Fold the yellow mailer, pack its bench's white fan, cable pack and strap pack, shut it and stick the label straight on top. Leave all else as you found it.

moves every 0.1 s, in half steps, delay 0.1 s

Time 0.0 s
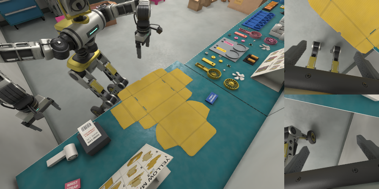C556 R383645316500600500460500408110e326584361 L498624417500600500460500408110e496587487

hold
R500494500 L500494500
R500480500e500482500 L500480500e500482500
R500464500e500464500 L500464500e500464500
R500456500e500456500 L500456500e500456500
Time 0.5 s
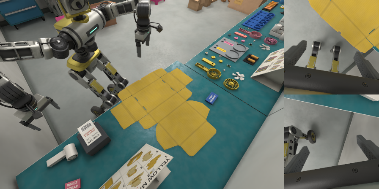C556 R383641316500600500460500408110e326583361 L498620417500600500460500408110e496585487

R500456500e500458500 L500456500e500456500
R500460500e500458500 L500460500e500458500
R500472500e500464500 L500472500e502468502
hold
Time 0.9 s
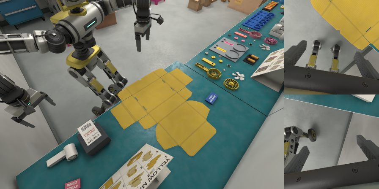C556 R383632316500600500460500408110e326573361 L498611417500600500460500408110e496575487

hold
hold
hold
hold
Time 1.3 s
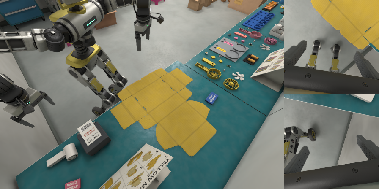C556 R383632316500600500460500408110e326571361 L498611417500600500460500408110e496574487

B502500498
B511500489
B525499474
R502502498 B540499460
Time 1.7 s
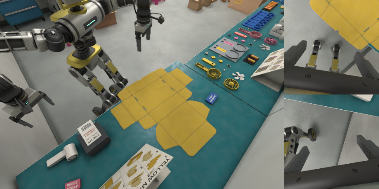C556 R382631315500600500458500409110e326571361 L499610413500600500458500409110e498573485

B550498449
R500500500 L502502498 B555497444
R498500500 B555497445
L498500498 B549498451
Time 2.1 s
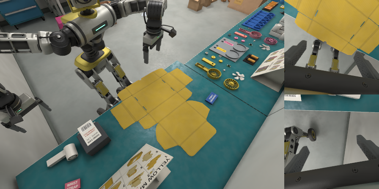C556 R379632308500600500444500417110e331571362 L511611387500600500444500417110e519573460

R500500500 B538499461
B523499475
B508499490
R500498502 L498498504
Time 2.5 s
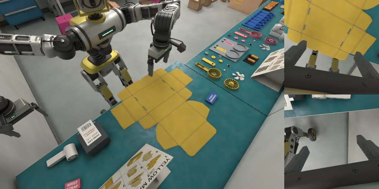C556 R377632304500600500436500423110e335571363 L516611368500600500436500423110e533573436

hold
R502500500
hold
hold
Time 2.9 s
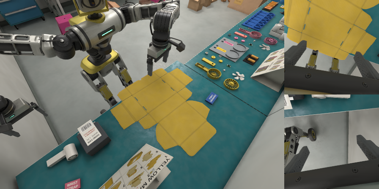C556 R377632304500600500436500423110e335571363 L515611369500600500436500423110e533573436

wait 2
L494502498498500502500
L488504494496498508500
L480504492494498512500e504504504
L470506490492496516500e504502506
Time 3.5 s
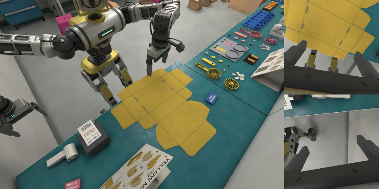C556 R377632304500600500436500423110e335571363 L514611368497600499436497423110e534574436

L460506486490494522500e506506508
L454506484488494526500e508510508
L446502482486492532500e510512512
L438496480486488538500e510514512
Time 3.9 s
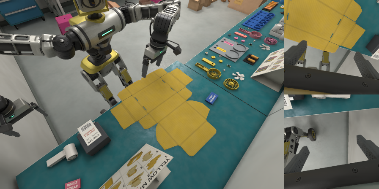C556 R377632304500600500436500423110e335571363 L506612365482598491441482421110e535575438

L432488480486486542500e510516512
L428480480488482548500e512518516
L428472480490478554500e512518516
L428460480492476558500e512516518
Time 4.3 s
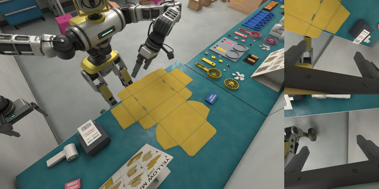C556 R377632304500600500436500423110e335571363 L491610361454586478460458419110e537579440

L432450482494474562500e514524520
L440440482498470568500e514526520
L452430480502466572500e514526524
L468426478508464576500e512524522
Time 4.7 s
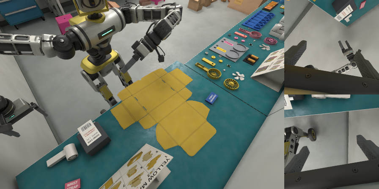C556 R377632304500600500436500423110e335571363 L476599357426556462501445416110e540583444

L486424476512462578500e512524524
L506426474518460580500e512528526
L524432474522460584500e510530524
L544446472528458584500e510526528
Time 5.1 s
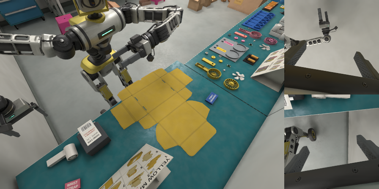C556 R377632304500600500436500423110e335571363 L472583352420514442552470420110e542588449

L562466472534458584500e508524528
L574486474536458584500
L582512478540456582500
L586534484544456580500
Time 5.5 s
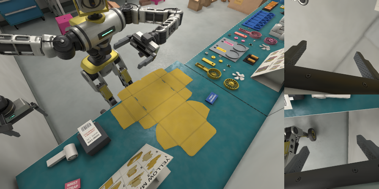C556 R377632304500600500436500423110e335571363 L485575346443486419575532442110e545594456

L586558494548456578500e506522532
L582582506550456574500e504524530
L574602520552456568500e502520528
L562614534554456564500e502520528
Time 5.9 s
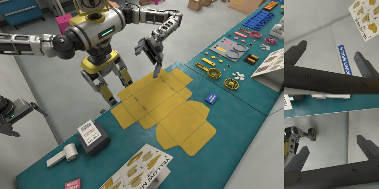C556 R377632304500600500436500423110e335571363 L503587344480497402551585487110e546599462

L548620548556458560500e500516524
L536624564556458554500e500516526
L524624578556460546500e500514526
L512618588556464542500e500510526
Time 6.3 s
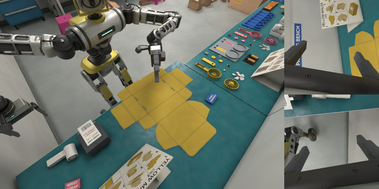C556 R377632304500600500436500423110e335571363 L514613355506536407504593536110e546603469

L502608596556466536500e498512520
L494596602554468530500e498512520
L490582604552472524500e498510518
L486568604548476520500e498508520
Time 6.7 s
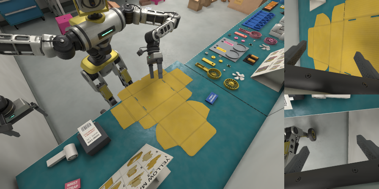C556 R377632304500600500436500423110e335571363 L515637376512573432466567566110e546606474

L486556598544478516500e498506516
L486544592542482512500e498506512
L486534584538486508500e498506510
L488524574532488506500e498502508
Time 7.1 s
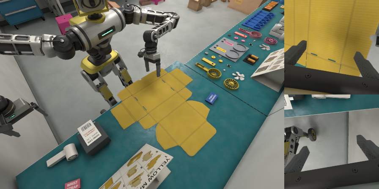C556 R377632304500600500436500423110e335571363 L512650398510592463447537577110e545608479

L490518562526490504500e498502506
L492512550522492504500e498504504
L494508538516494502500
L498504524510496502500
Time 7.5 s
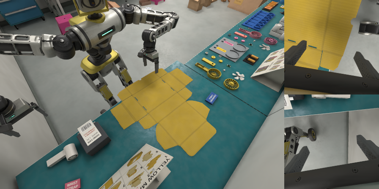C556 R377632304500600500436500423110e335571363 L510654412509598484440518578110e545609481

L498502512506498502500
L500502504502500500500
L500500500
hold
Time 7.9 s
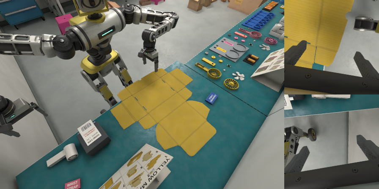C556 R377632304500600500436500423110e335571363 L509655416508599489439514578110e545609482

hold
R544510524498502498500 L500500498500500500460
R588518550496504496500 L500500498500500500460
R604520560496506496500 L500500500500500500460
R604520560496506496497 L500500500500500500464
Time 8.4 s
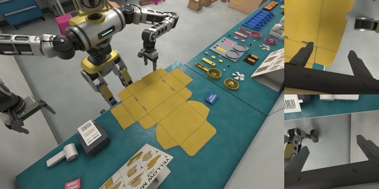C556 R386634309501600498435499424110e335571361 L509655416508599489439514578070e545609481

R604522560498506496500
R606522560498506496497
R604522558496506496500e542548414
R602520558496506494500e556570406
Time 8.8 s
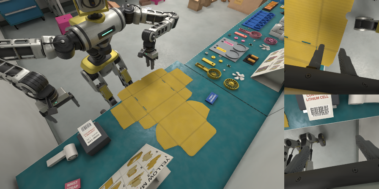C556 R409638322503600495431499427106e340574349 L509655416509599489439514578034e545609481

R600520558498504494500
R600520558498506496500
R602522556496506496500e626616410
R604522558496506494497
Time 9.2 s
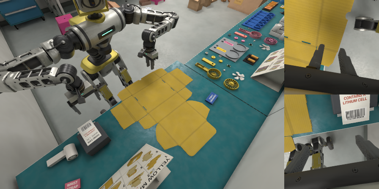C556 R431643335506600492429499430106e357594327 L509655416509599489439514578034e545609481

R604520560496506494500
R604520562498506496500e656550472
R606520562498504496500e648504482
R604520560496504496500e642484496
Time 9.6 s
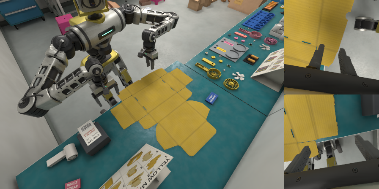C556 R454648348509599489425499433103e391612316 L509655416509599489439514578034e545609481

R602522560496504494500e634480510
R604522560498506494497e626492524
R604520560498506494500
R598520558498504496500
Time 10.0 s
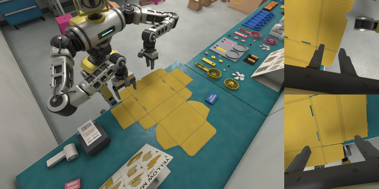C556 R477652360511598485423499437100e421609318 L509655416509599489439514578034e545609481

R564514538
R524506514500500498500
hold
hold
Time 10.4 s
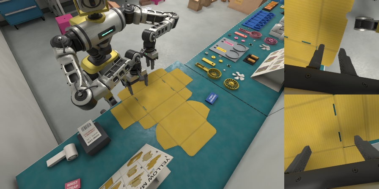C556 R491655368512598483421499438100e437611325 L509655416508599489439514578034e545609481

R532526476 L498534486506500504532
R562554454 L496568474510500508540
R570566448 L494580468512500508540
R564564454 L494572472510502508526
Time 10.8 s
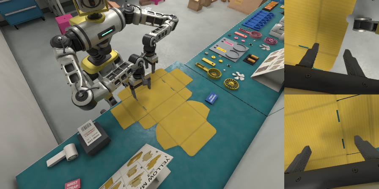C556 R498661363513598483421500438100e437613325 L509662413505600493438509578072e544613478

R542564470e508518512 L496544484506502504500
R518562486e502518508 L500514494502500502500
R506546496
R502530500
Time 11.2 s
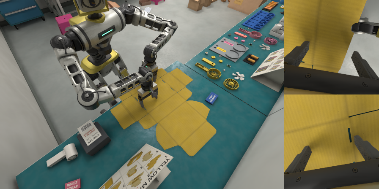C556 R507674356512598483421499438100e439618328 L508673409502600499439502579098e543618472

R500520500
hold
hold
hold
R500524500 L502518498
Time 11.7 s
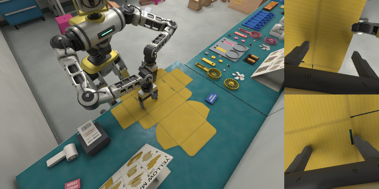C556 R507676356513598483422500438099e439619328 L508672409502600498439503579098e543618472

R500528500 L504534498
L504528496494500496500
L504512496490500492500
L506502494
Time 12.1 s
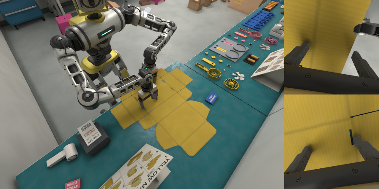C556 R507676356513598483422500438099e439619328 L508677409503600496439505579098e542620473

L508500492498500498500
L508500490
L508496490
L508480490
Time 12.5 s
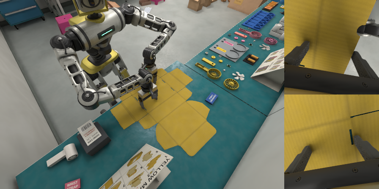C556 R507676356513598483422500438099e439619328 L509677408506600493439509579098e542620473

L510462490498500500500
L514448484492500494500
L520440476484500488491
L524440468482500486500
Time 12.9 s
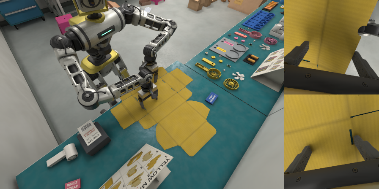C556 R508676356513598483421500438099e439619328 L510670406507599492439511579099e543617473

L530446462484500488462
R500528500502500502500 L534462458488498492500
L534480456
L526496468
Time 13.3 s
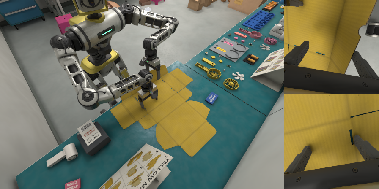C556 R508676356513598483421500438099e439619328 L515659401514597483441522577100e544612471

L514504484
hold
hold
hold
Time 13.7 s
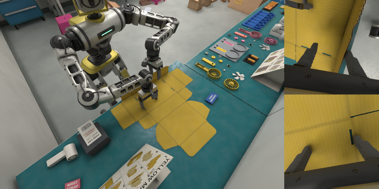C556 R508676356513598483421500438099e439619328 L517658397515597482440524577062e545612469

hold
L516512482500500502472
L528520466502500502500
L538532456504500504500
L538540454506500504500
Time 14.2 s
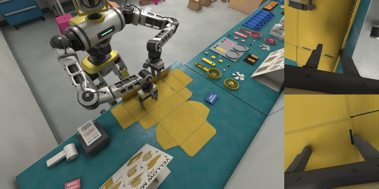C556 R508676356513598483421500438099e439619328 L520659394514597483440522577034e544612467

L530544466508500504500
L520542476506500506500
L514536484504500504500
L512536488
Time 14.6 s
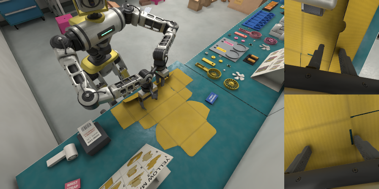C556 R508676356513598483421500438099e439619328 L525665387510599487439516578035e543614462

L512536490
L510532492
L508530492
hold
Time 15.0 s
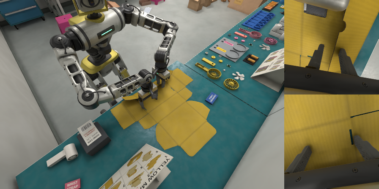C556 R508676356514598483421500438099e439619329 L526667386509599489439514578035e543615460

hold
L506522496
L498504504500500500500e504490506
L490484516e506484510
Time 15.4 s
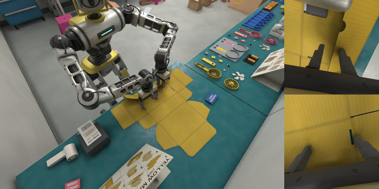C556 R508676356513598483421500438099e439619328 L526668385509599489439515578035e543615460

L480470528
L472468538
L470476540
L470486540
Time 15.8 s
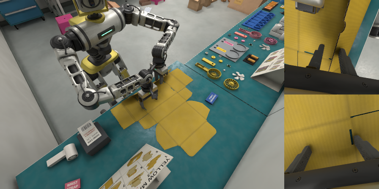C556 R508676356513598483421500438099e439619328 L522661391509599489439515578034e544612464

L476494534502500502500
L482500526
L484504522
L484502520
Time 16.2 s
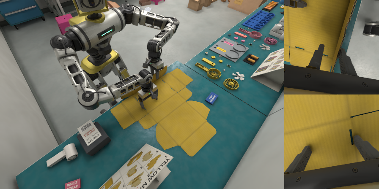C556 R508676356513598483421500438099e439619328 L516659399509599489439514578034e545611468

L490476514502494502500
L500448508504486506493
L506450510506468512500
L508468518510450516495
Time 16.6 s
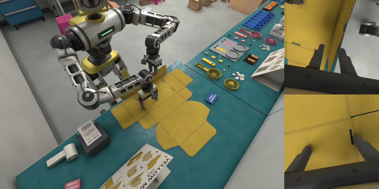C556 R508676356513598483421500438099e439619328 L514653402508599490435512575027e545609469

L510482526512444518500
L512490528512442520495
L512494532512442520500
L512496532510444520494
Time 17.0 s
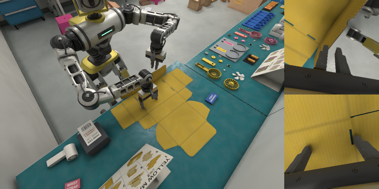C556 R508676356513598483421500438099e439619328 L515648408497600499410497543017e545608473

L510498532510444520500e498494544
L508502532512442520497
L508504532512442518500
L506506530510448518500
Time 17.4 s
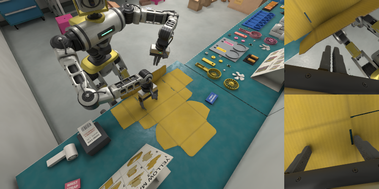C556 R508676356513598483421500438099e439619328 L517647415481598502402481500006e545607482

L504504518506468512500
hold
hold
hold
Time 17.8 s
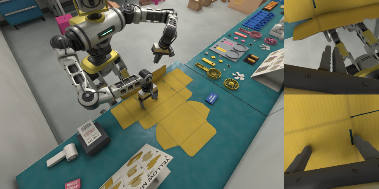C556 R508676356513598483421500438099e439619328 L518647420472596501407474474006e544607489

hold
hold
L504504498
hold
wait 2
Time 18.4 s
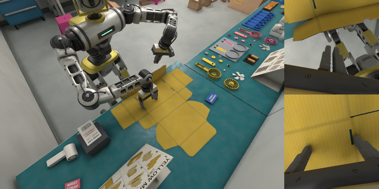C556 R508676356513598483421500438099e439619328 L518648419473596501407474475006e544608489

L504510518506474508503
L504520536510450516494
L502536538508448516500
L498552528502456512500
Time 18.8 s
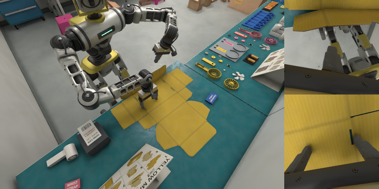C556 R508676356513598483421500438099e439619328 L518650425466594498418469453000e542608495

L494576512494472502500
L496592498486488490500
L530584492482496486500
L570564492482498486500
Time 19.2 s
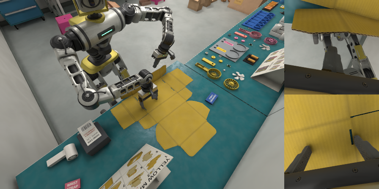C556 R508676356513598483421500438099e439619328 L517667427468594486427466441000e537611505

L590536490488498490500
L588512484
L576502466500500500500e518506460
L562500446e524510440
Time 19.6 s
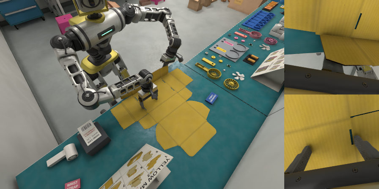C556 R508676356513598483421500438099e439619328 L536674424473594479426466442000e536612506

L542500426
L518502414
L488502412
L460502420
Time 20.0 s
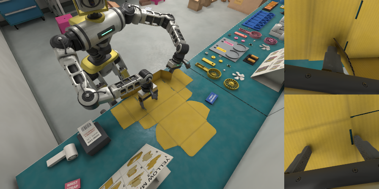C556 R508676356513598483421500438099e439619328 L542673408473594479426466443000e541616491

L442502442
L432502464
L430504488
L436504506
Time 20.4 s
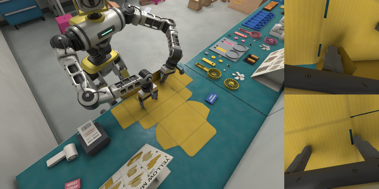C556 R508676356513598483421500438099e439619328 L529673397474594479425466443000e542619480

L464502508
L490502502
hold
L508502498
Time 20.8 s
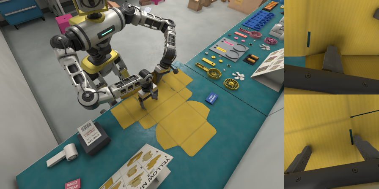C556 R508676356513598483421500438099e439619328 L522673398474594479425466442000e541620481

L542502494e504492496
L578502496e506486496
L590502520e504484516
L588500538
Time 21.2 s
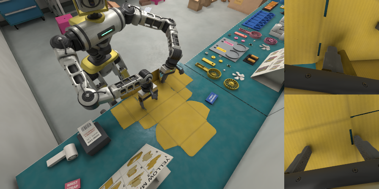C556 R508676356513598483421500438099e439619328 L533673398473594479426466443000e542619481

L594492512
L600484470500500496531
L590486436504498480500
L578492418508496462540
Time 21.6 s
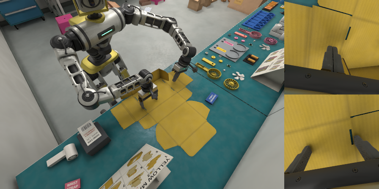C556 R508676356513598483421500438099e439619328 L553671398476595479425468442015e543616479

L566504410510496452540
L554512414508496454540e492484410
L532510446504496470529
hold
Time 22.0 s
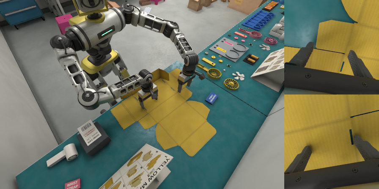C556 R508676356513598483421500438099e439619328 L565671380506599485421496439094e543613459

L504502496
hold
L500506496
L498524496
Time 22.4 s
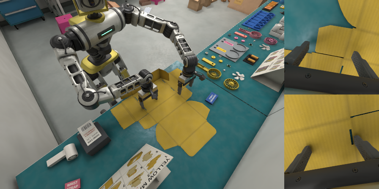C556 R508676356513598483421500438099e439619328 L566671379509598485421498438098e542613457

L496538494
L494530492
L492512492
L492504490
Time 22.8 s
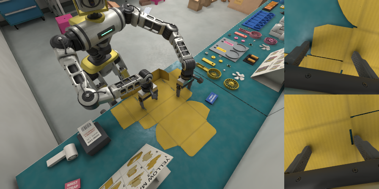C556 R508676356513598483421500438099e439619328 L565676378509598485421498439098e541615456

L492504490
L494500492
L494496492
L492484490500502502500
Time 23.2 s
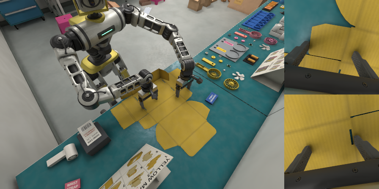C556 R508676356513598483421500438099e439619328 L564676378510598485421499438099e541615455

L490470488
L486464486
L484466484
L486480484
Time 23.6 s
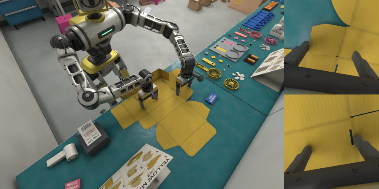C556 R508676356513598483421500438099e439619328 L563669377510598486421500439099e542613455

hold
L500516496
L510536504
L512546506
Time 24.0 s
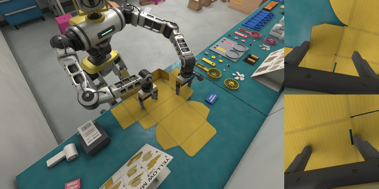C556 R508676356513598483421500438099e439619328 L563669377510599486421500439099e542612454

L512542506
L508528502
L504512498
L496504494
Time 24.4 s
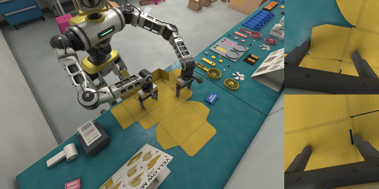C556 R508676356513598483421500438099e439619328 L564676378509598485421498439098e541616455

L492502492
L492500494
L492494494
L492480492496500506500
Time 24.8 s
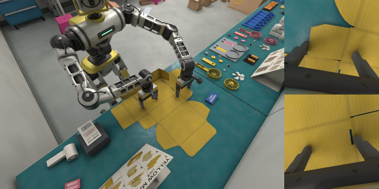C556 R508676356513598483421500438099e439619328 L564676377510598485421499439099e541616455

L490468490492500512500e506486510
L486458488488500516500e508484512
L482454484484500520491e506490514
L478454476484500522500e504490502
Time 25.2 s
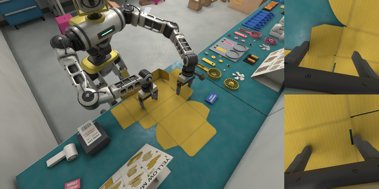C556 R508676356513598483421500438099e439619328 L562667376502598479421489439097e542613456

L470458464488502518471
L470472456492502512500
L472490458
L484494476
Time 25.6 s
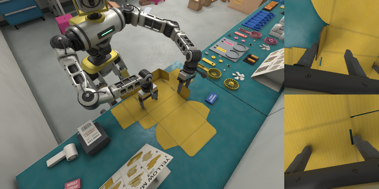C556 R508676356513598483421500438099e439619328 L557659369492596472423477440062e542611455

L496498490
hold
hold
hold
L494510484502500498472
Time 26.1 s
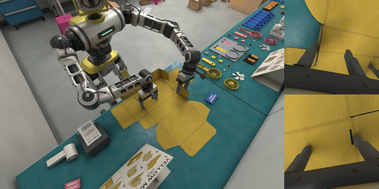C556 R508676356513598483421500438099e439619328 L555658368492596472423476441062e542611452

L482518468502500496500
L470530460504500496500
L464538462506500494500
L468546470506500492500
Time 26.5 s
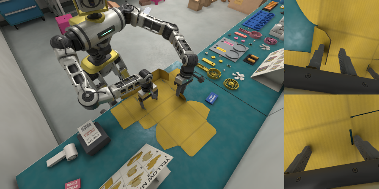C556 R508676356513598483421500438099e439619328 L551661362494596473423479440034e540611447

L476546478504500494500
L486544486504500496500
L492538492504500496500
L498524496
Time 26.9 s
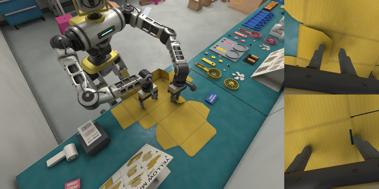C556 R508676356513598483421500438099e439619328 L545671357499597477422485440034e536615441

hold
hold
L504498500
L514472508502500500500
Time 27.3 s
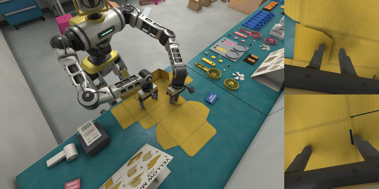C556 R508676356513598483421500438099e439619328 L545673357500598478422487439034e535616440

L526446518504500498500
L538444530506500494500e520462522
L544458536506500490500
L542476538508500492500
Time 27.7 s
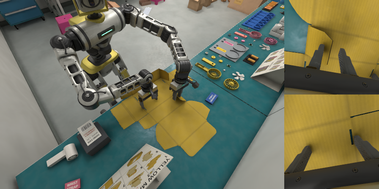C556 R508676356513598483421500438099e439619328 L550664361503598480421490439034e538611443

R498522498 L536492534508500494500
R496490486 L534502532506500494500
R492458464502500500500 L526500530504500492506
R484452426504500498500 L498470524
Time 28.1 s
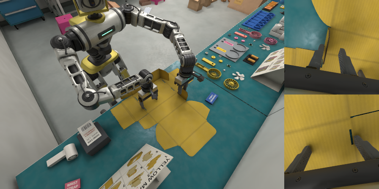C556 R507675355512598484421499438100e438618328 L558661369509598485421498439034e541608448

R476478398504500500500 L464448518500500498520
R476504392504502500500 L428474520498500498500
R478516408504502500500e454492480 L404520526496500496516e508510534
R486514446 L408566518e498532518
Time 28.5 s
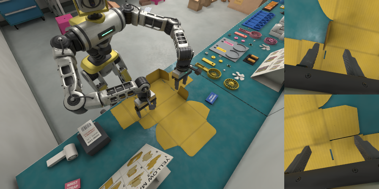C556 R503670336513598486421502439100e427615321 L551654374512598485421500439055e543606454

L426590504500500500504e490544498
L450594498
R502500502500500500500 L470580498
L486560498
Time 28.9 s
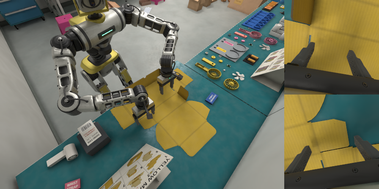C556 R501671329513598487421502439100e424614320 L535670376513598484421501439075e542614456

R500500500 L498540500
L502530500
hold
hold
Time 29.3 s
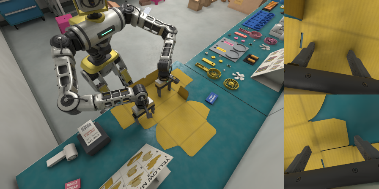C556 R501671329513598487421503439100e424614320 L533676376513598483421500439075e541617455

hold
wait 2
R504504498
R506504496
hold
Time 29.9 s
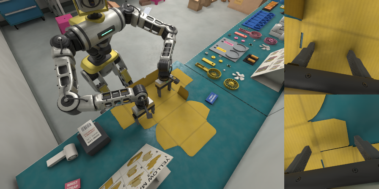C556 R501671329513598487421503439100e424614320 L533676376513598483421500439075e541617455

hold
hold
R504522500
R506538500500498500500
R508530502
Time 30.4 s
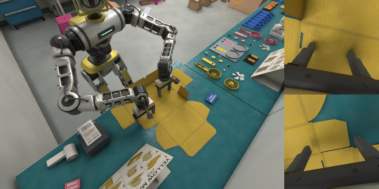C556 R501673329513598487421503439100e424615320 L533676376513598483421500439075e541617455

R510512506
R512504506
R516502508
R512500506502500500497
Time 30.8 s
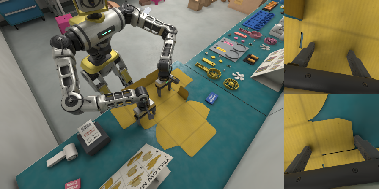C556 R503676330513598487421502438100e426616321 L533676376513598483421500439075e541617455

R512496506
R514484508502500498497
R518468510
R522462514
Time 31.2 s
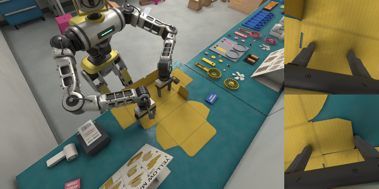C556 R503675330511598486421501439098e427616321 L533676376513598483421500439075e541617455

R524464516
R522478514
hold
R506518502
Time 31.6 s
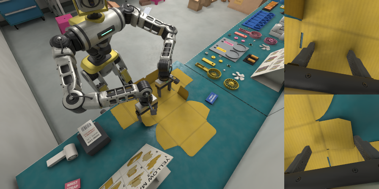C556 R505667331510598486420500439098e429613321 L533676376513598483421500439075e541617455

R498536494
R494546492
R496544494
R500528496e492504498
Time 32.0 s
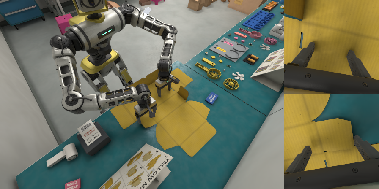C556 R503673330511598487421501439097e427615321 L533676376513598483421500439075e541617455

R504512500
R510504504
R514502508
R514498508
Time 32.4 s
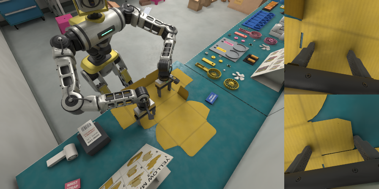C556 R503676330512598487421502439098e426616321 L533676376513598483421500439075e541617455

R514492508
R514478508506498494500
R518466510510498488500
R522456514514498482500
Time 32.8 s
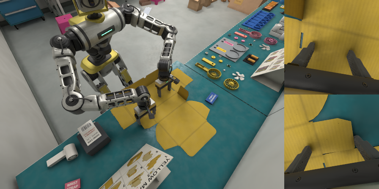C556 R503674330512598487421502439098e427615321 L533676376513598483421500439075e541617455

R528450516518498478491
R538452520518498476500
R548458524516498478470
R556472524
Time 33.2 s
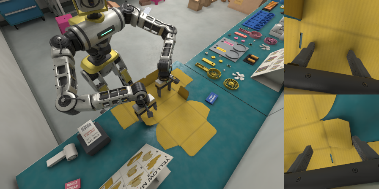C556 R505663332523597496421516440092e423613319 L533676376513598483421500439075e541617455

R556500530
R540514516
hold
L498530502
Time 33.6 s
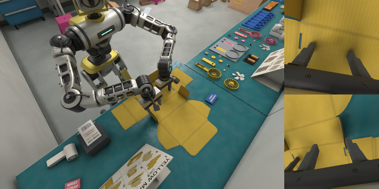C556 R514655337527596500423522440062e429611321 L533676376514597482421500438074e541617455

hold
R514528490502498496472
R532534496500496496500
R552542502496496498500
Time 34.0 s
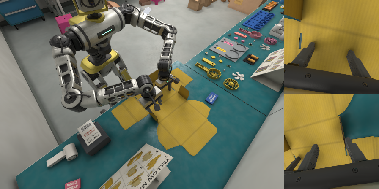C556 R514655337527596501423523441047e430611321 L533676376514597482421500438074e541618456

R558552502492498502500
R552562500490500504500
R536566502490502506500e540512530
R528550518494500504500
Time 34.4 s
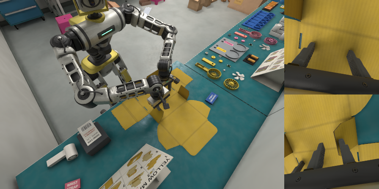C556 R525663341525597499423519439033e441613328 L533676376514598483421500438074e541617455

R518542512494500504500
R512538506496498504500
R508524502
R504510500500500500500
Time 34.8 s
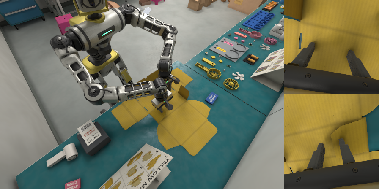C556 R529672344522598495423514438033e447616333 L533676376513598483421500438074e541617455

hold
R498498498
R490472490500500502500
R478446478498500504500
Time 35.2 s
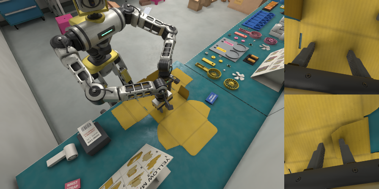C556 R529673344522597495423514438033e447616333 L533676376513598483421500438074e541617455

R466444468494500506500
R456460460492500510476
R452490444492500514500e472480476
R456514434492500514500e474488480
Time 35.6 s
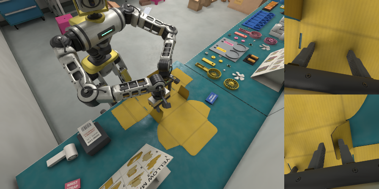C556 R521662338517598491423508437016e442610328 L533676376514598483421500438074e541617455

R474516452494500508500
R494508482
hold
hold
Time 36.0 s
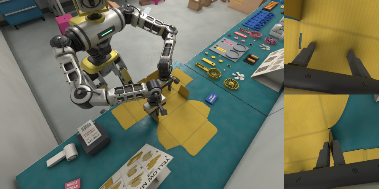C556 R515663329512598487422501437009e438609325 L533676376513598483421500438074e541617455

hold
hold
R502506500
hold
hold
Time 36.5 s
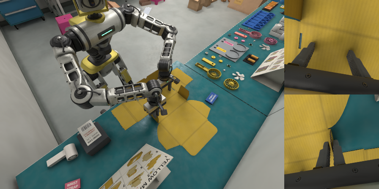C556 R515663329512598487422501437009e438609325 L533676376514598483421500438074e541617455

hold
R502502498500500502497
hold
hold
R502502498500500500497
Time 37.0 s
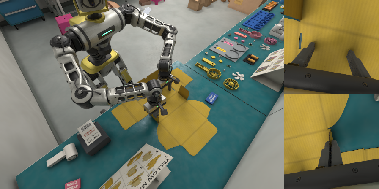C556 R515663329511599486422500437003e438609325 L533676376514598483421500438074e541617455

hold
hold
R500500502500500498508
R496494508
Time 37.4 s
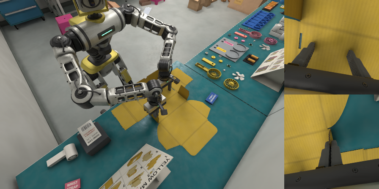C556 R515663329511598486422500437002e438609325 L533676376513598483421500438074e541617455

R488488518500500498500
R478480528500500500500
R472480538500500500500
R470484546500500498500
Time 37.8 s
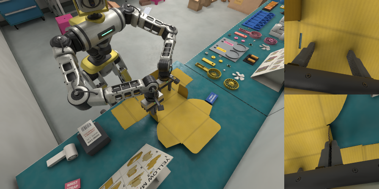C556 R512661332513598483422500438003e435609323 L533676376513598483421500439074e541617455

R466492552500498498500
R462502556500498500500
R462514556502498500500
R464524552502496500500
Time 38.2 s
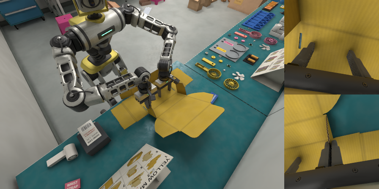C556 R504659341517596478421499438003e431609321 L533676376513598483421500439075e541617455

R466534548502496500500
R470540542502498500500e490516500
R476540534
R484538526
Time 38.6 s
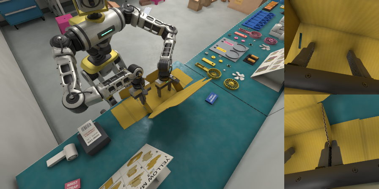C556 R498663349520595475421500438003e429612321 L533676376513598483421500439075e541617455

R488536522506496504500
R490530516
R494524512
hold
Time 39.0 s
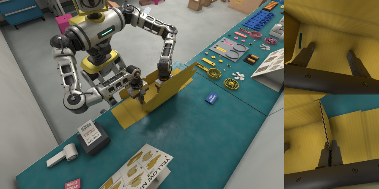C556 R496668352520595475422500438003e428614322 L533676376513598483421500439075e541617455

hold
hold
R498512504504498504490 L494480514
L488430528500500500493
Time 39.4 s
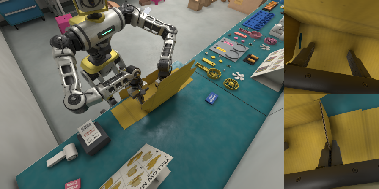C556 R496668353520595475422500438003e428615322 L533676376513598483421500439075e541617455

L492388532492498494500
L498386540488498488490e520450548
L520414552484498486500e518456574
R498512504 L542448562482498486500
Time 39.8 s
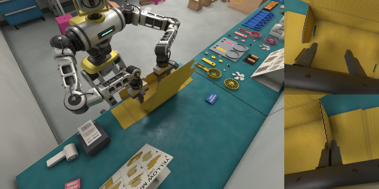C556 R496668353519595475422500438002e428615322 L531654384519595477421501439064e544609463

R498518506496498496500 L548498558484500488500
R496524508488498490500 L542546544488500492500
L526588524
L510606506500500498500
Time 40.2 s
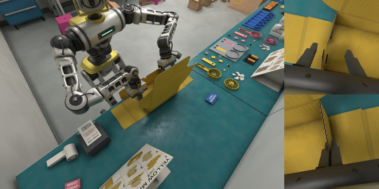C556 R495670353525591468421500438002e428616322 L541657396526591467422500438064e545608482

L508582492500500498500
L512548484
L514526482
L514518482500500500460e502500482
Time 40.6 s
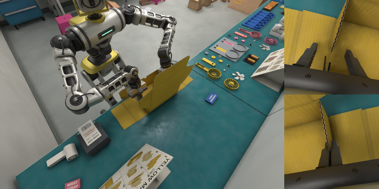C556 R495670353525592468421500438002e428616322 L543672394527590467422500438064e543616483

L508514490500500500460
L502510498500500500460
L500508500500500500476
hold
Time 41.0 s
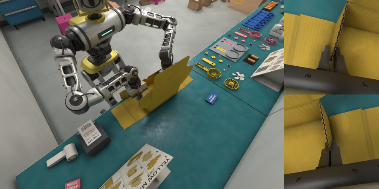C556 R495670353525592468421500438002e428616322 L544673391526591467422501438002e543615480

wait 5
R500508502
R504504500504496502500 L504508504
R520502500504494502500 L514508508500496500500
R538502498504490502500 L526508512500492500500
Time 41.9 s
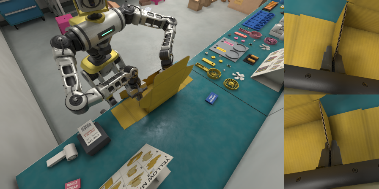C556 R495670353525592468422500438002e428616322 L544673391526591467421500438002e543615480

R550502500504488502500 L534508516500488500500
R556502500504486502500 L540508520500486500500
R560502502504484502500e532490514 L542508522500486500500
R560502502504484502500e534488516 L542508520500486500500
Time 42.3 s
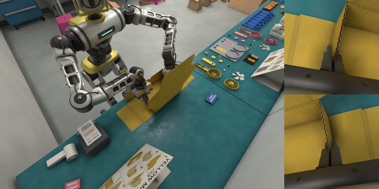C556 R505670352527592470426500432002e434616324 L551673394529591469426500432002e543615482

R554502500504488502500 L536508518500488498500
R542502502504490502500 L530508514500490498500
R524502502502492502500 L518508508
L508508504
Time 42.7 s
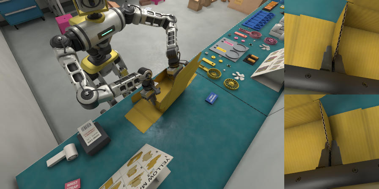C556 R516670352529592473432500426002e440614328 L558673398531591472433500426002e543614485

L504508502
hold
R500502504504498502522
R502502502
R502500498
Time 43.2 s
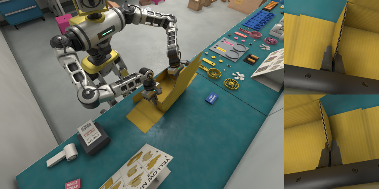C556 R517670352530592474434500425014e440614328 L559673398531591472433500426002e543614485

R500492496500500502500
R498478498
R488444510
R478414520502500500495
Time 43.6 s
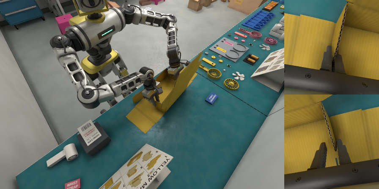C556 R517668352529592474434500425024e441613328 L559673398531591472433500426002e543614485

R468414524512498502500
R462434526524496504487e474472478
R452458530538494506500
R442476536550494508491
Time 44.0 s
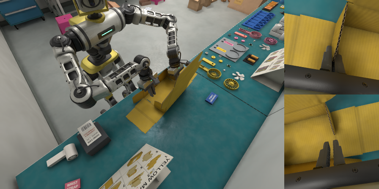C556 R511650357529594483435506424009e437606324 L559673398531591472433500426002e543614485

R436490542556492510500
R434498548554492512500
R430510554542494516500
R432520558528494520500
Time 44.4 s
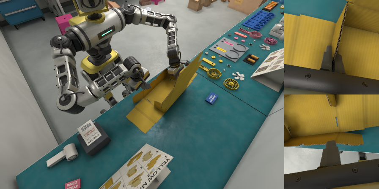C556 R497647366522595522438531428000e424611319 L559673398531591472433500426002e543614485

R442540554516496518500
R456562546506498512500
R478586534498500498500
R500598514490504488500e482538510
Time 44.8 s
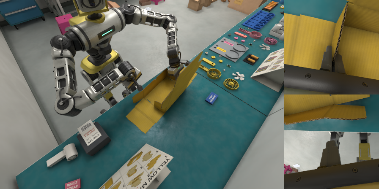C556 R484655378511593536436534431000e419618319 L559673398531591472433500426002e543614485

R506584472486504484500e464520500
R504558432486504484500
R506530414492502490500
R514510412
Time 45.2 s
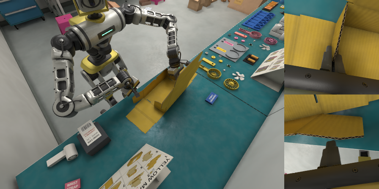C556 R484673373521594527438534429000e411623320 L559673398531591472433500426002e543614485

R530500422
R550500436
R572500458
R586500480
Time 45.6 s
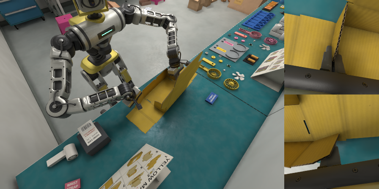C556 R490674356523594526439535429000e409621319 L559673398531591472433500426002e543614485

R588500512
R582500538
R560500558e568500528
R538500568
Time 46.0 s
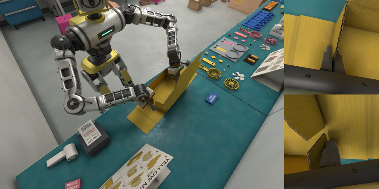C556 R508674358522594527438534429000e427622324 L559673398532591472434500425002e543614485

R514500570
R496500566
R492500540 L500508500500500500500
hold
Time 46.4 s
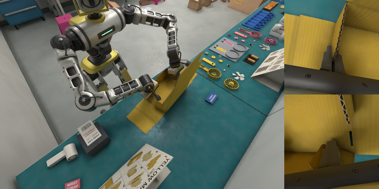C556 R512674372522594526438534429000e435623328 L559673398532591472433500426002e543614485

hold
R502502492
R504502458
R500502422
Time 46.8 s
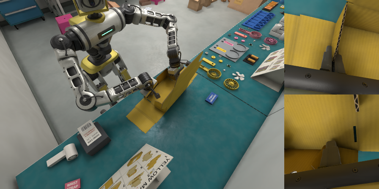C556 R512674373523594526438535429000e435623328 L559673398532591472433500426002e543614485

R478500412
R452498418
R448490414
R454482404e438474470
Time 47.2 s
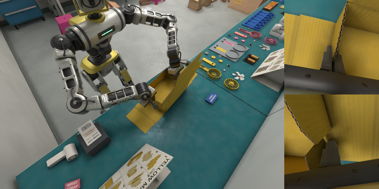C556 R507674356523594526438535429000e425622323 L559673398531591472433500426002e543614485

R458484398500502492500
R458490396502502482500
R454500398504504470500
R456508400504506462500
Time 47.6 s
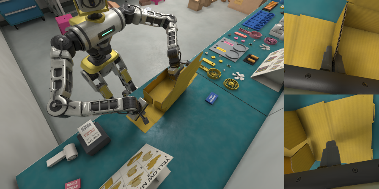C556 R497670334529592527440539430000e409618318 L559673398532591472433500426002e543614485

R458522410502504464500
R466530424502504470500
R482522456500502482500
hold
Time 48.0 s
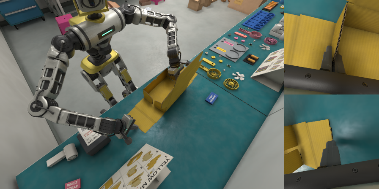C556 R487674315553580527450555433000e390620319 L559673398532591472433500426002e543614485

hold
R502500500500500500500
hold
hold
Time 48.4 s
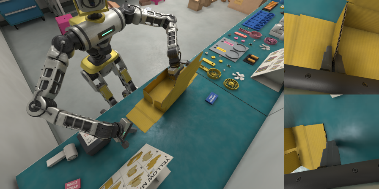C556 R487675313556579527452557433000e388620319 L559673398532591472433500426002e543614485

hold
L500508502
R500500502
R500498504
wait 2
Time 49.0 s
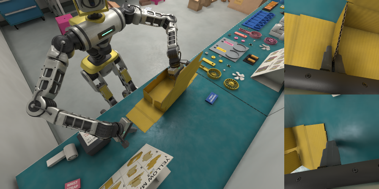C556 R487675313556579527452557433000e388620319 L559673398532591472433500426002e543614485

hold
L500506502498500502500
L502504502494500506500
L502502502492500508500
R500500500 L502502502492498508500
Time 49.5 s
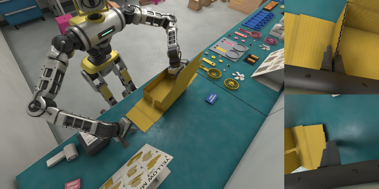C556 R487675313556579527452557433000e388620319 L559673398530591470433498426002e543614486

R496500504500502500500
R496500512 L500500500498500502500
R512502524500502500500
R526502534 L500502500500500500500
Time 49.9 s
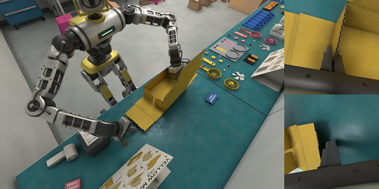C556 R486675314556579526451557433000e387620319 L559673398527590467433493426002e543614488

R522500524e514500498 L500504500506500496500
R508498508e506492496 L498508498510500490500
R504492504e502496498 L498508498508500494500
R506482508e502496498 L498508498502500498500
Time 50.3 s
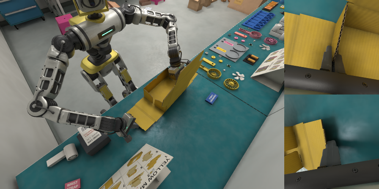C556 R490675319556579526451557434000e389620319 L560673398531591471433499426002e543614486

R514450516498500502500
R524422526494500506500
R536408538490502510500
R542412546486502514525
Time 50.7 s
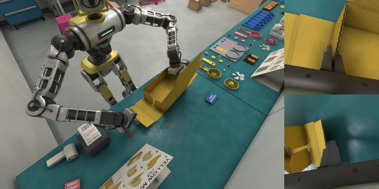C556 R492664322555580524450554433000e391616317 L559673398532590472434500425002e543614485

R540428546482502516500
R536446540480504518540
R534460538480504520530
R536468540478504522534
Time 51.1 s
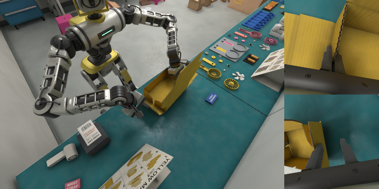C556 R501648331545589512442539428046e405611315 L559673398532591472434500425002e543614485

R542476546476504522500e600466516
R548484552476504522500e608466528
R552496558476504522500e614468542
R554510560476504522500e614476556
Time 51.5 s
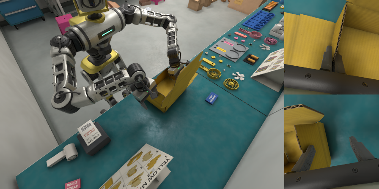C556 R510642341530595494435516425080e427604319 L559673398532591472433500425002e543614485

R548528552484502514500
R538544542496500504504
R524552528
R514552516500500498492
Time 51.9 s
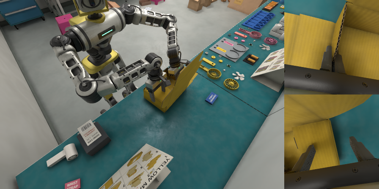C556 R520648352518597482433499426083e446603329 L559673398532590472434500425002e543614485

R508550506498498496500
R504548500496500496500
R502546496488502500500
R504548494482502506488
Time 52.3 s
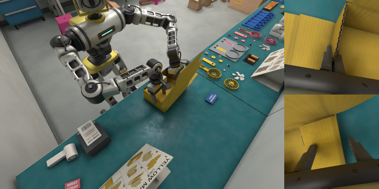C556 R522658354521596481433500426074e447608331 L559673398532590472434500425002e543614485

R500548492478502510500
R494544488478504510488
R492536488482504510500
R494524486488502508500
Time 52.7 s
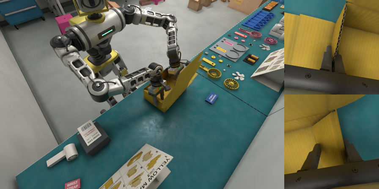C556 R521668353515593466432485428050e451611335 L559673398532590472434500425002e543614485

R496514490494502506500
R498506494498502502481
R498504496504500498500
R500510502510496494490
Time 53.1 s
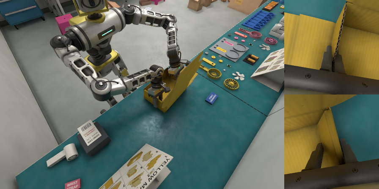C556 R520670350511591461431478430034e452612336 L560673398532590472434500425002e543614485

R500514500512496490490e476504480
R500516502516496488490
R500516500516496486490
R500516500516498488492
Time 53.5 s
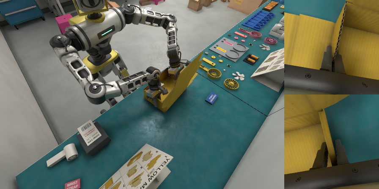C556 R520670350520593470432491427016e446612332 L560673398532590472434500425002e543614485

R500510498508500494493
R498508498502500500495
R498508498500500500495
hold
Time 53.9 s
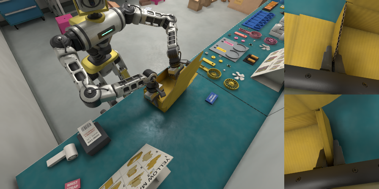C556 R520671351526594477433500425009e442614329 L560673398532590472434500425002e543614485

hold
R500510496488500512500
R500514494476498522510
R498522494476500522508
R502526496
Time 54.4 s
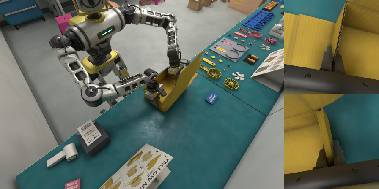C556 R520672350522594473435493425019e445614331 L560673398532590472434500425002e543614485

R502526498
R502534500
R502536500
R502536500498500504490
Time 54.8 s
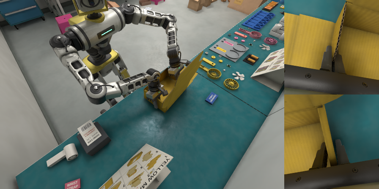C556 R519673349517593467434486426019e448614333 L560673398532590472434500425002e543614485

R502534500498500502490
R502534500496500506491
R500536498488500512492
R498536496482500516492
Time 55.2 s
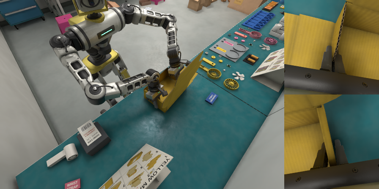C556 R520674350519593469434488426016e447614333 L560673398532590472434500425002e543614485

R496536494476502522500
R494536492470502528500
R494538492466502530491e552500552
R494538492466502530490e552500554
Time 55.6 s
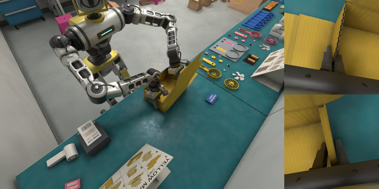C556 R519674349515592465436482426020e449614334 L560673398532590472434500425002e543614485

R494538492470504528490
R496538494474504524490
R496538494476504522490
R496538494478504522490
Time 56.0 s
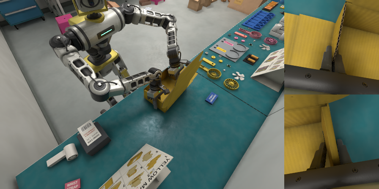C556 R519674349512591460437475426025e451612336 L560673398532590472434500425002e543614485

hold
hold
R502516500498504504500
R506500504514504490500
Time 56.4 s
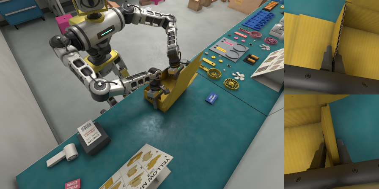C556 R519674349511591459437475426026e451612336 L560673398532590472434500425002e543614485

R508502504512500492500
R504512502
R502524502494500504491
R502536500496500504491
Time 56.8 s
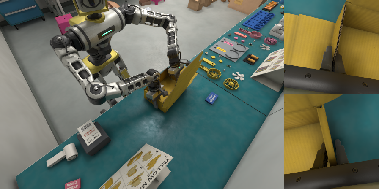C556 R520674349517593468435487426018e447614333 L560673398532590472434500425002e543614485

R502538500496500504491
R500538500494500506492
R500538500492500506492
R500538498490502508492
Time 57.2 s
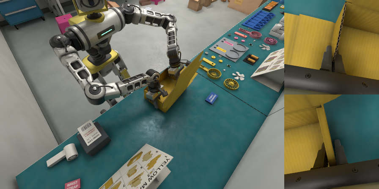C556 R520674350519593470435489425015e447614332 L560673398532590472434500425002e543614485

R498540498484502512500
R496540494478502518500
R494540492470502524500
R494540492466502530500
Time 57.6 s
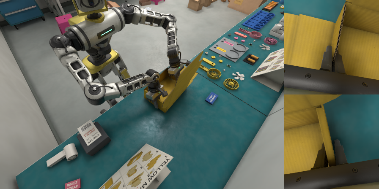C556 R520674350519593470435489425015e447614333 L560673398532590472434500425002e543614485

R492542490464502530491
R492542490466502530490
R494542492470504526490
R494542494474504522490
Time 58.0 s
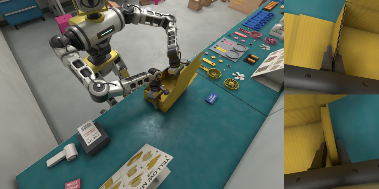C556 R519674349512591461437477426024e451613336 L560673398532590472434500425002e543614485

R496540494476504520490
R496540494478504520490
R496540494478504520490
hold
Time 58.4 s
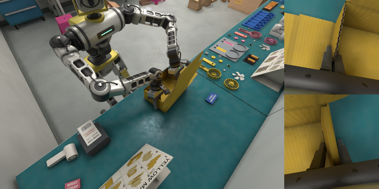C556 R519674349511591459437475426026e451613336 L560673398532590472434500425002e543614485

hold
R500532500496504506500e510504512
R504522506512504492500
R508514510524500480490
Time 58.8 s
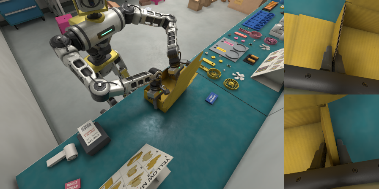C556 R519674349513592463436479426024e451613336 L560673398532590472434500425002e543614485

R508504508526500478490 L496508496
R498502498516500486492 L490508490
R486502486502500494494 L480508480
R476502474498500500495 L470508470
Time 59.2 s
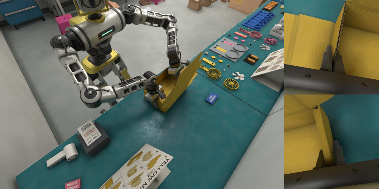C556 R520674350525594478434501425009e442615329 L559673398532590472434500425002e543614485

R472502468498500498495 L464508466
R468502468498500498495 L462508464500504500500
R470502468e466492478 L462508466
R474502472498500498500 L466508470
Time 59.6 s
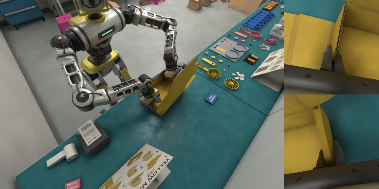C556 R513674343525594478433500425009e435615325 L553673391532590472434500425002e543616478

R478502476 L472508474e500502474
R488502486 L480508484
hold
hold
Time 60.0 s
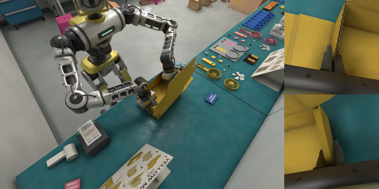C556 R509674340525594478433500426009e430614322 L549673387532590472434500425002e543617473

R504502498 L498504498500504502521
L502500498
R506508500 L506492500
R504512498 L502476500
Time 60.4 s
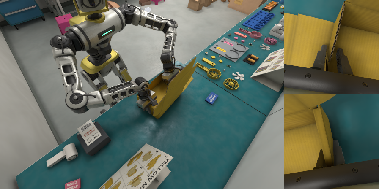C556 R509674340525594478433500425009e430614322 L549673387531591472433500426023e543617473

L494436506
L494402514500500500495
L506402526498502506500
L522426538492504514488
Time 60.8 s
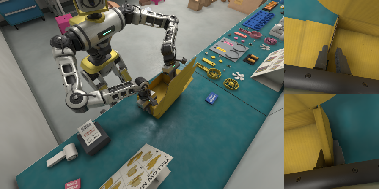C556 R509674340525594478433500425009e430614322 L548657389531591471432499427018e545611475

L548468556484506526500
L572504570478508536495
L584530576476508538500
L582546572478508534500
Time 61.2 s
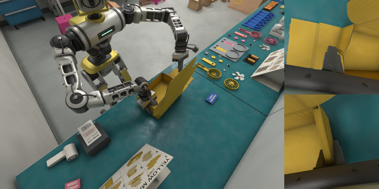C556 R509674340525594478433500425009e430614322 L560652403509590458432475431000e543607494

L580562570480508530500e482510538
L580574570482506526500e490518514
L570584562484506522500
L556582548486506520500
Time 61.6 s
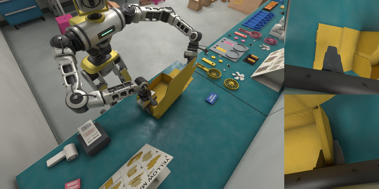C556 R509674340525594478433500425009e430614322 L578666418488583445437451440000e539610503

L532552526
L510518508
L502504500500500500500
L502502500
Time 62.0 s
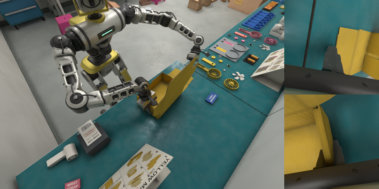C556 R509674340525594478433500425009e430614322 L583674423481579441439444444000e539616499

hold
L500500498502500500500
hold
R504512500500500496500
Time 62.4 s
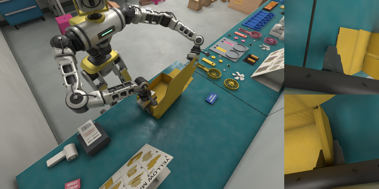C556 R509674340525594478433500425009e430614322 L583674423481579442439444444000e539616499

R504508498504500494500
R504504498506500492500 L502502500
R504502498508500490500
R504500498508500490500
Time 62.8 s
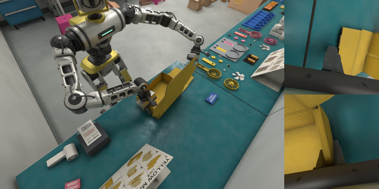C556 R509674340527594480433504425009e429614322 L583675423480579442439444444000e539616499

hold
L494502492
L478502476
R502504500496500500500 L474502472
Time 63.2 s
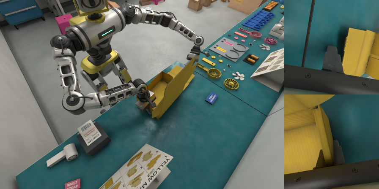C556 R509673340530594483434507425009e427615321 L582675422480579442439444444000e539616499

R502510500490500506500
R502512500488500508500 L496496496
R502512500 L496490494
R502512500 L492466488502500498500
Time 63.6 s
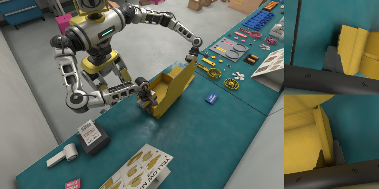C556 R509674340525594477433500426009e430614322 L579674419481579442439444444000e539616499

L482434478504500496500
L472414464508498494500
L462410454514498490500e510458498
L460420452516498486525e514464484
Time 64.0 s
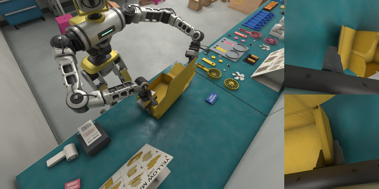C556 R509674340525594477433500426009e431614322 L575659414485582446438449440000e539611501

L464438456520498484500
L466454460522496482540
L466464460522496482530
L462474454522496480534
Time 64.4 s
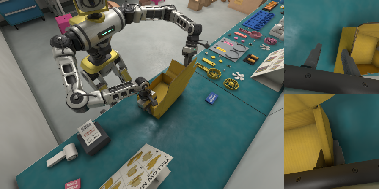C556 R509674340525594478433500426009e431614322 L566646405498591459434467432055e542604496

L458482450524496480500
L454492444526496480500
L450504438526496478500e512482402
Re498504500 L450520440520498482500
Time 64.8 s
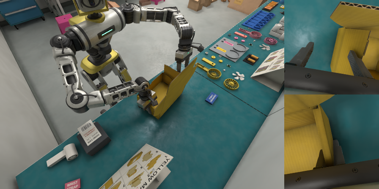C556 R509674340525594477433500426009e431614322 L556642394514596476433491426079e546601481

L460538450510498492500
L472548464502500500504
L482554480
L492552490498500500492
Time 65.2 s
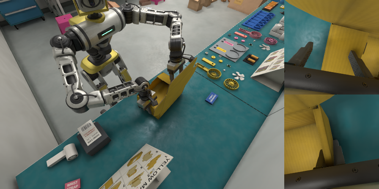C556 R509674340525594478433500426009e431614322 L549650385520597483433501425083e546601466

L498550494496500498500
L502550496500500492500
L506548498506498484500
L508546500510498480488
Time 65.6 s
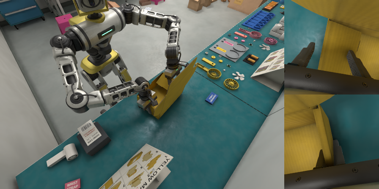C556 R509674340525594478433500426009e431614322 L548661384525595483434504425074e545607465

L510548504512496480500
L514542508512496484488
L514530510512498488500
L510518508510498492500
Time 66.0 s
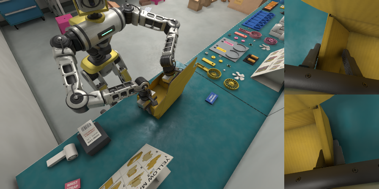C556 R509674340525594478433500426009e431614322 L550669384538592491437518425050e544610460

L506510506
L504506504500500502481
L504508504494502506500
L502510500490502508490
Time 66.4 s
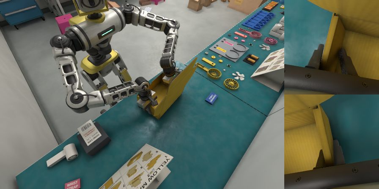C556 R509674340525594477433500426009e431614322 L551671386539592492437519425033e544610460

L502514500488502512490
L502516500486504514490
L502514500486504514490
L502514502490502510490
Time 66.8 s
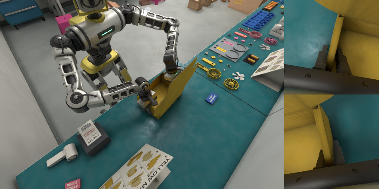C556 R509674340525594478433500426009e431614322 L551671386529594480434505425016e544611467

L502512502496500504492
L502512502502500500495
L500512500502500500495
hold
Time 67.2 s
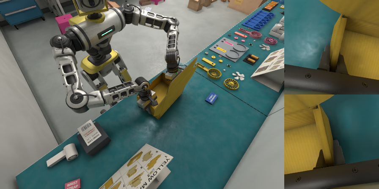C556 R509674340525594478433500426009e431614322 L551671386526594477433500426009e544612470

hold
L504514502514500490500
L508516504526500480510
L508524506526500480508
L506534502
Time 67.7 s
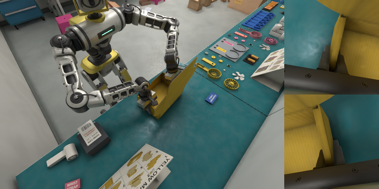C556 R509674340525594477433500426009e431614322 L552671386530593481433507426016e544612467

L504526500
L502534500
L502534500
L502534500504498500490
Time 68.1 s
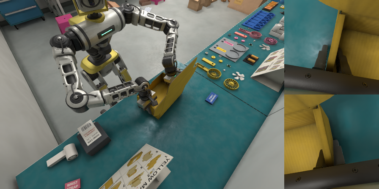C556 R509674340525594478433500426009e431614322 L552674387535593487434515427019e544613464

L502534500504498500490
L502534502506500496491
L504534504512500490492
L506536504520500484492
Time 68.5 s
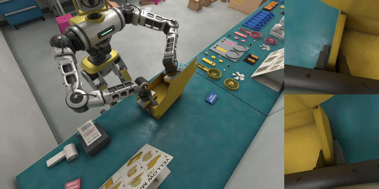C556 R509674340525594478433500426009e431614322 L552674387533593485434512426016e544613465

L508536506526500478500
L510536508532498474500e490502442
L510536510534496472491
L510536510534496472490
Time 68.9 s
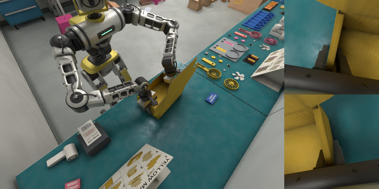C556 R509674340525594477433500426009e431614322 L553674387537592489433519428021e544612463

L510536510530496474490
L508536508528496478490
L508536508526496480490
L508536508524496480490
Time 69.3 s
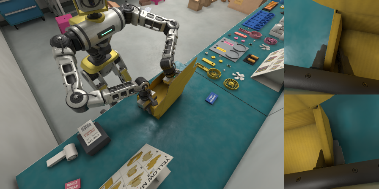C556 R509674340525594478433500426009e431614322 L553674387542591493434525429026e543612460

hold
hold
R504502500500500498525 L502514500504496500510
R504484498 L498486496488496514508
R504442498 L500442494488496510500
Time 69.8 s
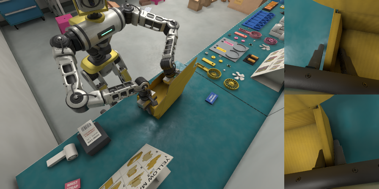C556 R509674340525594478433500426026e431614322 L552674387538592492434521428036e544612462

R500406498 L500406500496498500500
R488402492498496500500 L496396510500500496500e510448510
R472416484500492502500e472452480 L494408526500500500500
R440444470500480506500 L488432558496500508500
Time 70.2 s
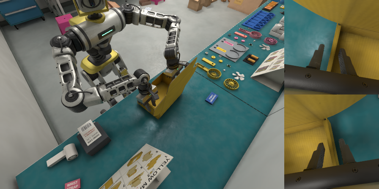C556 R509657339526594477434500425034e430607320 L552657387534593486434513426034e546605466

R408470452500470510504 L478454590490498516500
R392486444502464510500 L474464608488498520500
R388490442502462510500 L472468616488498522500
R386494440500462512500 L472472618488500522500
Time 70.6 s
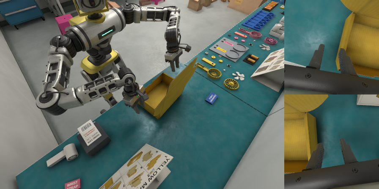C556 R491648330525595483451497413038e410601314 L548645405524595481434502425034e545600487

R388494440500462512504 L472474610488500520500
R388496440500462512500 L482484568492498514500
R386502440500462512500
R388508440500462512500 L500502500
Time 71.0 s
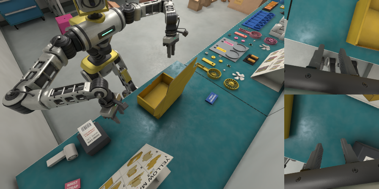C556 R466646317521597490478494403042e383598316 L543639427512596473435487425034e535597513

R388510440500462512504
R388514442500462512500
R390520442500462512500
R390524440500462512500
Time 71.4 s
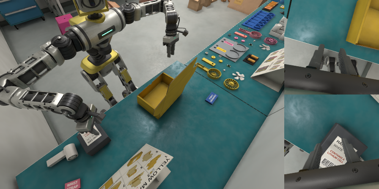C556 R441648304515599495507494400046e363596324 L543639427511596473435486425034e535597513

R388528440500462512504
R388528442500462512500
R390528442500462512500
R390528442500462512500e478498518
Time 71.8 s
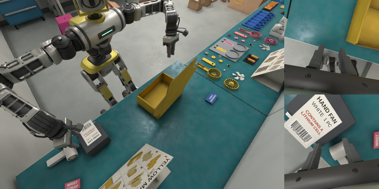C556 R416654291507600499535496407050e352593331 L543639427511596473435486425034e535597513

R398526446500464510500e484504512
R438516468500476506500
R480506490500492502503
hold
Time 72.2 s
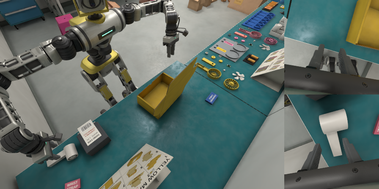C556 R396659281501600500557500418050e349593334 L543639427511596473435486425034e535597513

R502500500
hold
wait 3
L498498502
hold
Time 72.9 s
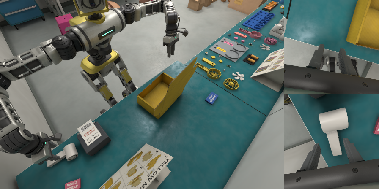C556 R396659281500600500557500418053e349593334 L543639427511596473435486425034e535597513

hold
hold
R500530498500498500500
R500558496
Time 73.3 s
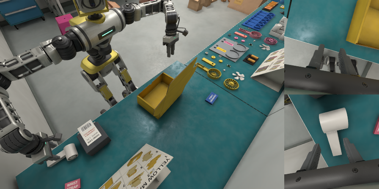C556 R396659281500600500557500418053e349593334 L543639427511596473435486425034e535597513

R500566496
R500558496
R500546498
R500532500
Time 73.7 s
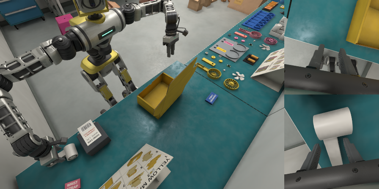C556 R396672280500600500558500418053e352594332 L543639427511596473435486425034e535597513

R500516500
hold
R500500500
R500500500500498500496
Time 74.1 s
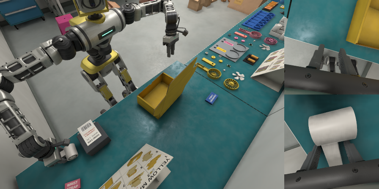C556 R396676280500600500558500418053e353595331 L543639427511596473435486425034e535597513

hold
R500500500500500500496
hold
R500500500500500500496
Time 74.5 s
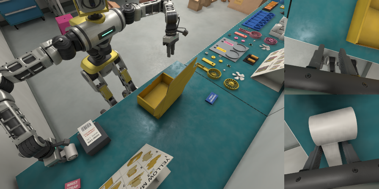C556 R396676280500600500558500419045e353595331 L543639427511596473435486425034e535597513

hold
R500500500500500500496
hold
R500500500500500500496
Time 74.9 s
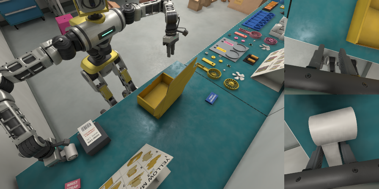C556 R396676280500600500558500419037e353595331 L543639427511596473435486425034e535597513

hold
R500500500500500500496
hold
R500500500500500500496
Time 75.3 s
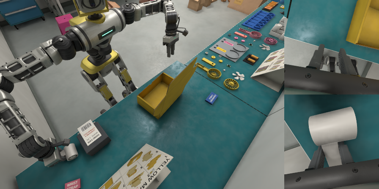C556 R396676280500600500558500419030e353595331 L543639427511596473435486425034e535597513

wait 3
R500498500
R500486500
R500470500
R500450500
R500434500
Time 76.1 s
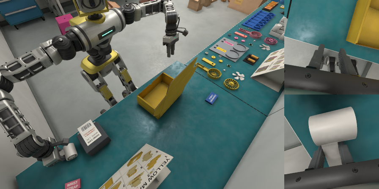C556 R396673280500600500558500419030e352594332 L543639427511596473435486425034e535597513

R500428500
R500434500
R502460500
R500486500
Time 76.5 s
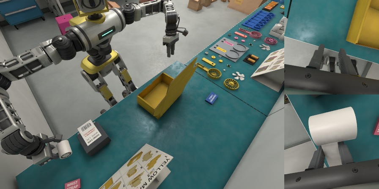C556 R396659280500600500558500419030e350593334 L543639427511596473435486425034e535597513

hold
hold
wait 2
R538480530500498502500
R576460558502496502500
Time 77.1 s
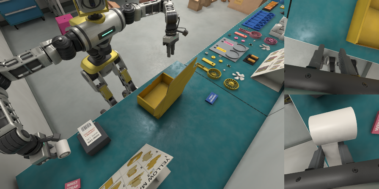C556 R396657280500600500558500419030e349592334 L543639427511596473435486425034e535597513

R586456566502496502500
R580464564502496502500
R582472566504494502500
R588478568504494502500
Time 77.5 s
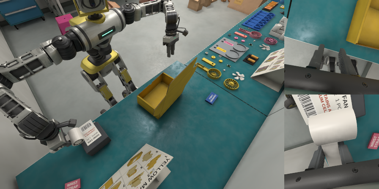C556 R413649293498600501560502420030e353593331 L543639427511596473435486425034e535597513

R594484574502494502500e556510460
R600488580502496502500e568506458 Le502496500
R604494582504496500500e582506456
R604500582504494500500
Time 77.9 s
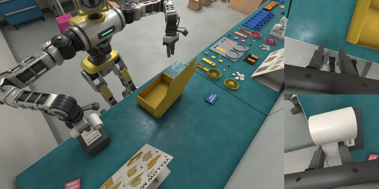C556 R433646309496600503564504423030e365596323 L543639427511596473435487425034e535597513

R600502580504494502500
R596502578502496502500
R596502576502496502500
R596500574504496500500e614504492
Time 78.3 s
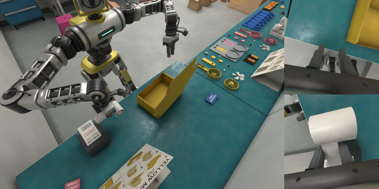C556 R456646326495600505566507426030e388598315 L543639427511596473435487425034e535597513

R596500574504496500500e616500502
R594502576502494500500
R594502576502494502500
R596500576502494502500
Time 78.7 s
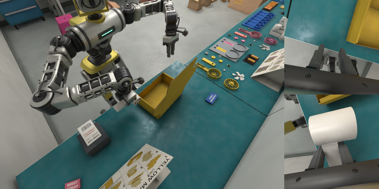C556 R477646343493600507569510428030e414599315 L543639427511596473435487425034e535597513

R596500576502494500500
R594502576502496500500
R594502576502496500500e598494560
R592504572504496500500e590492566
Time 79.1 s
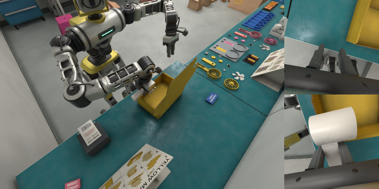C556 R498647360491599508571512431030e439600324 L543639427511596473435487425034e535597513

R578518560502496500500
R558538544502496500500
R532564522
R510584506
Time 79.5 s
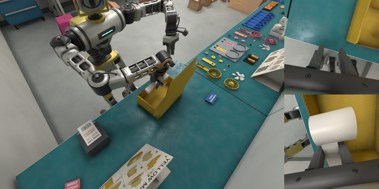C556 R515651373489599509573514433030e456601338 L543639427511596473435487425034e535597513

R500588498
R500578498
R500558500
R500538500
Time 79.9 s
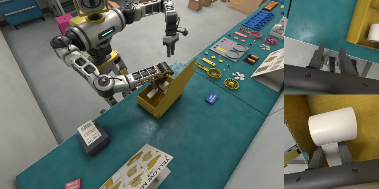C556 R516669374489599510573514434030e456611340 L543639427511596473435486425034e535597513

R500516498
R500504498500500500512
hold
R498502500
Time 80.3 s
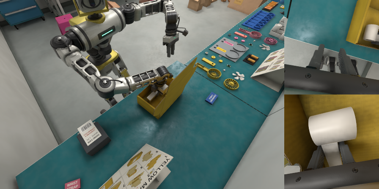C556 R517674374490599510574514434042e456613341 L543639427511596473435486425034e535597513

hold
hold
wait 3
R500498498
hold
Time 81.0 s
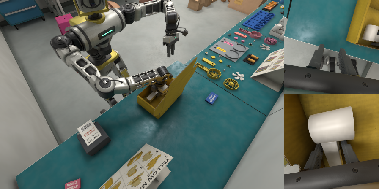C556 R516675374489599510574514434042e456613341 L543639427511596473435486425034e535597513

hold
hold
R500456500e500472492
R500412500e500450486
R498396498e500444486
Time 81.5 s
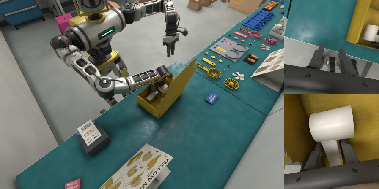C556 R516671374489599510573514434042e456611340 L543639427511596473435486425034e535597513

R492406492
R476428468498502502500
R456456442494506504500 L500500500
R440478420492510506500
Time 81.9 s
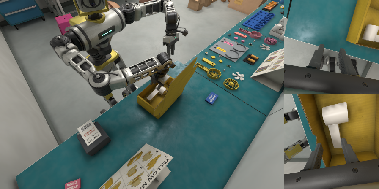C556 R514651370489599509573514433042e454601336 L543639427511596473435486425034e535597513

R430490408494512506503
R426494404494510506500
R426494404492510508500e424490454
R428494404492510508500e428486462
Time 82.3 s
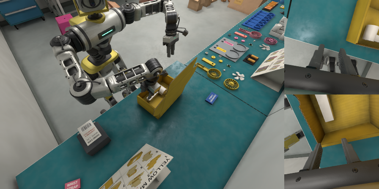C556 R499647351486599505567513427045e439599324 L543639427511596473435486425034e535597513

R426494404492510508500e424486466
R426496404492510508500e424476470
R426496404492512506503e428474478
R428498404492512506500e430486482
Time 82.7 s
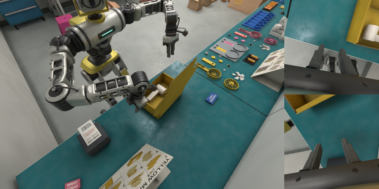C556 R482646330481598500560512421045e422595316 L543639427511596473435486425034e535597513

R428504404492510508505e434498488
R428508404492510508500e440500492
R426510404492510506500e440498496
R428512404492512506500 Le500500502
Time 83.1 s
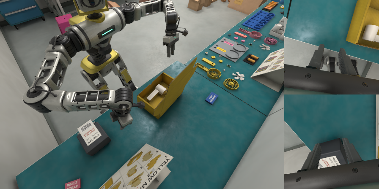C556 R466647309476597496553510416050e407594314 L543639427511596473435486425034e535597513

R428516404492512506500
R428520404490510506500
R428522404490510508503
R428520406492510508500
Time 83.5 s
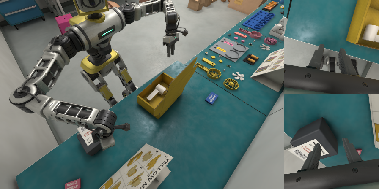C556 R450650288471596493545507411050e397594313 L543639427511596473435486425034e535597513

R428522406492510506500
R428522404490510506500
R428520404490510506503
R430522406492510506500
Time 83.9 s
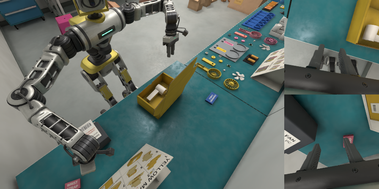C556 R433655267466593490537504407053e394596314 L543639427511596473435486425034e535597513

R436520412492510506500
R462512446494506504500
R490502482
hold
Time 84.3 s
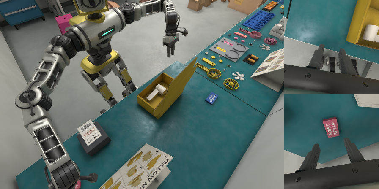C556 R420659250461591488531501405056e399599314 L543639427511596473435486425034e535597513

R504500500
R500506498
R494530496e502506502
R488554496e508514500
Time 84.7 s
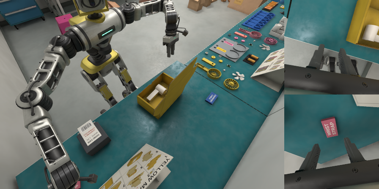C556 R420659249461591488531500405056e399599314 L543639427511596473435486425034e535597513

R486562494
R484558494
R488544496
R494530498
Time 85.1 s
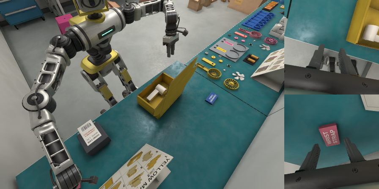C556 R416672248461591488531500405056e401603314 L543639427511596473435486425034e535597513

R496516500
hold
R500500500
R500500498500500500497
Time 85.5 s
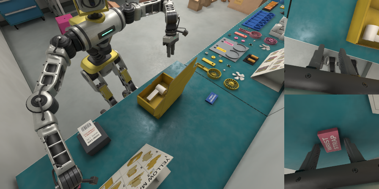C556 R416676248461591488531500405056e401605314 L543639427511596473435486425034e535597513

hold
hold
R500500502500500500497
hold
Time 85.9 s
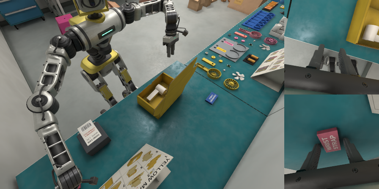C556 R415676248461591488531500405053e402606314 L543639427511596473435486425034e535597513

R500500500500500500497
hold
R500500500500500500497
R500500500
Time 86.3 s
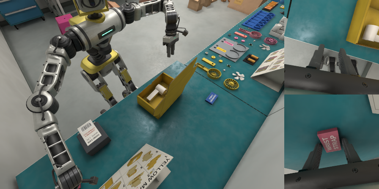C556 R416676248461591488531500405047e402606314 L543639427511596473435486425034e535597513

R500500500500500500497
hold
R500500500500500500497
hold
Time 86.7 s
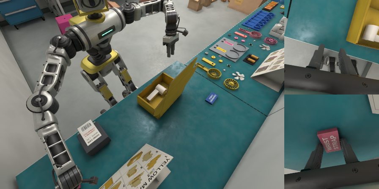C556 R416676248461591488531500405041e402606314 L543639427511596473435486425034e535597513

R500500500500500500497
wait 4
R500498500
R500486500
R502470500
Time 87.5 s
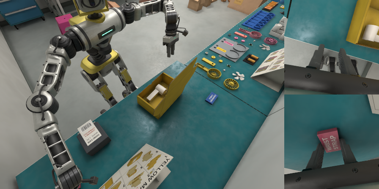C556 R416675248461591488531500405037e401605314 L543639427511596473435486425034e535597513

R506452502
R514438504
R516432506
R516438506
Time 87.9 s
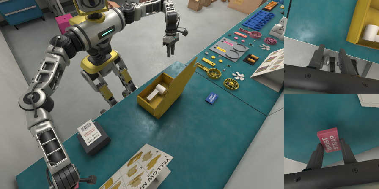C556 R418664248461591487531500405037e399601314 L543639427511596473435486425034e535597513

R510462504
R504488500
hold
hold
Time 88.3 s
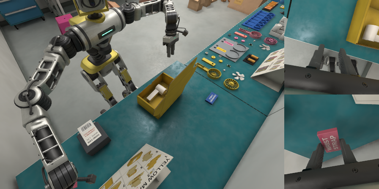C556 R419657249461591488531500405037e398598313 L543639427511596473435486425034e535597513

hold
hold
R526492548498512496500
R552482596498522490500e450484502
R560474612498526488500e458482502
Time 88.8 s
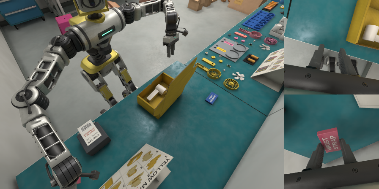C556 R424656256463592489525499403037e396597314 L543639427511596473435486425034e535597513

R560476612498526490500
R562480612498526490500
R562478614500528488500
R562478614500528488500
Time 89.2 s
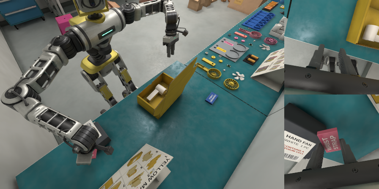C556 R437651280469595493506495400037e389595314 L543639427511596473435486425034e535597513

R564480610500526490500e516494496
R570482606500526490500e530494496
R576484602500526488500e542496496
R582488598500526488500e554500496
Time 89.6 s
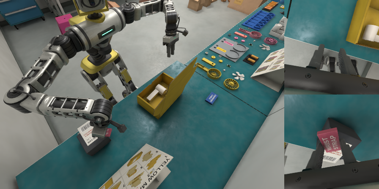C556 R452647304476597497486494401037e392594314 L543639427511596473435486425034e535596513

R586490592500526490500e566500498
R592494586498526490500e578500502
R598496580498526488500e584500508
R602500576500526488500e588502512
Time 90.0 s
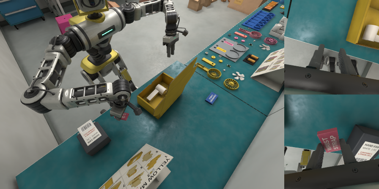C556 R472645323483599500467494406037e407594314 L543639427511596473435486425034e535596513

R604502574498526488500e590498522
R606500572498526488500
R608500572498526488500
R608502572498526488500
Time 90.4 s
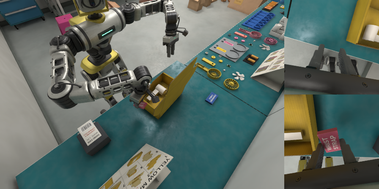C556 R495645339492600501448497415037e427594318 L543639427511596473435487425034e535597513

R602504568498524490500
R582522556498520490500
R560544540498514492500
R532572518e526528522
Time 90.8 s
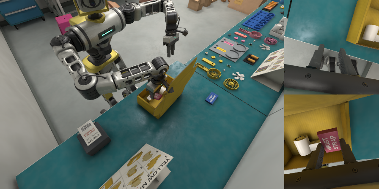C556 R515648353499600500435499424037e446596329 L543639427511596473435486425034e535597513

R510590504500502498500
R500594498
R498586498
R498564500
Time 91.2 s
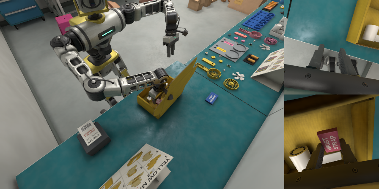C556 R518667355500600500433500426037e450604332 L543639427511596473435486425034e535597513

R500542500
R500520498
R498512502500500500513
hold
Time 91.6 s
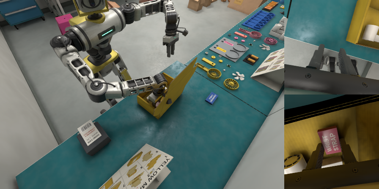C556 R518674354500600500433500426038e450609333 L543639427511596473435486425034e535597513

hold
hold
hold
hold
R500454500 L456500504508502504500
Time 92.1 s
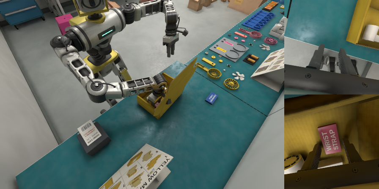C556 R518675355500600500433500426050e449609333 L543639427511596473435486425034e535597513

R498410500e498450488 L410502510516502510500
R494394500e498442488 L394502512520500514500
R486404500e490452486 L404504512520500514500
R458428496e466462470 L442502508512500508500
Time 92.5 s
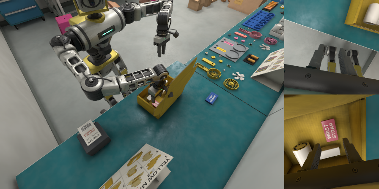C556 R517657355501600500433500426050e449601331 L525640429504599484436490424034e538597508

R426450492502498496500e436474452 L480500502
R398468488502498494500e408488442
R384476488500498494500e392496446
R378482488500498494500e386498454
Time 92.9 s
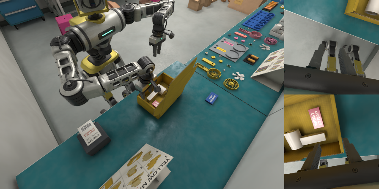C556 R499647353504600500434503425050e435595322 L520640430502599488436492424034e540597504

R376484488502498494500
R376484488502498496500
R376484488502498496500
R376482488500498494500
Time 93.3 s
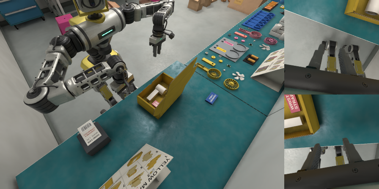C556 R472642351509600501435506424050e409594314 L520640430501599488436491424034e540597505

R386484488500498494500
R430490494
R476498498
hold
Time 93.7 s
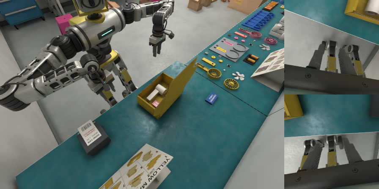C556 R453639349513599501436509423050e382594316 L520640430501599488436491424034e540597505

hold
hold
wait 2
L500500498
hold
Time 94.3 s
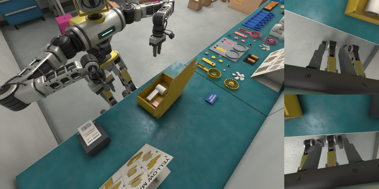C556 R453640349512599501436509423050e382594316 L520640430502599488436491424034e540597504

hold
hold
B504500504
B515500516
B531501532
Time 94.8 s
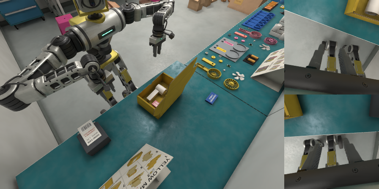C556 R453640349513599501437509423050e383594315 L520640429502599488436492423034e540597504

B545502545
R506502500 L504502500 B551502551
B550502550
B541502542
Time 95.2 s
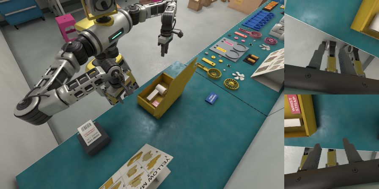C556 R479640342512599503447509416050e413594300 L535640431503599488446492416034e545597508

R498498500 B527501528
B511500510
R494498500 L494498500 B503500492
L496498498 B503500474
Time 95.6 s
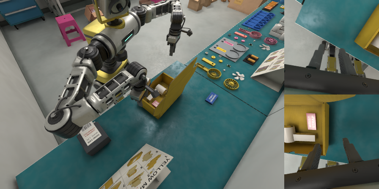C556 R498640339511599504454509411050e436594292 L546640433504599488454491412034e549597510

B508500457
B512499445
R498500498 L500500498 B514499438
L500500498 B515499436
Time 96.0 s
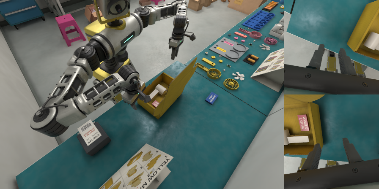C556 R490640333512599502444509417050e423594293 L549640420503599488444491418034e561597496

B514500439
B512500448
B508500461
L500500502 B505499478
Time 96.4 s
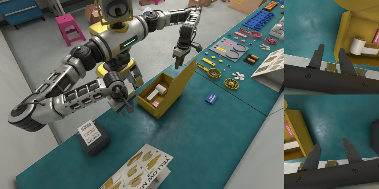C556 R478640324513599500430509429050e404594298 L552640399500599488430492429034e578597471

R502500500
L500500502
R502500502
hold
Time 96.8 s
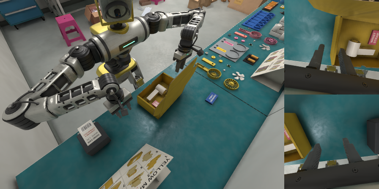C556 R475640323513599499427509432050e401594299 L552640394500599488427492432034e581597466

L500500500
hold
hold
L518454498502500500507
L534406498502498500514
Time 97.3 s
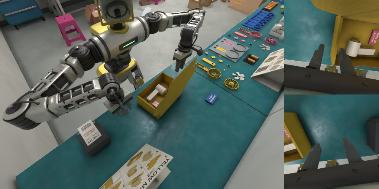C556 R475640323512599499427509432050e401594299 L552640395500599488427491432034e581597466

L540390496502498500500
L540394496504498500507
L540408494504498500500e504462474
L540426492504498500506e500456482
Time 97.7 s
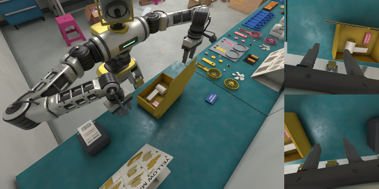C556 R475640323512599499427509432050e401594299 L560618394500599489428493431055e582591463

L544452488504498500500e500466486
L546476484504498500507e500476486
L550504478504498500500e500482488
L554526472502498500507e500490490
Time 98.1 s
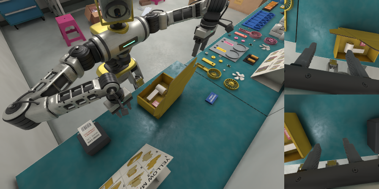C556 R475640323513599499427509432050e401594299 L569606391500600492429494430068e582583459

L558550468502498500500
L560572464502498498507
L558586462504498498500
L558592462504498500507
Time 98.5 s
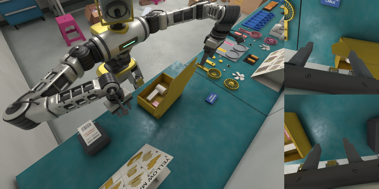C556 R475640323512599499427509432050e401594299 L582617384500600495430496429082e583584456

L558594462
L558594462502498498507
L558594460502498498500
L558594460502498500506e502528450
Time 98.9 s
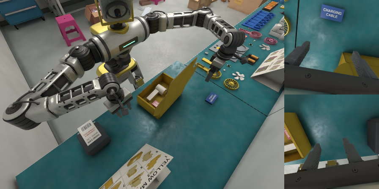C556 R475640323512599499427509432050e401594299 L595637376500600498431498428096e584591448

L558594462502498500500e498530446
L554588464502498498500e496530440
L532556478
L510518492
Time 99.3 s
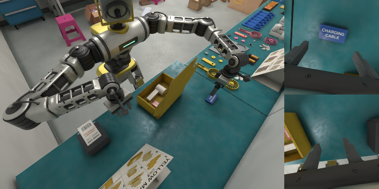C556 R475640323512599499427509432050e401594299 L607657368500600500432500427102e584598435

L500500498
hold
L498504498
L498530500
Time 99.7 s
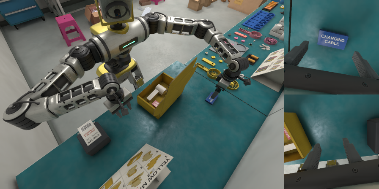C556 R475640323512599499427509432050e401594299 L609659367500600500432500427102e584599434

L498556500
L498564500
L498558498
L498546500
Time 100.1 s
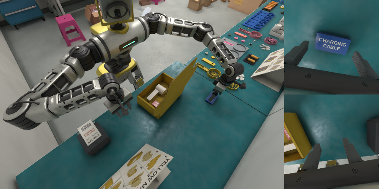C556 R475640323512599499427509432050e401594299 L608669367500600500432500427102e583603433

L500534500
L500518500
hold
hold
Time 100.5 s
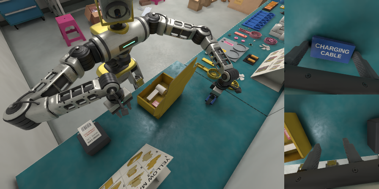C556 R475640323512599499427509432050e401594299 L608677366500600500432500427102e582607432

L500498500500500500497
L500498500500500500496
L500500500500500500497
hold
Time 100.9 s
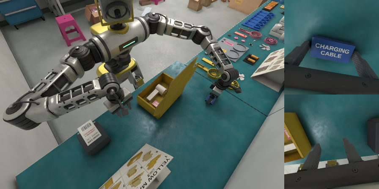C556 R475640323512599499427509432050e401594299 L608677366500600500432500427096e582607432

L500500500500500500497
hold
L500500500500500500497
hold
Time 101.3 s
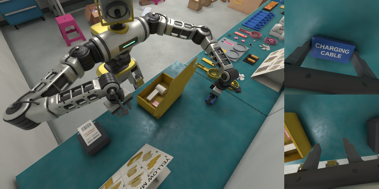C556 R475640323512599499427509432050e401594299 L608677366500600500432500427090e582607432

L500500500500500500497
hold
L500500500500500500497
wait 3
L500498500
L500486500
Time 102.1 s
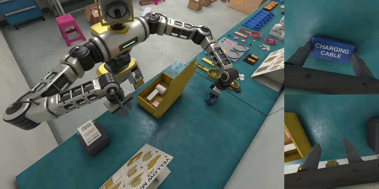C556 R475640323512599499427509432050e401594299 L608677366500600500432500427086e582607432

L500470500
L500452500
L500438498
L500430500e504464506
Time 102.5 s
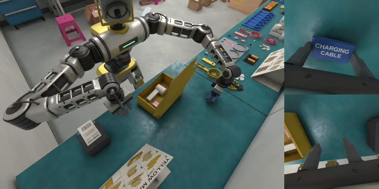C556 R475640323512599499427509432050e401594299 L608671367500600500432500427086e583604433

L500434500
L500460500
L500488500
hold
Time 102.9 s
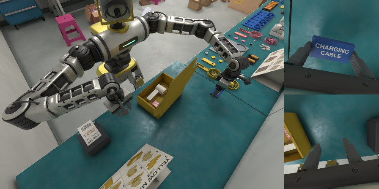C556 R475640323513599499427509432050e401594299 L608658366500600500432500427086e584598434

hold
B499500501
B495500511
B488500528
L500500504 B481499545
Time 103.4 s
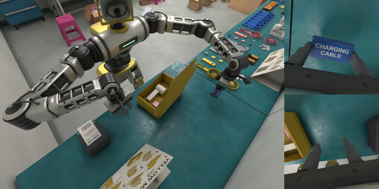C556 R476640323512599500428509431050e402594299 L608658368500600500433500426086e583598436

L500500506 B477499553
R500500502 B477499552
R502500500 B482499541
L500500498 B490499524
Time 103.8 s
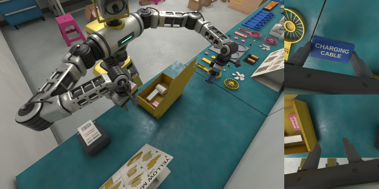C556 R483640333512599501439509421050e413594297 L607658398500600500445500417086e572598461

L500500496 B494500502
R498502498 L500500494 B487500480
R496500500 B476501464
L496496498 B470501459
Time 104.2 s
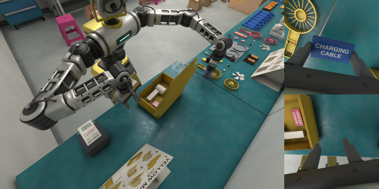C556 R481640336512599502441508420050e412594300 L603658403500600500446500416086e567598466

B474501466
B487500483
L504502504
hold
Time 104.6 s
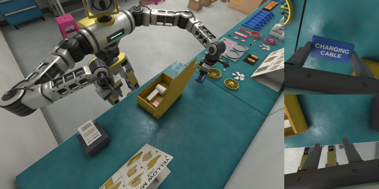C556 R463639341513599500433509426050e391594311 L592657394501600500438500421086e562598460

hold
hold
hold
hold
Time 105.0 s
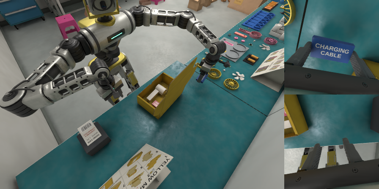C556 R464640340512599500433509426050e392594310 L593658395500600500439500421086e563598460

L466484530498502498500
L432468560496502496500
L422462570496502494500
L422466564496502494500
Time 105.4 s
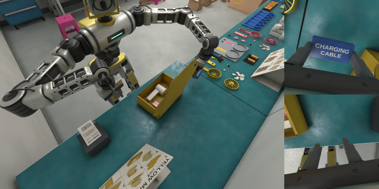C556 R464640340512599500434509426050e392594310 L583653403503600498438500422086e562597471

L426472546496502496500
L430476524496502496500
L432482496496502496500e498488510
L432488472496502496500
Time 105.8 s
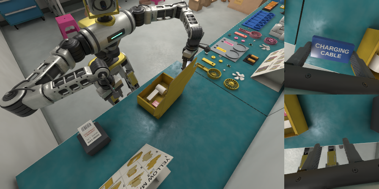C556 R464640340512599500433509426050e392594310 L568647411507600494436500423086e559595486

L434494444496502496500
L436498422496502496500
L438502406496502496500
L442506398496504494500e510498390
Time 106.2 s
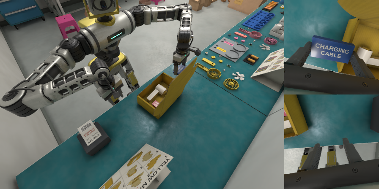C556 R464640340512599500433509426050e392593310 L553646398511599491435500424086e562595476

L446508396494504494500e498498388
L448510398494502496500e490502392
L458526418496502496500
L470546446
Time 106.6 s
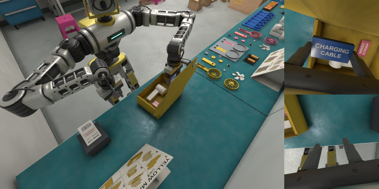C556 R464640340512599500433509426050e392594310 L541649375514598488434500425086e562595451

L486568474
L496582492498500500500
L500584500
L500576500
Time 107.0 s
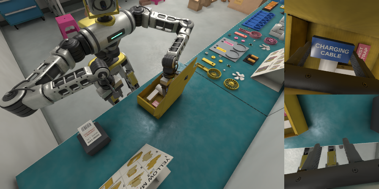C556 R464640340512599500433509426050e392594310 L538664370515598487433501425086e559602443

L502556500
L500536502e498512500
L500518502
L502506500498500500511
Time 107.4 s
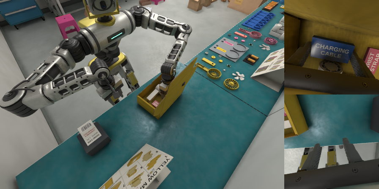C556 R464640340512599500433509426050e392594310 L538675370515598487433500426086e558608443

L502504500
L500504500500500500500
L500498500
L500498500
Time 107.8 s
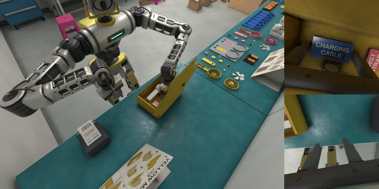C556 R464640340512599500433509426050e392594310 L538676370515598486433500426097e558608443

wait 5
L502500500
hold
hold
hold
L500456500
L500414500
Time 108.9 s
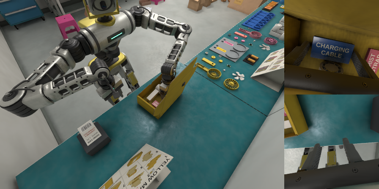C556 R464640340512599500433509426050e392594310 L539676370515598486433500426097e558608443

L502398502
L504404510e508452512
L516422534498500502500e512458540
L526444560494502502500e516474578
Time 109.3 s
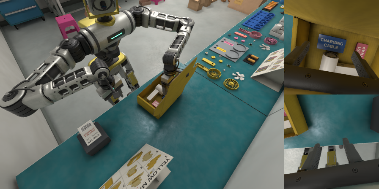C556 R464640340512599500433509426050e392594310 L539655371515598486433500426097e560599445

L536462586492502502500e514484612
L544470600490500504500
L546474606492500504500
L546474606492502504500
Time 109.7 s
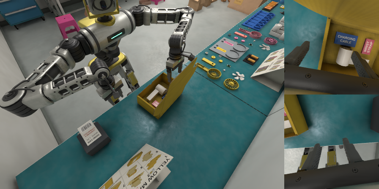C556 R464640340512599501434509426050e392594310 L547645388513597480433494426097e563595468

L544474608492502504500
L542476600492500504500
L526486562
L510496520
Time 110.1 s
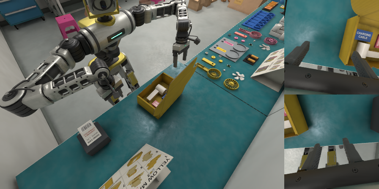C556 R464640340513599500433509426050e392593310 L557640411510596473432487428097e554594498

L502500500500500500500
hold
hold
B499500500
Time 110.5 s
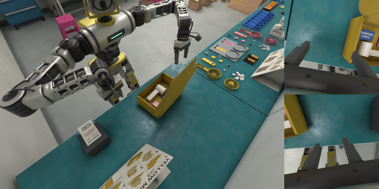C556 R464640340512599500433509426050e392593310 L558639414510596472432486428097e553594501

B491500500
B478500500
B469500500
B472500500
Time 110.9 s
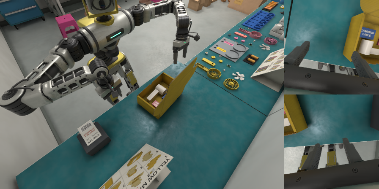C556 R461640343512599501433509426050e389593313 L555639417510596473432486428097e550594504

B485500500
hold
hold
hold
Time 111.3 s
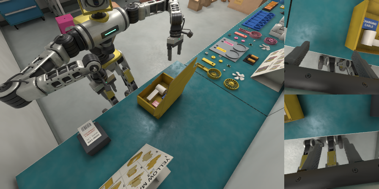C556 R455640349513599500434509426050e383593318 L549639422510596472432486428097e544594509

hold
hold
R524500482518520500494 L490516466502498494478
R550500464536538500489 L480530430504498488460
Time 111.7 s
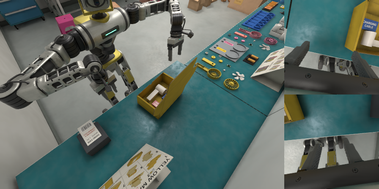C556 R455640348512599500433509426050e383593318 L549639422510596472432486428097e544594509

R560502456542546500500 L478536416504498486476
R558500460540546498494 L478534418504498488473
R556498460540546498500 L478532420504498488500
R558500458540546498494 L478532426502498488500
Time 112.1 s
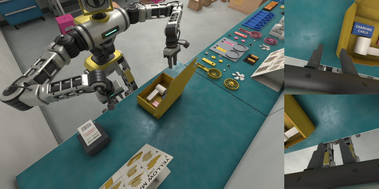C556 R467640340517595524414526456033e387596317 L544646405519595476433495426030e552597489

R558500458540546498500 L486520454500498492500
R558500460540546500494 L496506486500500496500e502496482
R558500460540546500500
R558500460540546498495
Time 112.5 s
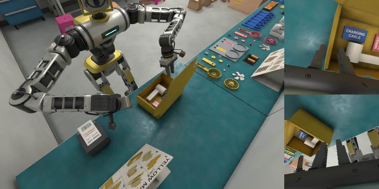C556 R480639331530584545406534498021e392599316 L541651395526594477433500426030e554599475

R558500460540546498500
R558498460540546498494e526514498
R556500458540546498500e522516500
R556500458540546498497e524516500
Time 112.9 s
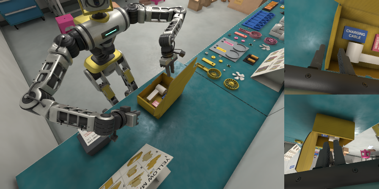C556 R492639322549568555413529541010e398603316 L541651395526594477433500426030e554598475

R558500460540544500500e528520502
R558500462540544500495
R560504472536542498500
R556508484530536498500
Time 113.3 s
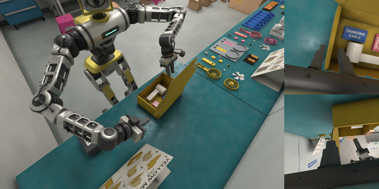C556 R505639312568550554433511574000e404608316 L541651395525594477433500426030e554598475

R536506494518520500500
hold
hold
hold
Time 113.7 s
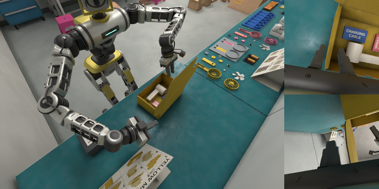C556 R513641310577542549447499585000e407611317 L541651395525594477433500426030e554598475

R502502506 L500530500
R504504510 L500558500
R506506514498500500500 L500564500
R506506514 L500554500
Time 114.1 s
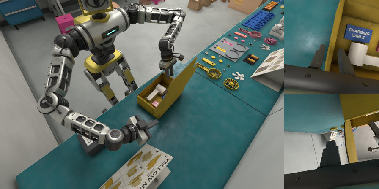C556 R514641312577542548447500585000e407611317 L541659395525594477433500426030e553601475

R506506512 L500538500
R506506512 L500522500500500500470
R506506512 L498512500
R506506512 L498506500
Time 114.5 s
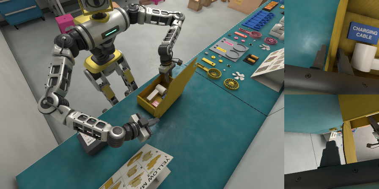C556 R515642314577543548447500585000e407612317 L541666395525594477433500426011e553606475

R506506514 L500504500
R502506514
R486504520500498500500
R470502530500492500512
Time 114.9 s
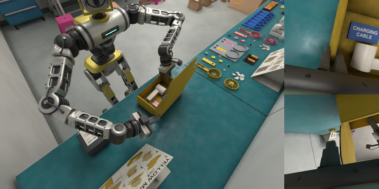C556 R516644318577543548447500585000e407612317 L541666395525594477433500426009e553606475

R468502536500486500500
R476504540500480500534e490496500
R494502542500478500500
R512492540500476500520
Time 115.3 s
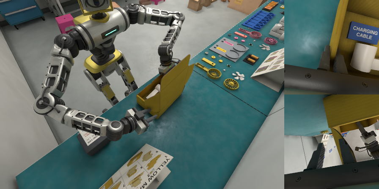C556 R510644325571543556438501578034e402612317 L541666395525594477432500427009e553606475

R528472536500478500500
R538450530500480500500
R538438526502488500500
R536434524502496500500
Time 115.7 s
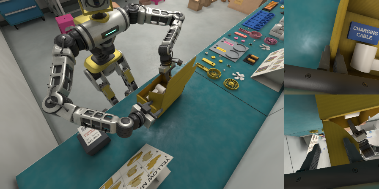C556 R516637332561543566426501568054e412611317 L541666395525594476433499426009e553606475

R534444522
R532460522500500500503
R532480516
R532496508500500500493
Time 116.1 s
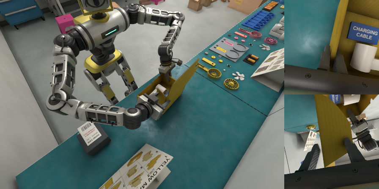C556 R522627337560543567426501567057e418607317 L541666395526594477433500425009e553606475

R528500504
R522500502500500500460
R508500502502494500460
R496502504502488502490
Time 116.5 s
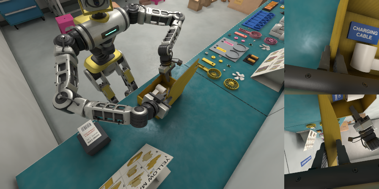C556 R527626337560543568425500566011e424606318 L541666395526594477434500425009e553606475

R496504502502490502495
R498502500500496500494
Re498494498
hold
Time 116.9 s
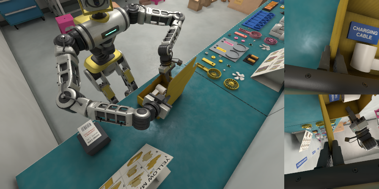C556 R527626338556542571421500562007e427606319 L541666395526594477433500425009e553606475

hold
L500502500500500500521
L500498500
L500490500
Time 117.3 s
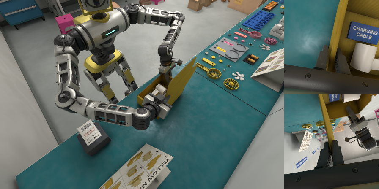C556 R527626338556542572421499562007e427606319 L541666395526594477433500425029e553606475

L502476500
L508442502498500502500e504466512
L520410502494502508489
L548406506484506524500
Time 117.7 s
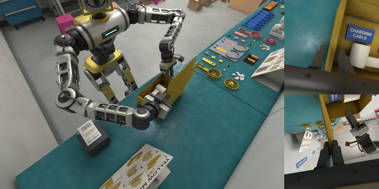C556 R527626338556542572421499562007e427606319 L543657395524594476433498426030e553603476

L574420512472508540484
L590426514466510546500
L596428512464510546492
L594436502464510544500
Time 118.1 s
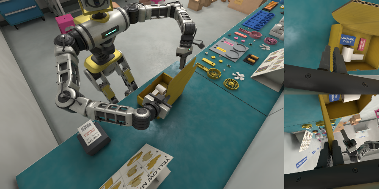C556 R527626338556542571421500562007e427606319 L559639398495590456434464434000e551597491

L592446490470508538500
L582466460482506522500
L562486434
L504504420
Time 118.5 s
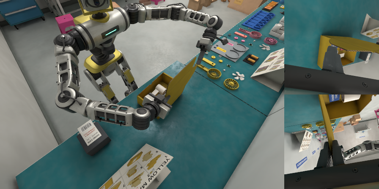C556 R527626338556542571421500562007e427606319 L578629392473576441443438446000e552599486

L454514426e504496462
L446518474e500500508
L462516526
L460512538
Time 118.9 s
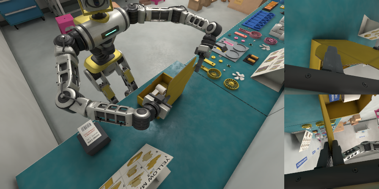C556 R527626338556542572421499562007e427606319 L571631383473577442442439446000e554599477

L450506522
L444502504
L446502492
L448502484
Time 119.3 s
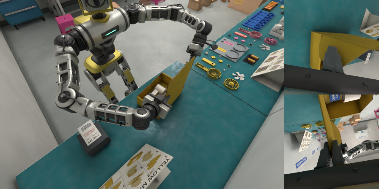C556 R526626338555542572421500561007e427606319 L561632387474577442442439446000e552600487

L452504482
L460504486
L470504490
L482504494
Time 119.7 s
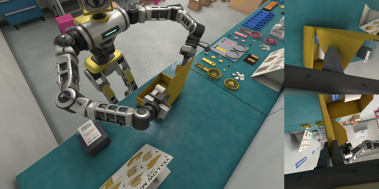C556 R526626338555542572421500561007e427606319 L552632384474577442442439446000e552600487

hold
hold
hold
R492504508492502492500 L482508510500496500500
R480506518482502480500 L464518522500490500500
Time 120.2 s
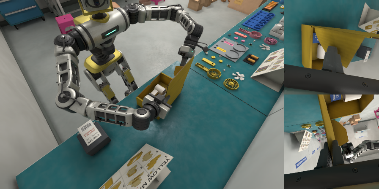C556 R526626338555542572421500561007e427606319 L550633384474577441443439446000e552600486

R468512526474502468500 L460524528
R462516530468502462500 L466530526e490500534
R462524532466500460500 L472538522e492498524
R462530532466500458500 L476542520e492506520
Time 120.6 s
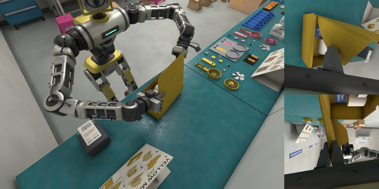C556 R520628343565541564425528559007e413609317 L543637389477577440445439443000e550601494

R464536530466500458500 L482546518
R466540528466500460500 L486546514
R470542524468500462500 L492546510
R476540520472500468500 L496534510502498500500
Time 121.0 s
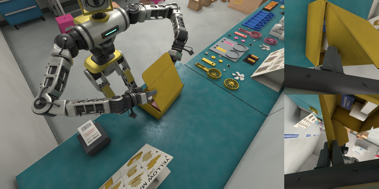C556 R512633350578533554440565547007e397615318 L538647394476577440445439443000e548602499

R488526510484500482500 L508482520506498496500
L516424532510498488500
R500506500 L508392528520496480500
L492386516528494474500
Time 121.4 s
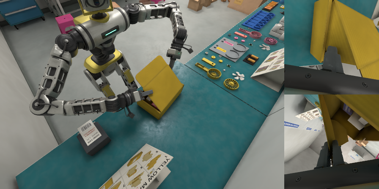C556 R509638352582527549451579537007e391619321 L539643398481580443443443440000e547600502

L480390504530494470500e524442434
L470404494530494472500e524434412
L454434470520496482500
L438466446
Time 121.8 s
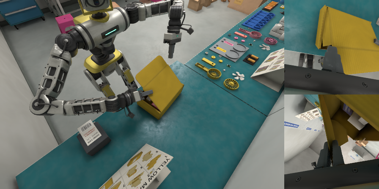C556 R508638353582528549451579537007e391619321 L535620400501592461437470428000e552588489

L426492428
L418504418
L414508414
L414508414500500500500e476480382
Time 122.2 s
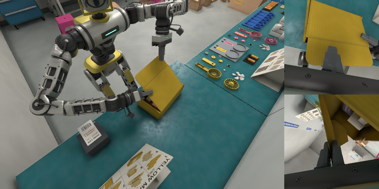C556 R508638353582528549451579537007e391619320 L519616386504593464437474427000e553583466

L414510414e464480384
L418512422e460486398
L436530462e474500440
L458550504
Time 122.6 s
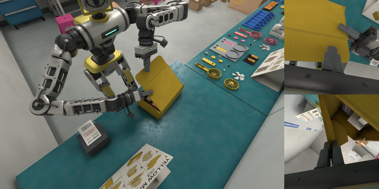C556 R508638353582528549451579537007e391619320 L500618368504593465437475427000e545579440

L474560520
L484562514
L496562506
L506560498
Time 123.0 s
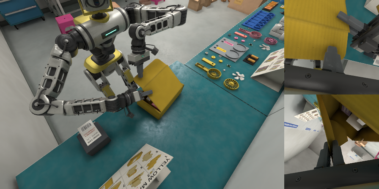C556 R508639353582528550451579536007e391619321 L494629369505593464437474427000e545583437

L514554490
L520548486
L524540484
L524530484
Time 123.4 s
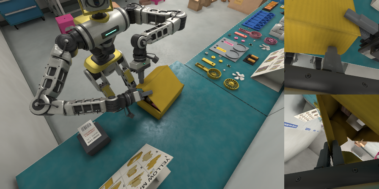C556 R508639353582529550451579536007e391620321 L496639367504593463437474427000e545589437

L522524486
L520518488
L516508492
R500500500502500500500 L510502496
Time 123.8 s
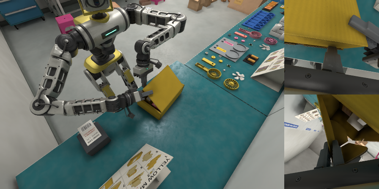C556 R509639352582528549451579537007e392619320 L499644365503593464437474427000e546592438

hold
hold
R496506504498500496500 L506508498
R494512506494500492500 L506516498
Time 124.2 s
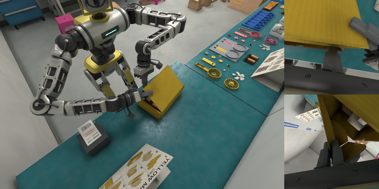C556 R509639352582528549451579537007e392620320 L500644364503593464437474427000e546592438

R492518508490500486500 L504526500
R490524510486500482500e482524514 L500532504e502510502
R490526510484500482500e482526516 L498528504
R490526508486500482500e484528518 L498518504
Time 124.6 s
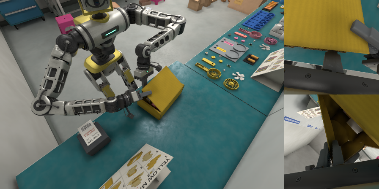C556 R507642353585523547460587530007e389624323 L499650365503593464437474427000e546595438

R492524506488498484500e488532520 L498514506
R494522506490498488500 L496512506
R496514504494500494500
L500496504
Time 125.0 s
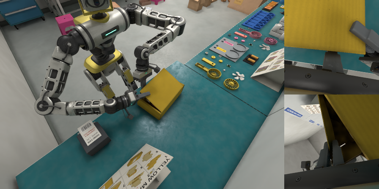C556 R506646355587517546472594521007e386630327 L498653366504593464437474427000e546596437

L498460518
L500426532
L522416536
L548426532502502502500
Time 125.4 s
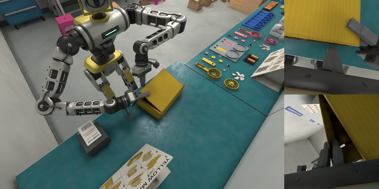C556 R506647355588516545472594520007e385631327 L497645370504593464437474427000e547592440

L578464520506502506500
L592504508508502510500
L572530502508502510500
L540536500
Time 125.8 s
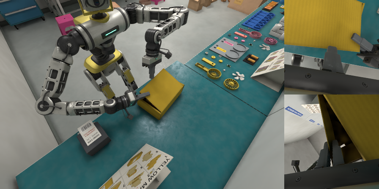C556 R505647355588516545472594520007e385631327 L512636374499594467437474427000e551590453

L516524500e502506508
hold
L500500500500500500500
hold
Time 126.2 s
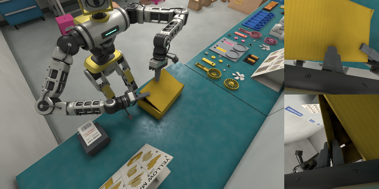C556 R505647355588516545472594520007e385631327 L517641375497595469437474427000e552592456

R500504502502500502511
R500504502504500504500
R498504500504500506517
R492504498
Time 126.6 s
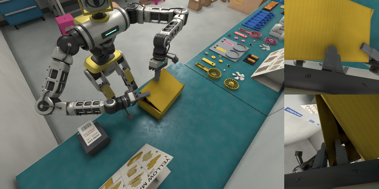C556 R505647355587517546471593522031e386631327 L517641375497595469437474427000e552592455

R484504494502500502500
R472500488
R464492480
R458490478
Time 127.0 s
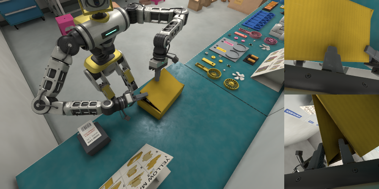C556 R501648353587518546469592523032e382629328 L517641375497595469437474427000e552592455

R452486474500500500503 L500504500
R438472464500500500503 L496512504
R430460460 L494524506
R454472476e460468510 L492534508
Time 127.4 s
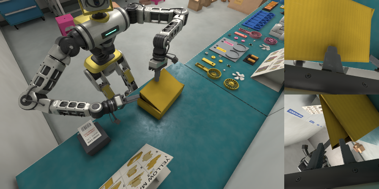C556 R488643346587518545469592523035e371623329 L517643375497595469437474427000e552593456

L492536508
R500500500 L494536506
L494534504
R500500500 L496530504
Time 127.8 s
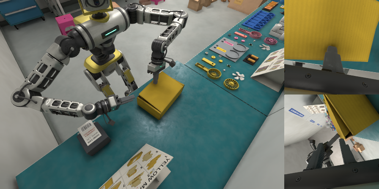C556 R484640344587518546469592522035e366619331 L515650376497595469437474427000e552596456

L496526502
L498524502
L500520500
L500514500
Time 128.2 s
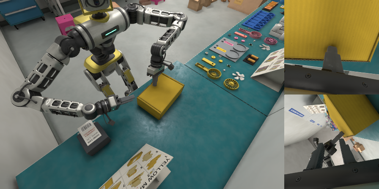C556 R484640344587518546469592523035e366619331 L515656377497595469437474427000e552599456

hold
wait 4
R502500498
hold
hold
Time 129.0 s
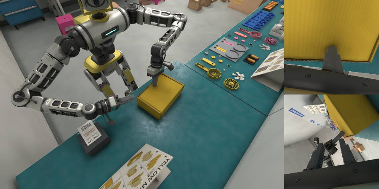C556 R484640344587518546469592523035e366619331 L515656377497595469437474427000e552600456

hold
R494482492492496504500 L502468502
R486466484482494510500 L506436510
R476472478468490518500 L522434530500500498500e508460534
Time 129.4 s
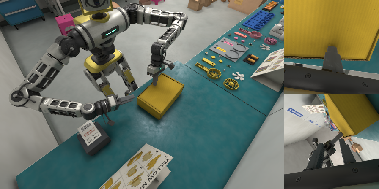C556 R484638343586522546467593518035e366617330 L515652377497595469437474427000e552599456

R470488476458486526500 L538456554502502494500
R466500472454484530500 L554474572502502492500
R466506470452484530500 L562484580502500492500
R468508472452484528500 L564488584502500494500
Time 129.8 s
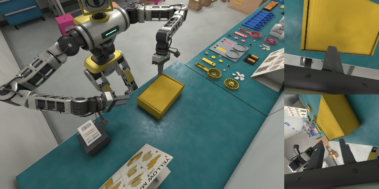C556 R477635337574552543449585485035e365606327 L524643390501595470436478427000e554593469

R470508474452484528500 L562490586502502494500
R470508476452484530500 L564490586502502492500
R470508476452484530500 L564488586504502492500
R470508474452484530500 L564488586504502492500
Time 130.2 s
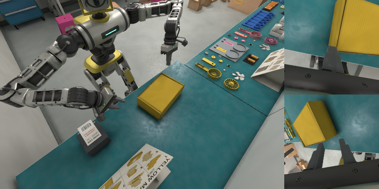C556 R470637332554580526436560451035e368605325 L539640409506596471434482427000e551593492

R470506474452484528500 L560490580502500492500
R472506476452484528500 L536494548502500494500
R472506478456486528500 L510498516
R484504484474492518500
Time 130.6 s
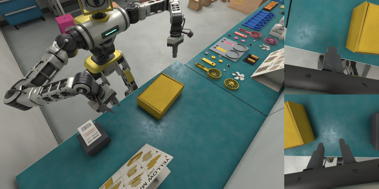C556 R463638326534594499435523428035e375607322 L549638422510596472432486428000e544593509

R494502496 L500502498
hold
R500502500500500500500
L500500500
B500500499
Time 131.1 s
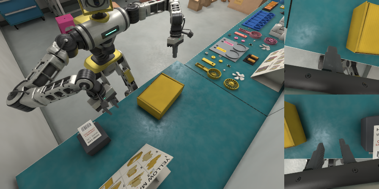C556 R462639325529596493435514425035e378607321 L549639422510596473432487428000e544593509

B496500492
B488500478
L498498500 B479501462
R496498502 B472501449
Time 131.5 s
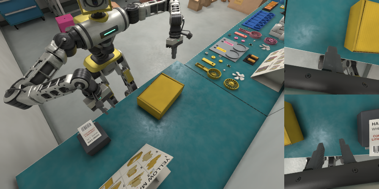C556 R455639326528596492432514428035e373607324 L546639419509596472429486431000e544593507

L498498498 B468502439
R498500500 B465502433
R498500500 B464502431
B465502434
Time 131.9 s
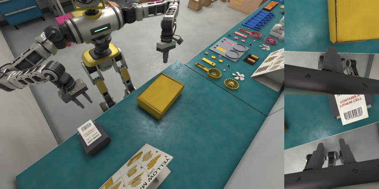C556 R422639335526596487420514442035e344607347 L530639408503596471417486445000e546593495

B468502440
L502502500 B473502449
B480501462
R502500498 L502502500 B489500478
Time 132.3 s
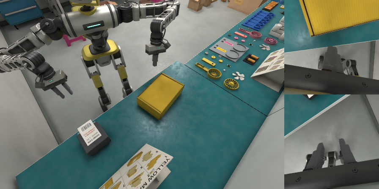C556 R395639348524595482411514457035e318607376 L514638402499596471409487461000e545593484

hold
R504502498 L502502500
hold
hold
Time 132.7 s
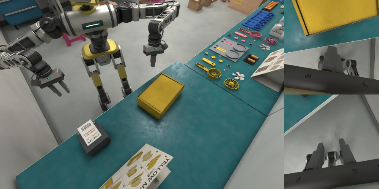C556 R392639350523596482410514459035e314607382 L512639401498596471408487463000e544593482

hold
hold
R508508488484482506497
R518514476468464514500
R522518474464456516500
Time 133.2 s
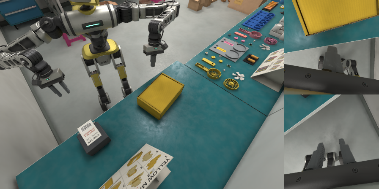C556 R393639349522595478412510454032e315608381 L512639401498596471408486463000e544593482

R520518474464456516500
R520518474462458516500
R520516472462458516500
R522516474464458514497
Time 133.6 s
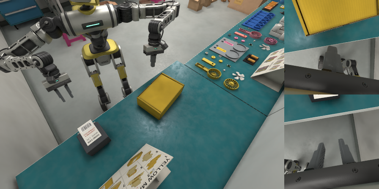C556 R397643343521589459432483429032e317611380 L512639401498596471408487463000e544593482

R522518474464458514500
R520518474462456516500
R520516472462456516500
R520516472464458516500
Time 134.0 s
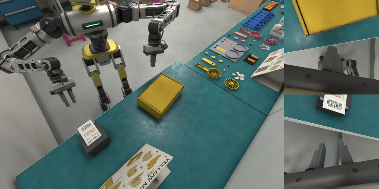C556 R402647337527578443462455420029e317613381 L512639401498596471408486463000e544593482

R520518474464458514497
R520518474464458514500
R518516474462458516500
R520516472462458516500
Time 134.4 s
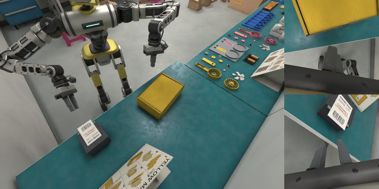C556 R407651331539564434494430428026e315614383 L512639401498596471408486463000e544593482

R520518474464458516500
R520518474464456514500
R518516476466460514497
R512510486480476508500
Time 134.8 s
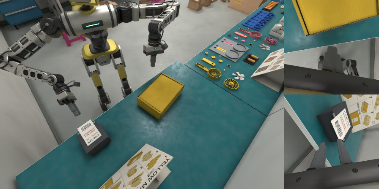C556 R411655325554551433523414454026e314615385 L512639401498596471408486463000e544593482

R506502496494492502500
hold
hold
hold
hold
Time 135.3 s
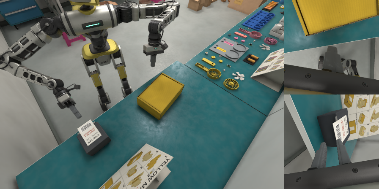C556 R413656323559547434531412465023e314615385 L512639401498596471408486463000e544593482

R512510484
R526518468
R530516464
R526508468
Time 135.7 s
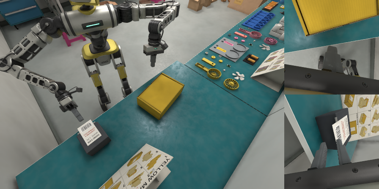C556 R416659319559547434531412465023e318618382 L512639401498596471408487463000e544593482

R524502472
R522498476500500500496
R516488484
R510476490
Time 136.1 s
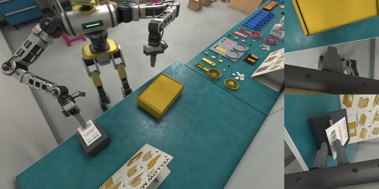C556 R421659313559547434531412465019e324620378 L512639401498596471408487463000e544593482

R504482496
hold
hold
R498500500500500500496
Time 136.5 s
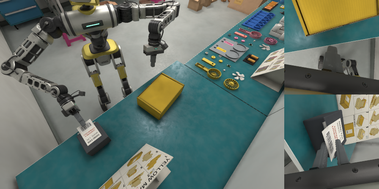C556 R422656312559547434531412465019e325619377 L512639401498596471408487463000e544593482

hold
R500500500500500500496
hold
R500500500500500500497
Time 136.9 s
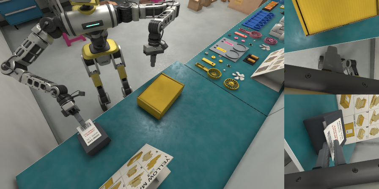C556 R422656312559547434531412465011e324619377 L512639401498596471408486463000e544593482

hold
R500500500500500500497
hold
hold
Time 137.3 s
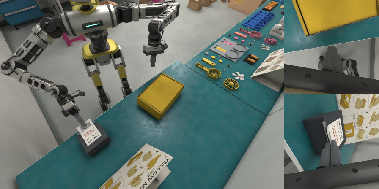C556 R422656312559547434531412465000e324619377 L512639401498596471408486463000e544593482

hold
R500498500
R506480494e504484490
R510460488
R516446482
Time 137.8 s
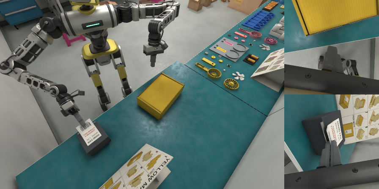C556 R422653311559547434531412465000e325618376 L512639401498596471408487463000e544593482

R518448482
R514440486
R508434490
R500430500
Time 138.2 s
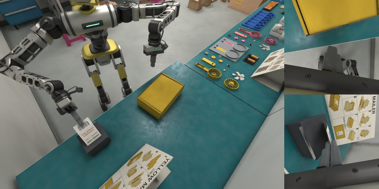C556 R426640308559547434531412465000e327613373 L512639401498596471408487463000e544593482

R490432510
R490458510
R498486504
hold
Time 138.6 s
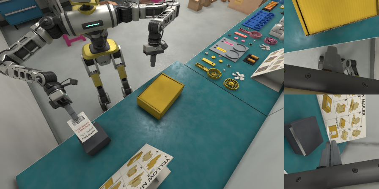C556 R425629309559547434531412465000e325607372 L512639401498596471408486463000e544593482

hold
R544500526500498500500 L524500482498524498500
R590502556500496500500 L550502464496548494500
R610502568500494502500 L560504458494554494500
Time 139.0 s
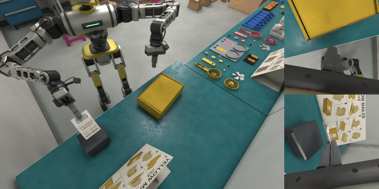C556 R431629313560547435532412465000e328608371 L515639398495595470404487475000e544593482

R608500566e588518464 L558502458494556494500
R606500566500496500500 L556500458494556492500
R606502566502494500500 L558502458494556492500
R606502566502494500500 L558504458494556492500
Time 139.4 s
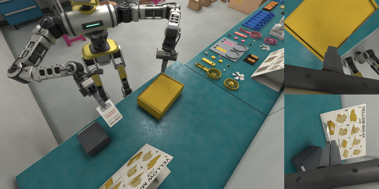C556 R455630328562548437534412466000e347613363 L528639389487595470402492516000e544594478

R606500566500494500500 L558502458492556492500
R604500566500494502500 L558502458492556492500
R604500566 L554502462494552492500
R606502566500496500500 L532502476496532496500e496496466
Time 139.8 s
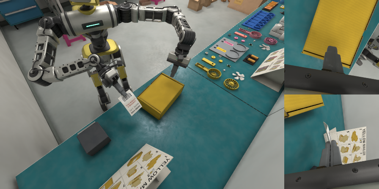C556 R479630342564549440536413467000e371616361 L541640380479594472417498556000e544595468

R606502566502494500500 L510500492498512498500
R604500568502494500500e604490532
R604500568500494500500e602486540
R606500566500494500500
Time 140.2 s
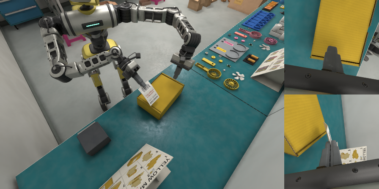C556 R502630356565550443537413467000e395616366 L543640378478594474423500564000e543595463

R598500562500494500500
R558500538
R518500512
hold
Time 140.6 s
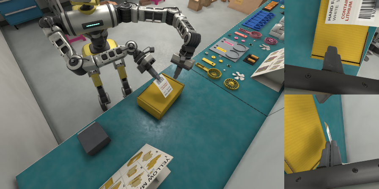C556 R519630367567550445539413469000e413613377 L543640378478594473423500564000e543595463

hold
R500528498
R498552498
R498546498
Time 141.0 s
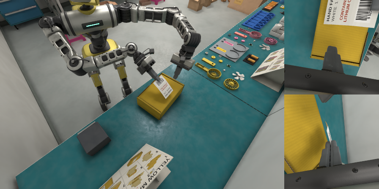C556 R519634367567550445539413469000e413614377 L543640378478594473423500564000e543595463

R500530500
R500522500
R498518502
R492518504
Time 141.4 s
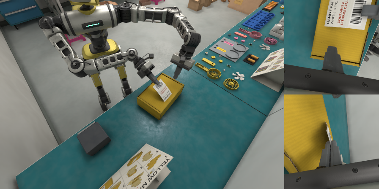C556 R519641367567550445538413469000e412619378 L543640378478594473423500564000e543595463

R488520508 L496500496
R488522510 L474506474
R490524510 L448514452
R490528508 L436524444
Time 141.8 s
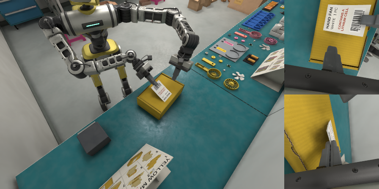C556 R516645368567550445538413469000e411621378 L539641374478594473423500564000e543595461

R492530506 L436530446
R494526504 L438538452e486506456
R496524504e498506502 L442544458e486510460
R498514502 L462544478
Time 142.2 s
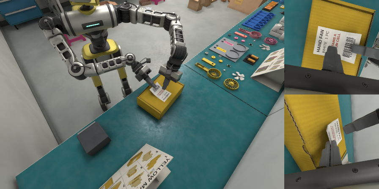C556 R515651370567550445538413469000e409625378 L525648363478594474423500564000e540597450

L484540496
L496534502
L500530502
L500524502
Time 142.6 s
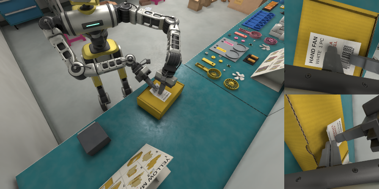C556 R515653370567550445539413469000e409625378 L522655361478594473423500563000e539600448

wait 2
L500522502
L500508502
L504492498
L522482484
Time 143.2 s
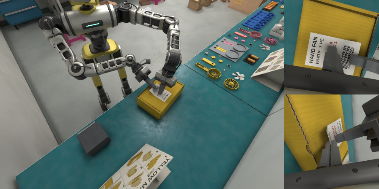C556 R515653370567550445539413469000e409625378 L522655361478594473423500564000e539600448

L538478468
L532500474
R500500500502502500514 L514520488
R502496500 L504528496
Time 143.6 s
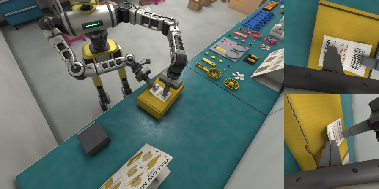C556 R514653370567550445538413468000e409625378 L528654356478594474423500564000e537600443

R502494498500500500500 L502524500
R504494498 L502522500
hold
hold
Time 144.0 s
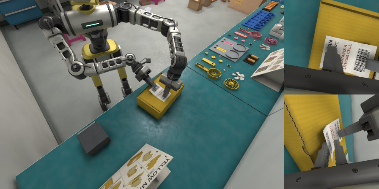C556 R515651369567550445538413468014e409624378 L528655356478594472423501564000e536601443

hold
hold
hold
hold
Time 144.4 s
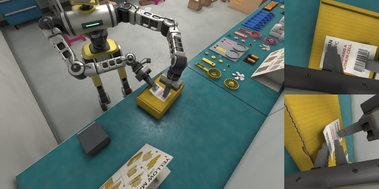C556 R515651370567550445538413468014e409624379 L528655356478594472423501564000e536601443

R498502498
R490494506
R480486516 L500518502
R474480520 L500504502
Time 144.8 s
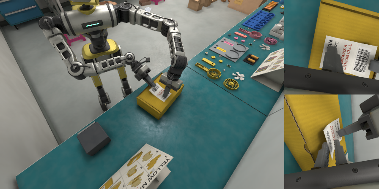C556 R513650371567550445538413468014e409624378 L528655356478594472423501564000e536601443

R470478522500500502508 L498488504
R462468530 L482472516e510480516
R454458540500500500511 L466464528
R448454542 L458474534
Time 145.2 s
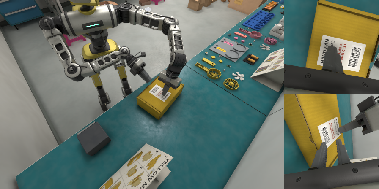C556 R505644377567550445539414468030e405624375 L525651358478594473423500564000e537599444

R450454538e490484488 L458486534
R470472524 L456500536
R490492508 L458514534
L474528522
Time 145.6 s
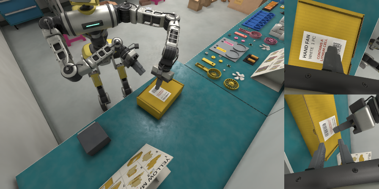C556 R497636384567550445539413468030e403622373 L516649366478594473423501564000e540597451

L488536510
L496538502
L500534500
L500520500
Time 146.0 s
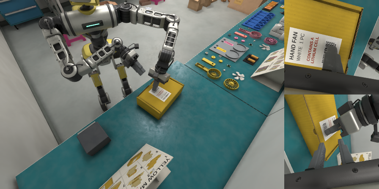C556 R497636384567550445539413468030e403622373 L513656368478594473423500564000e541600453

hold
hold
L500518500
L500502500
L502482500
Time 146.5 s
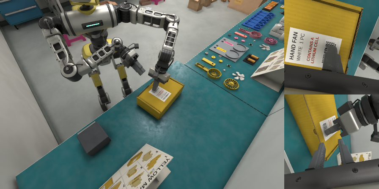C556 R497636384567550445539413468030e403622373 L513656368478594472423501564000e541600453

L508456502
R500498502 L516438508500500500510
L534448530
L554462552500500500510
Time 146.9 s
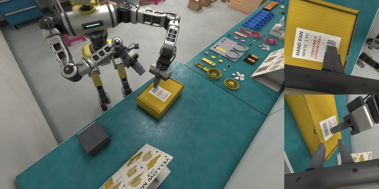C556 R497636384567550445539413468030e403622373 L515648369478594473423500564010e541598454

L564470566e514484570
L564472570500500500510e512482572
L566472570
L560474566
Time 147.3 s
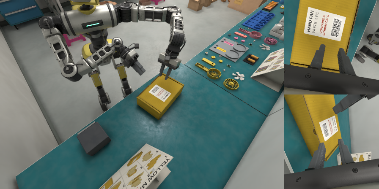C556 R497636384567550445539413468030e403622373 L528640382478594473423500563030e544594469

L536482540
L512496512
hold
hold
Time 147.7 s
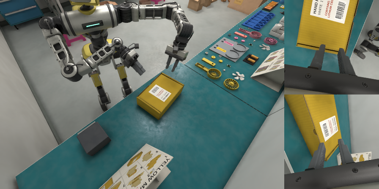C556 R497636384567550445539413468030e403622373 L537636391478594473423500563030e544594477

hold
hold
hold
hold
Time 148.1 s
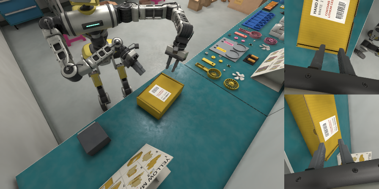C556 R497636384567550445539413468030e403622373 L537637391478594473423500563030e544594477

hold
hold
hold
hold
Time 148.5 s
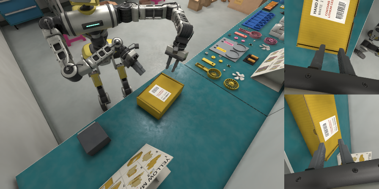C556 R497636384567550445539413468030e403622373 L537637391478594473423500563030e544594477

done
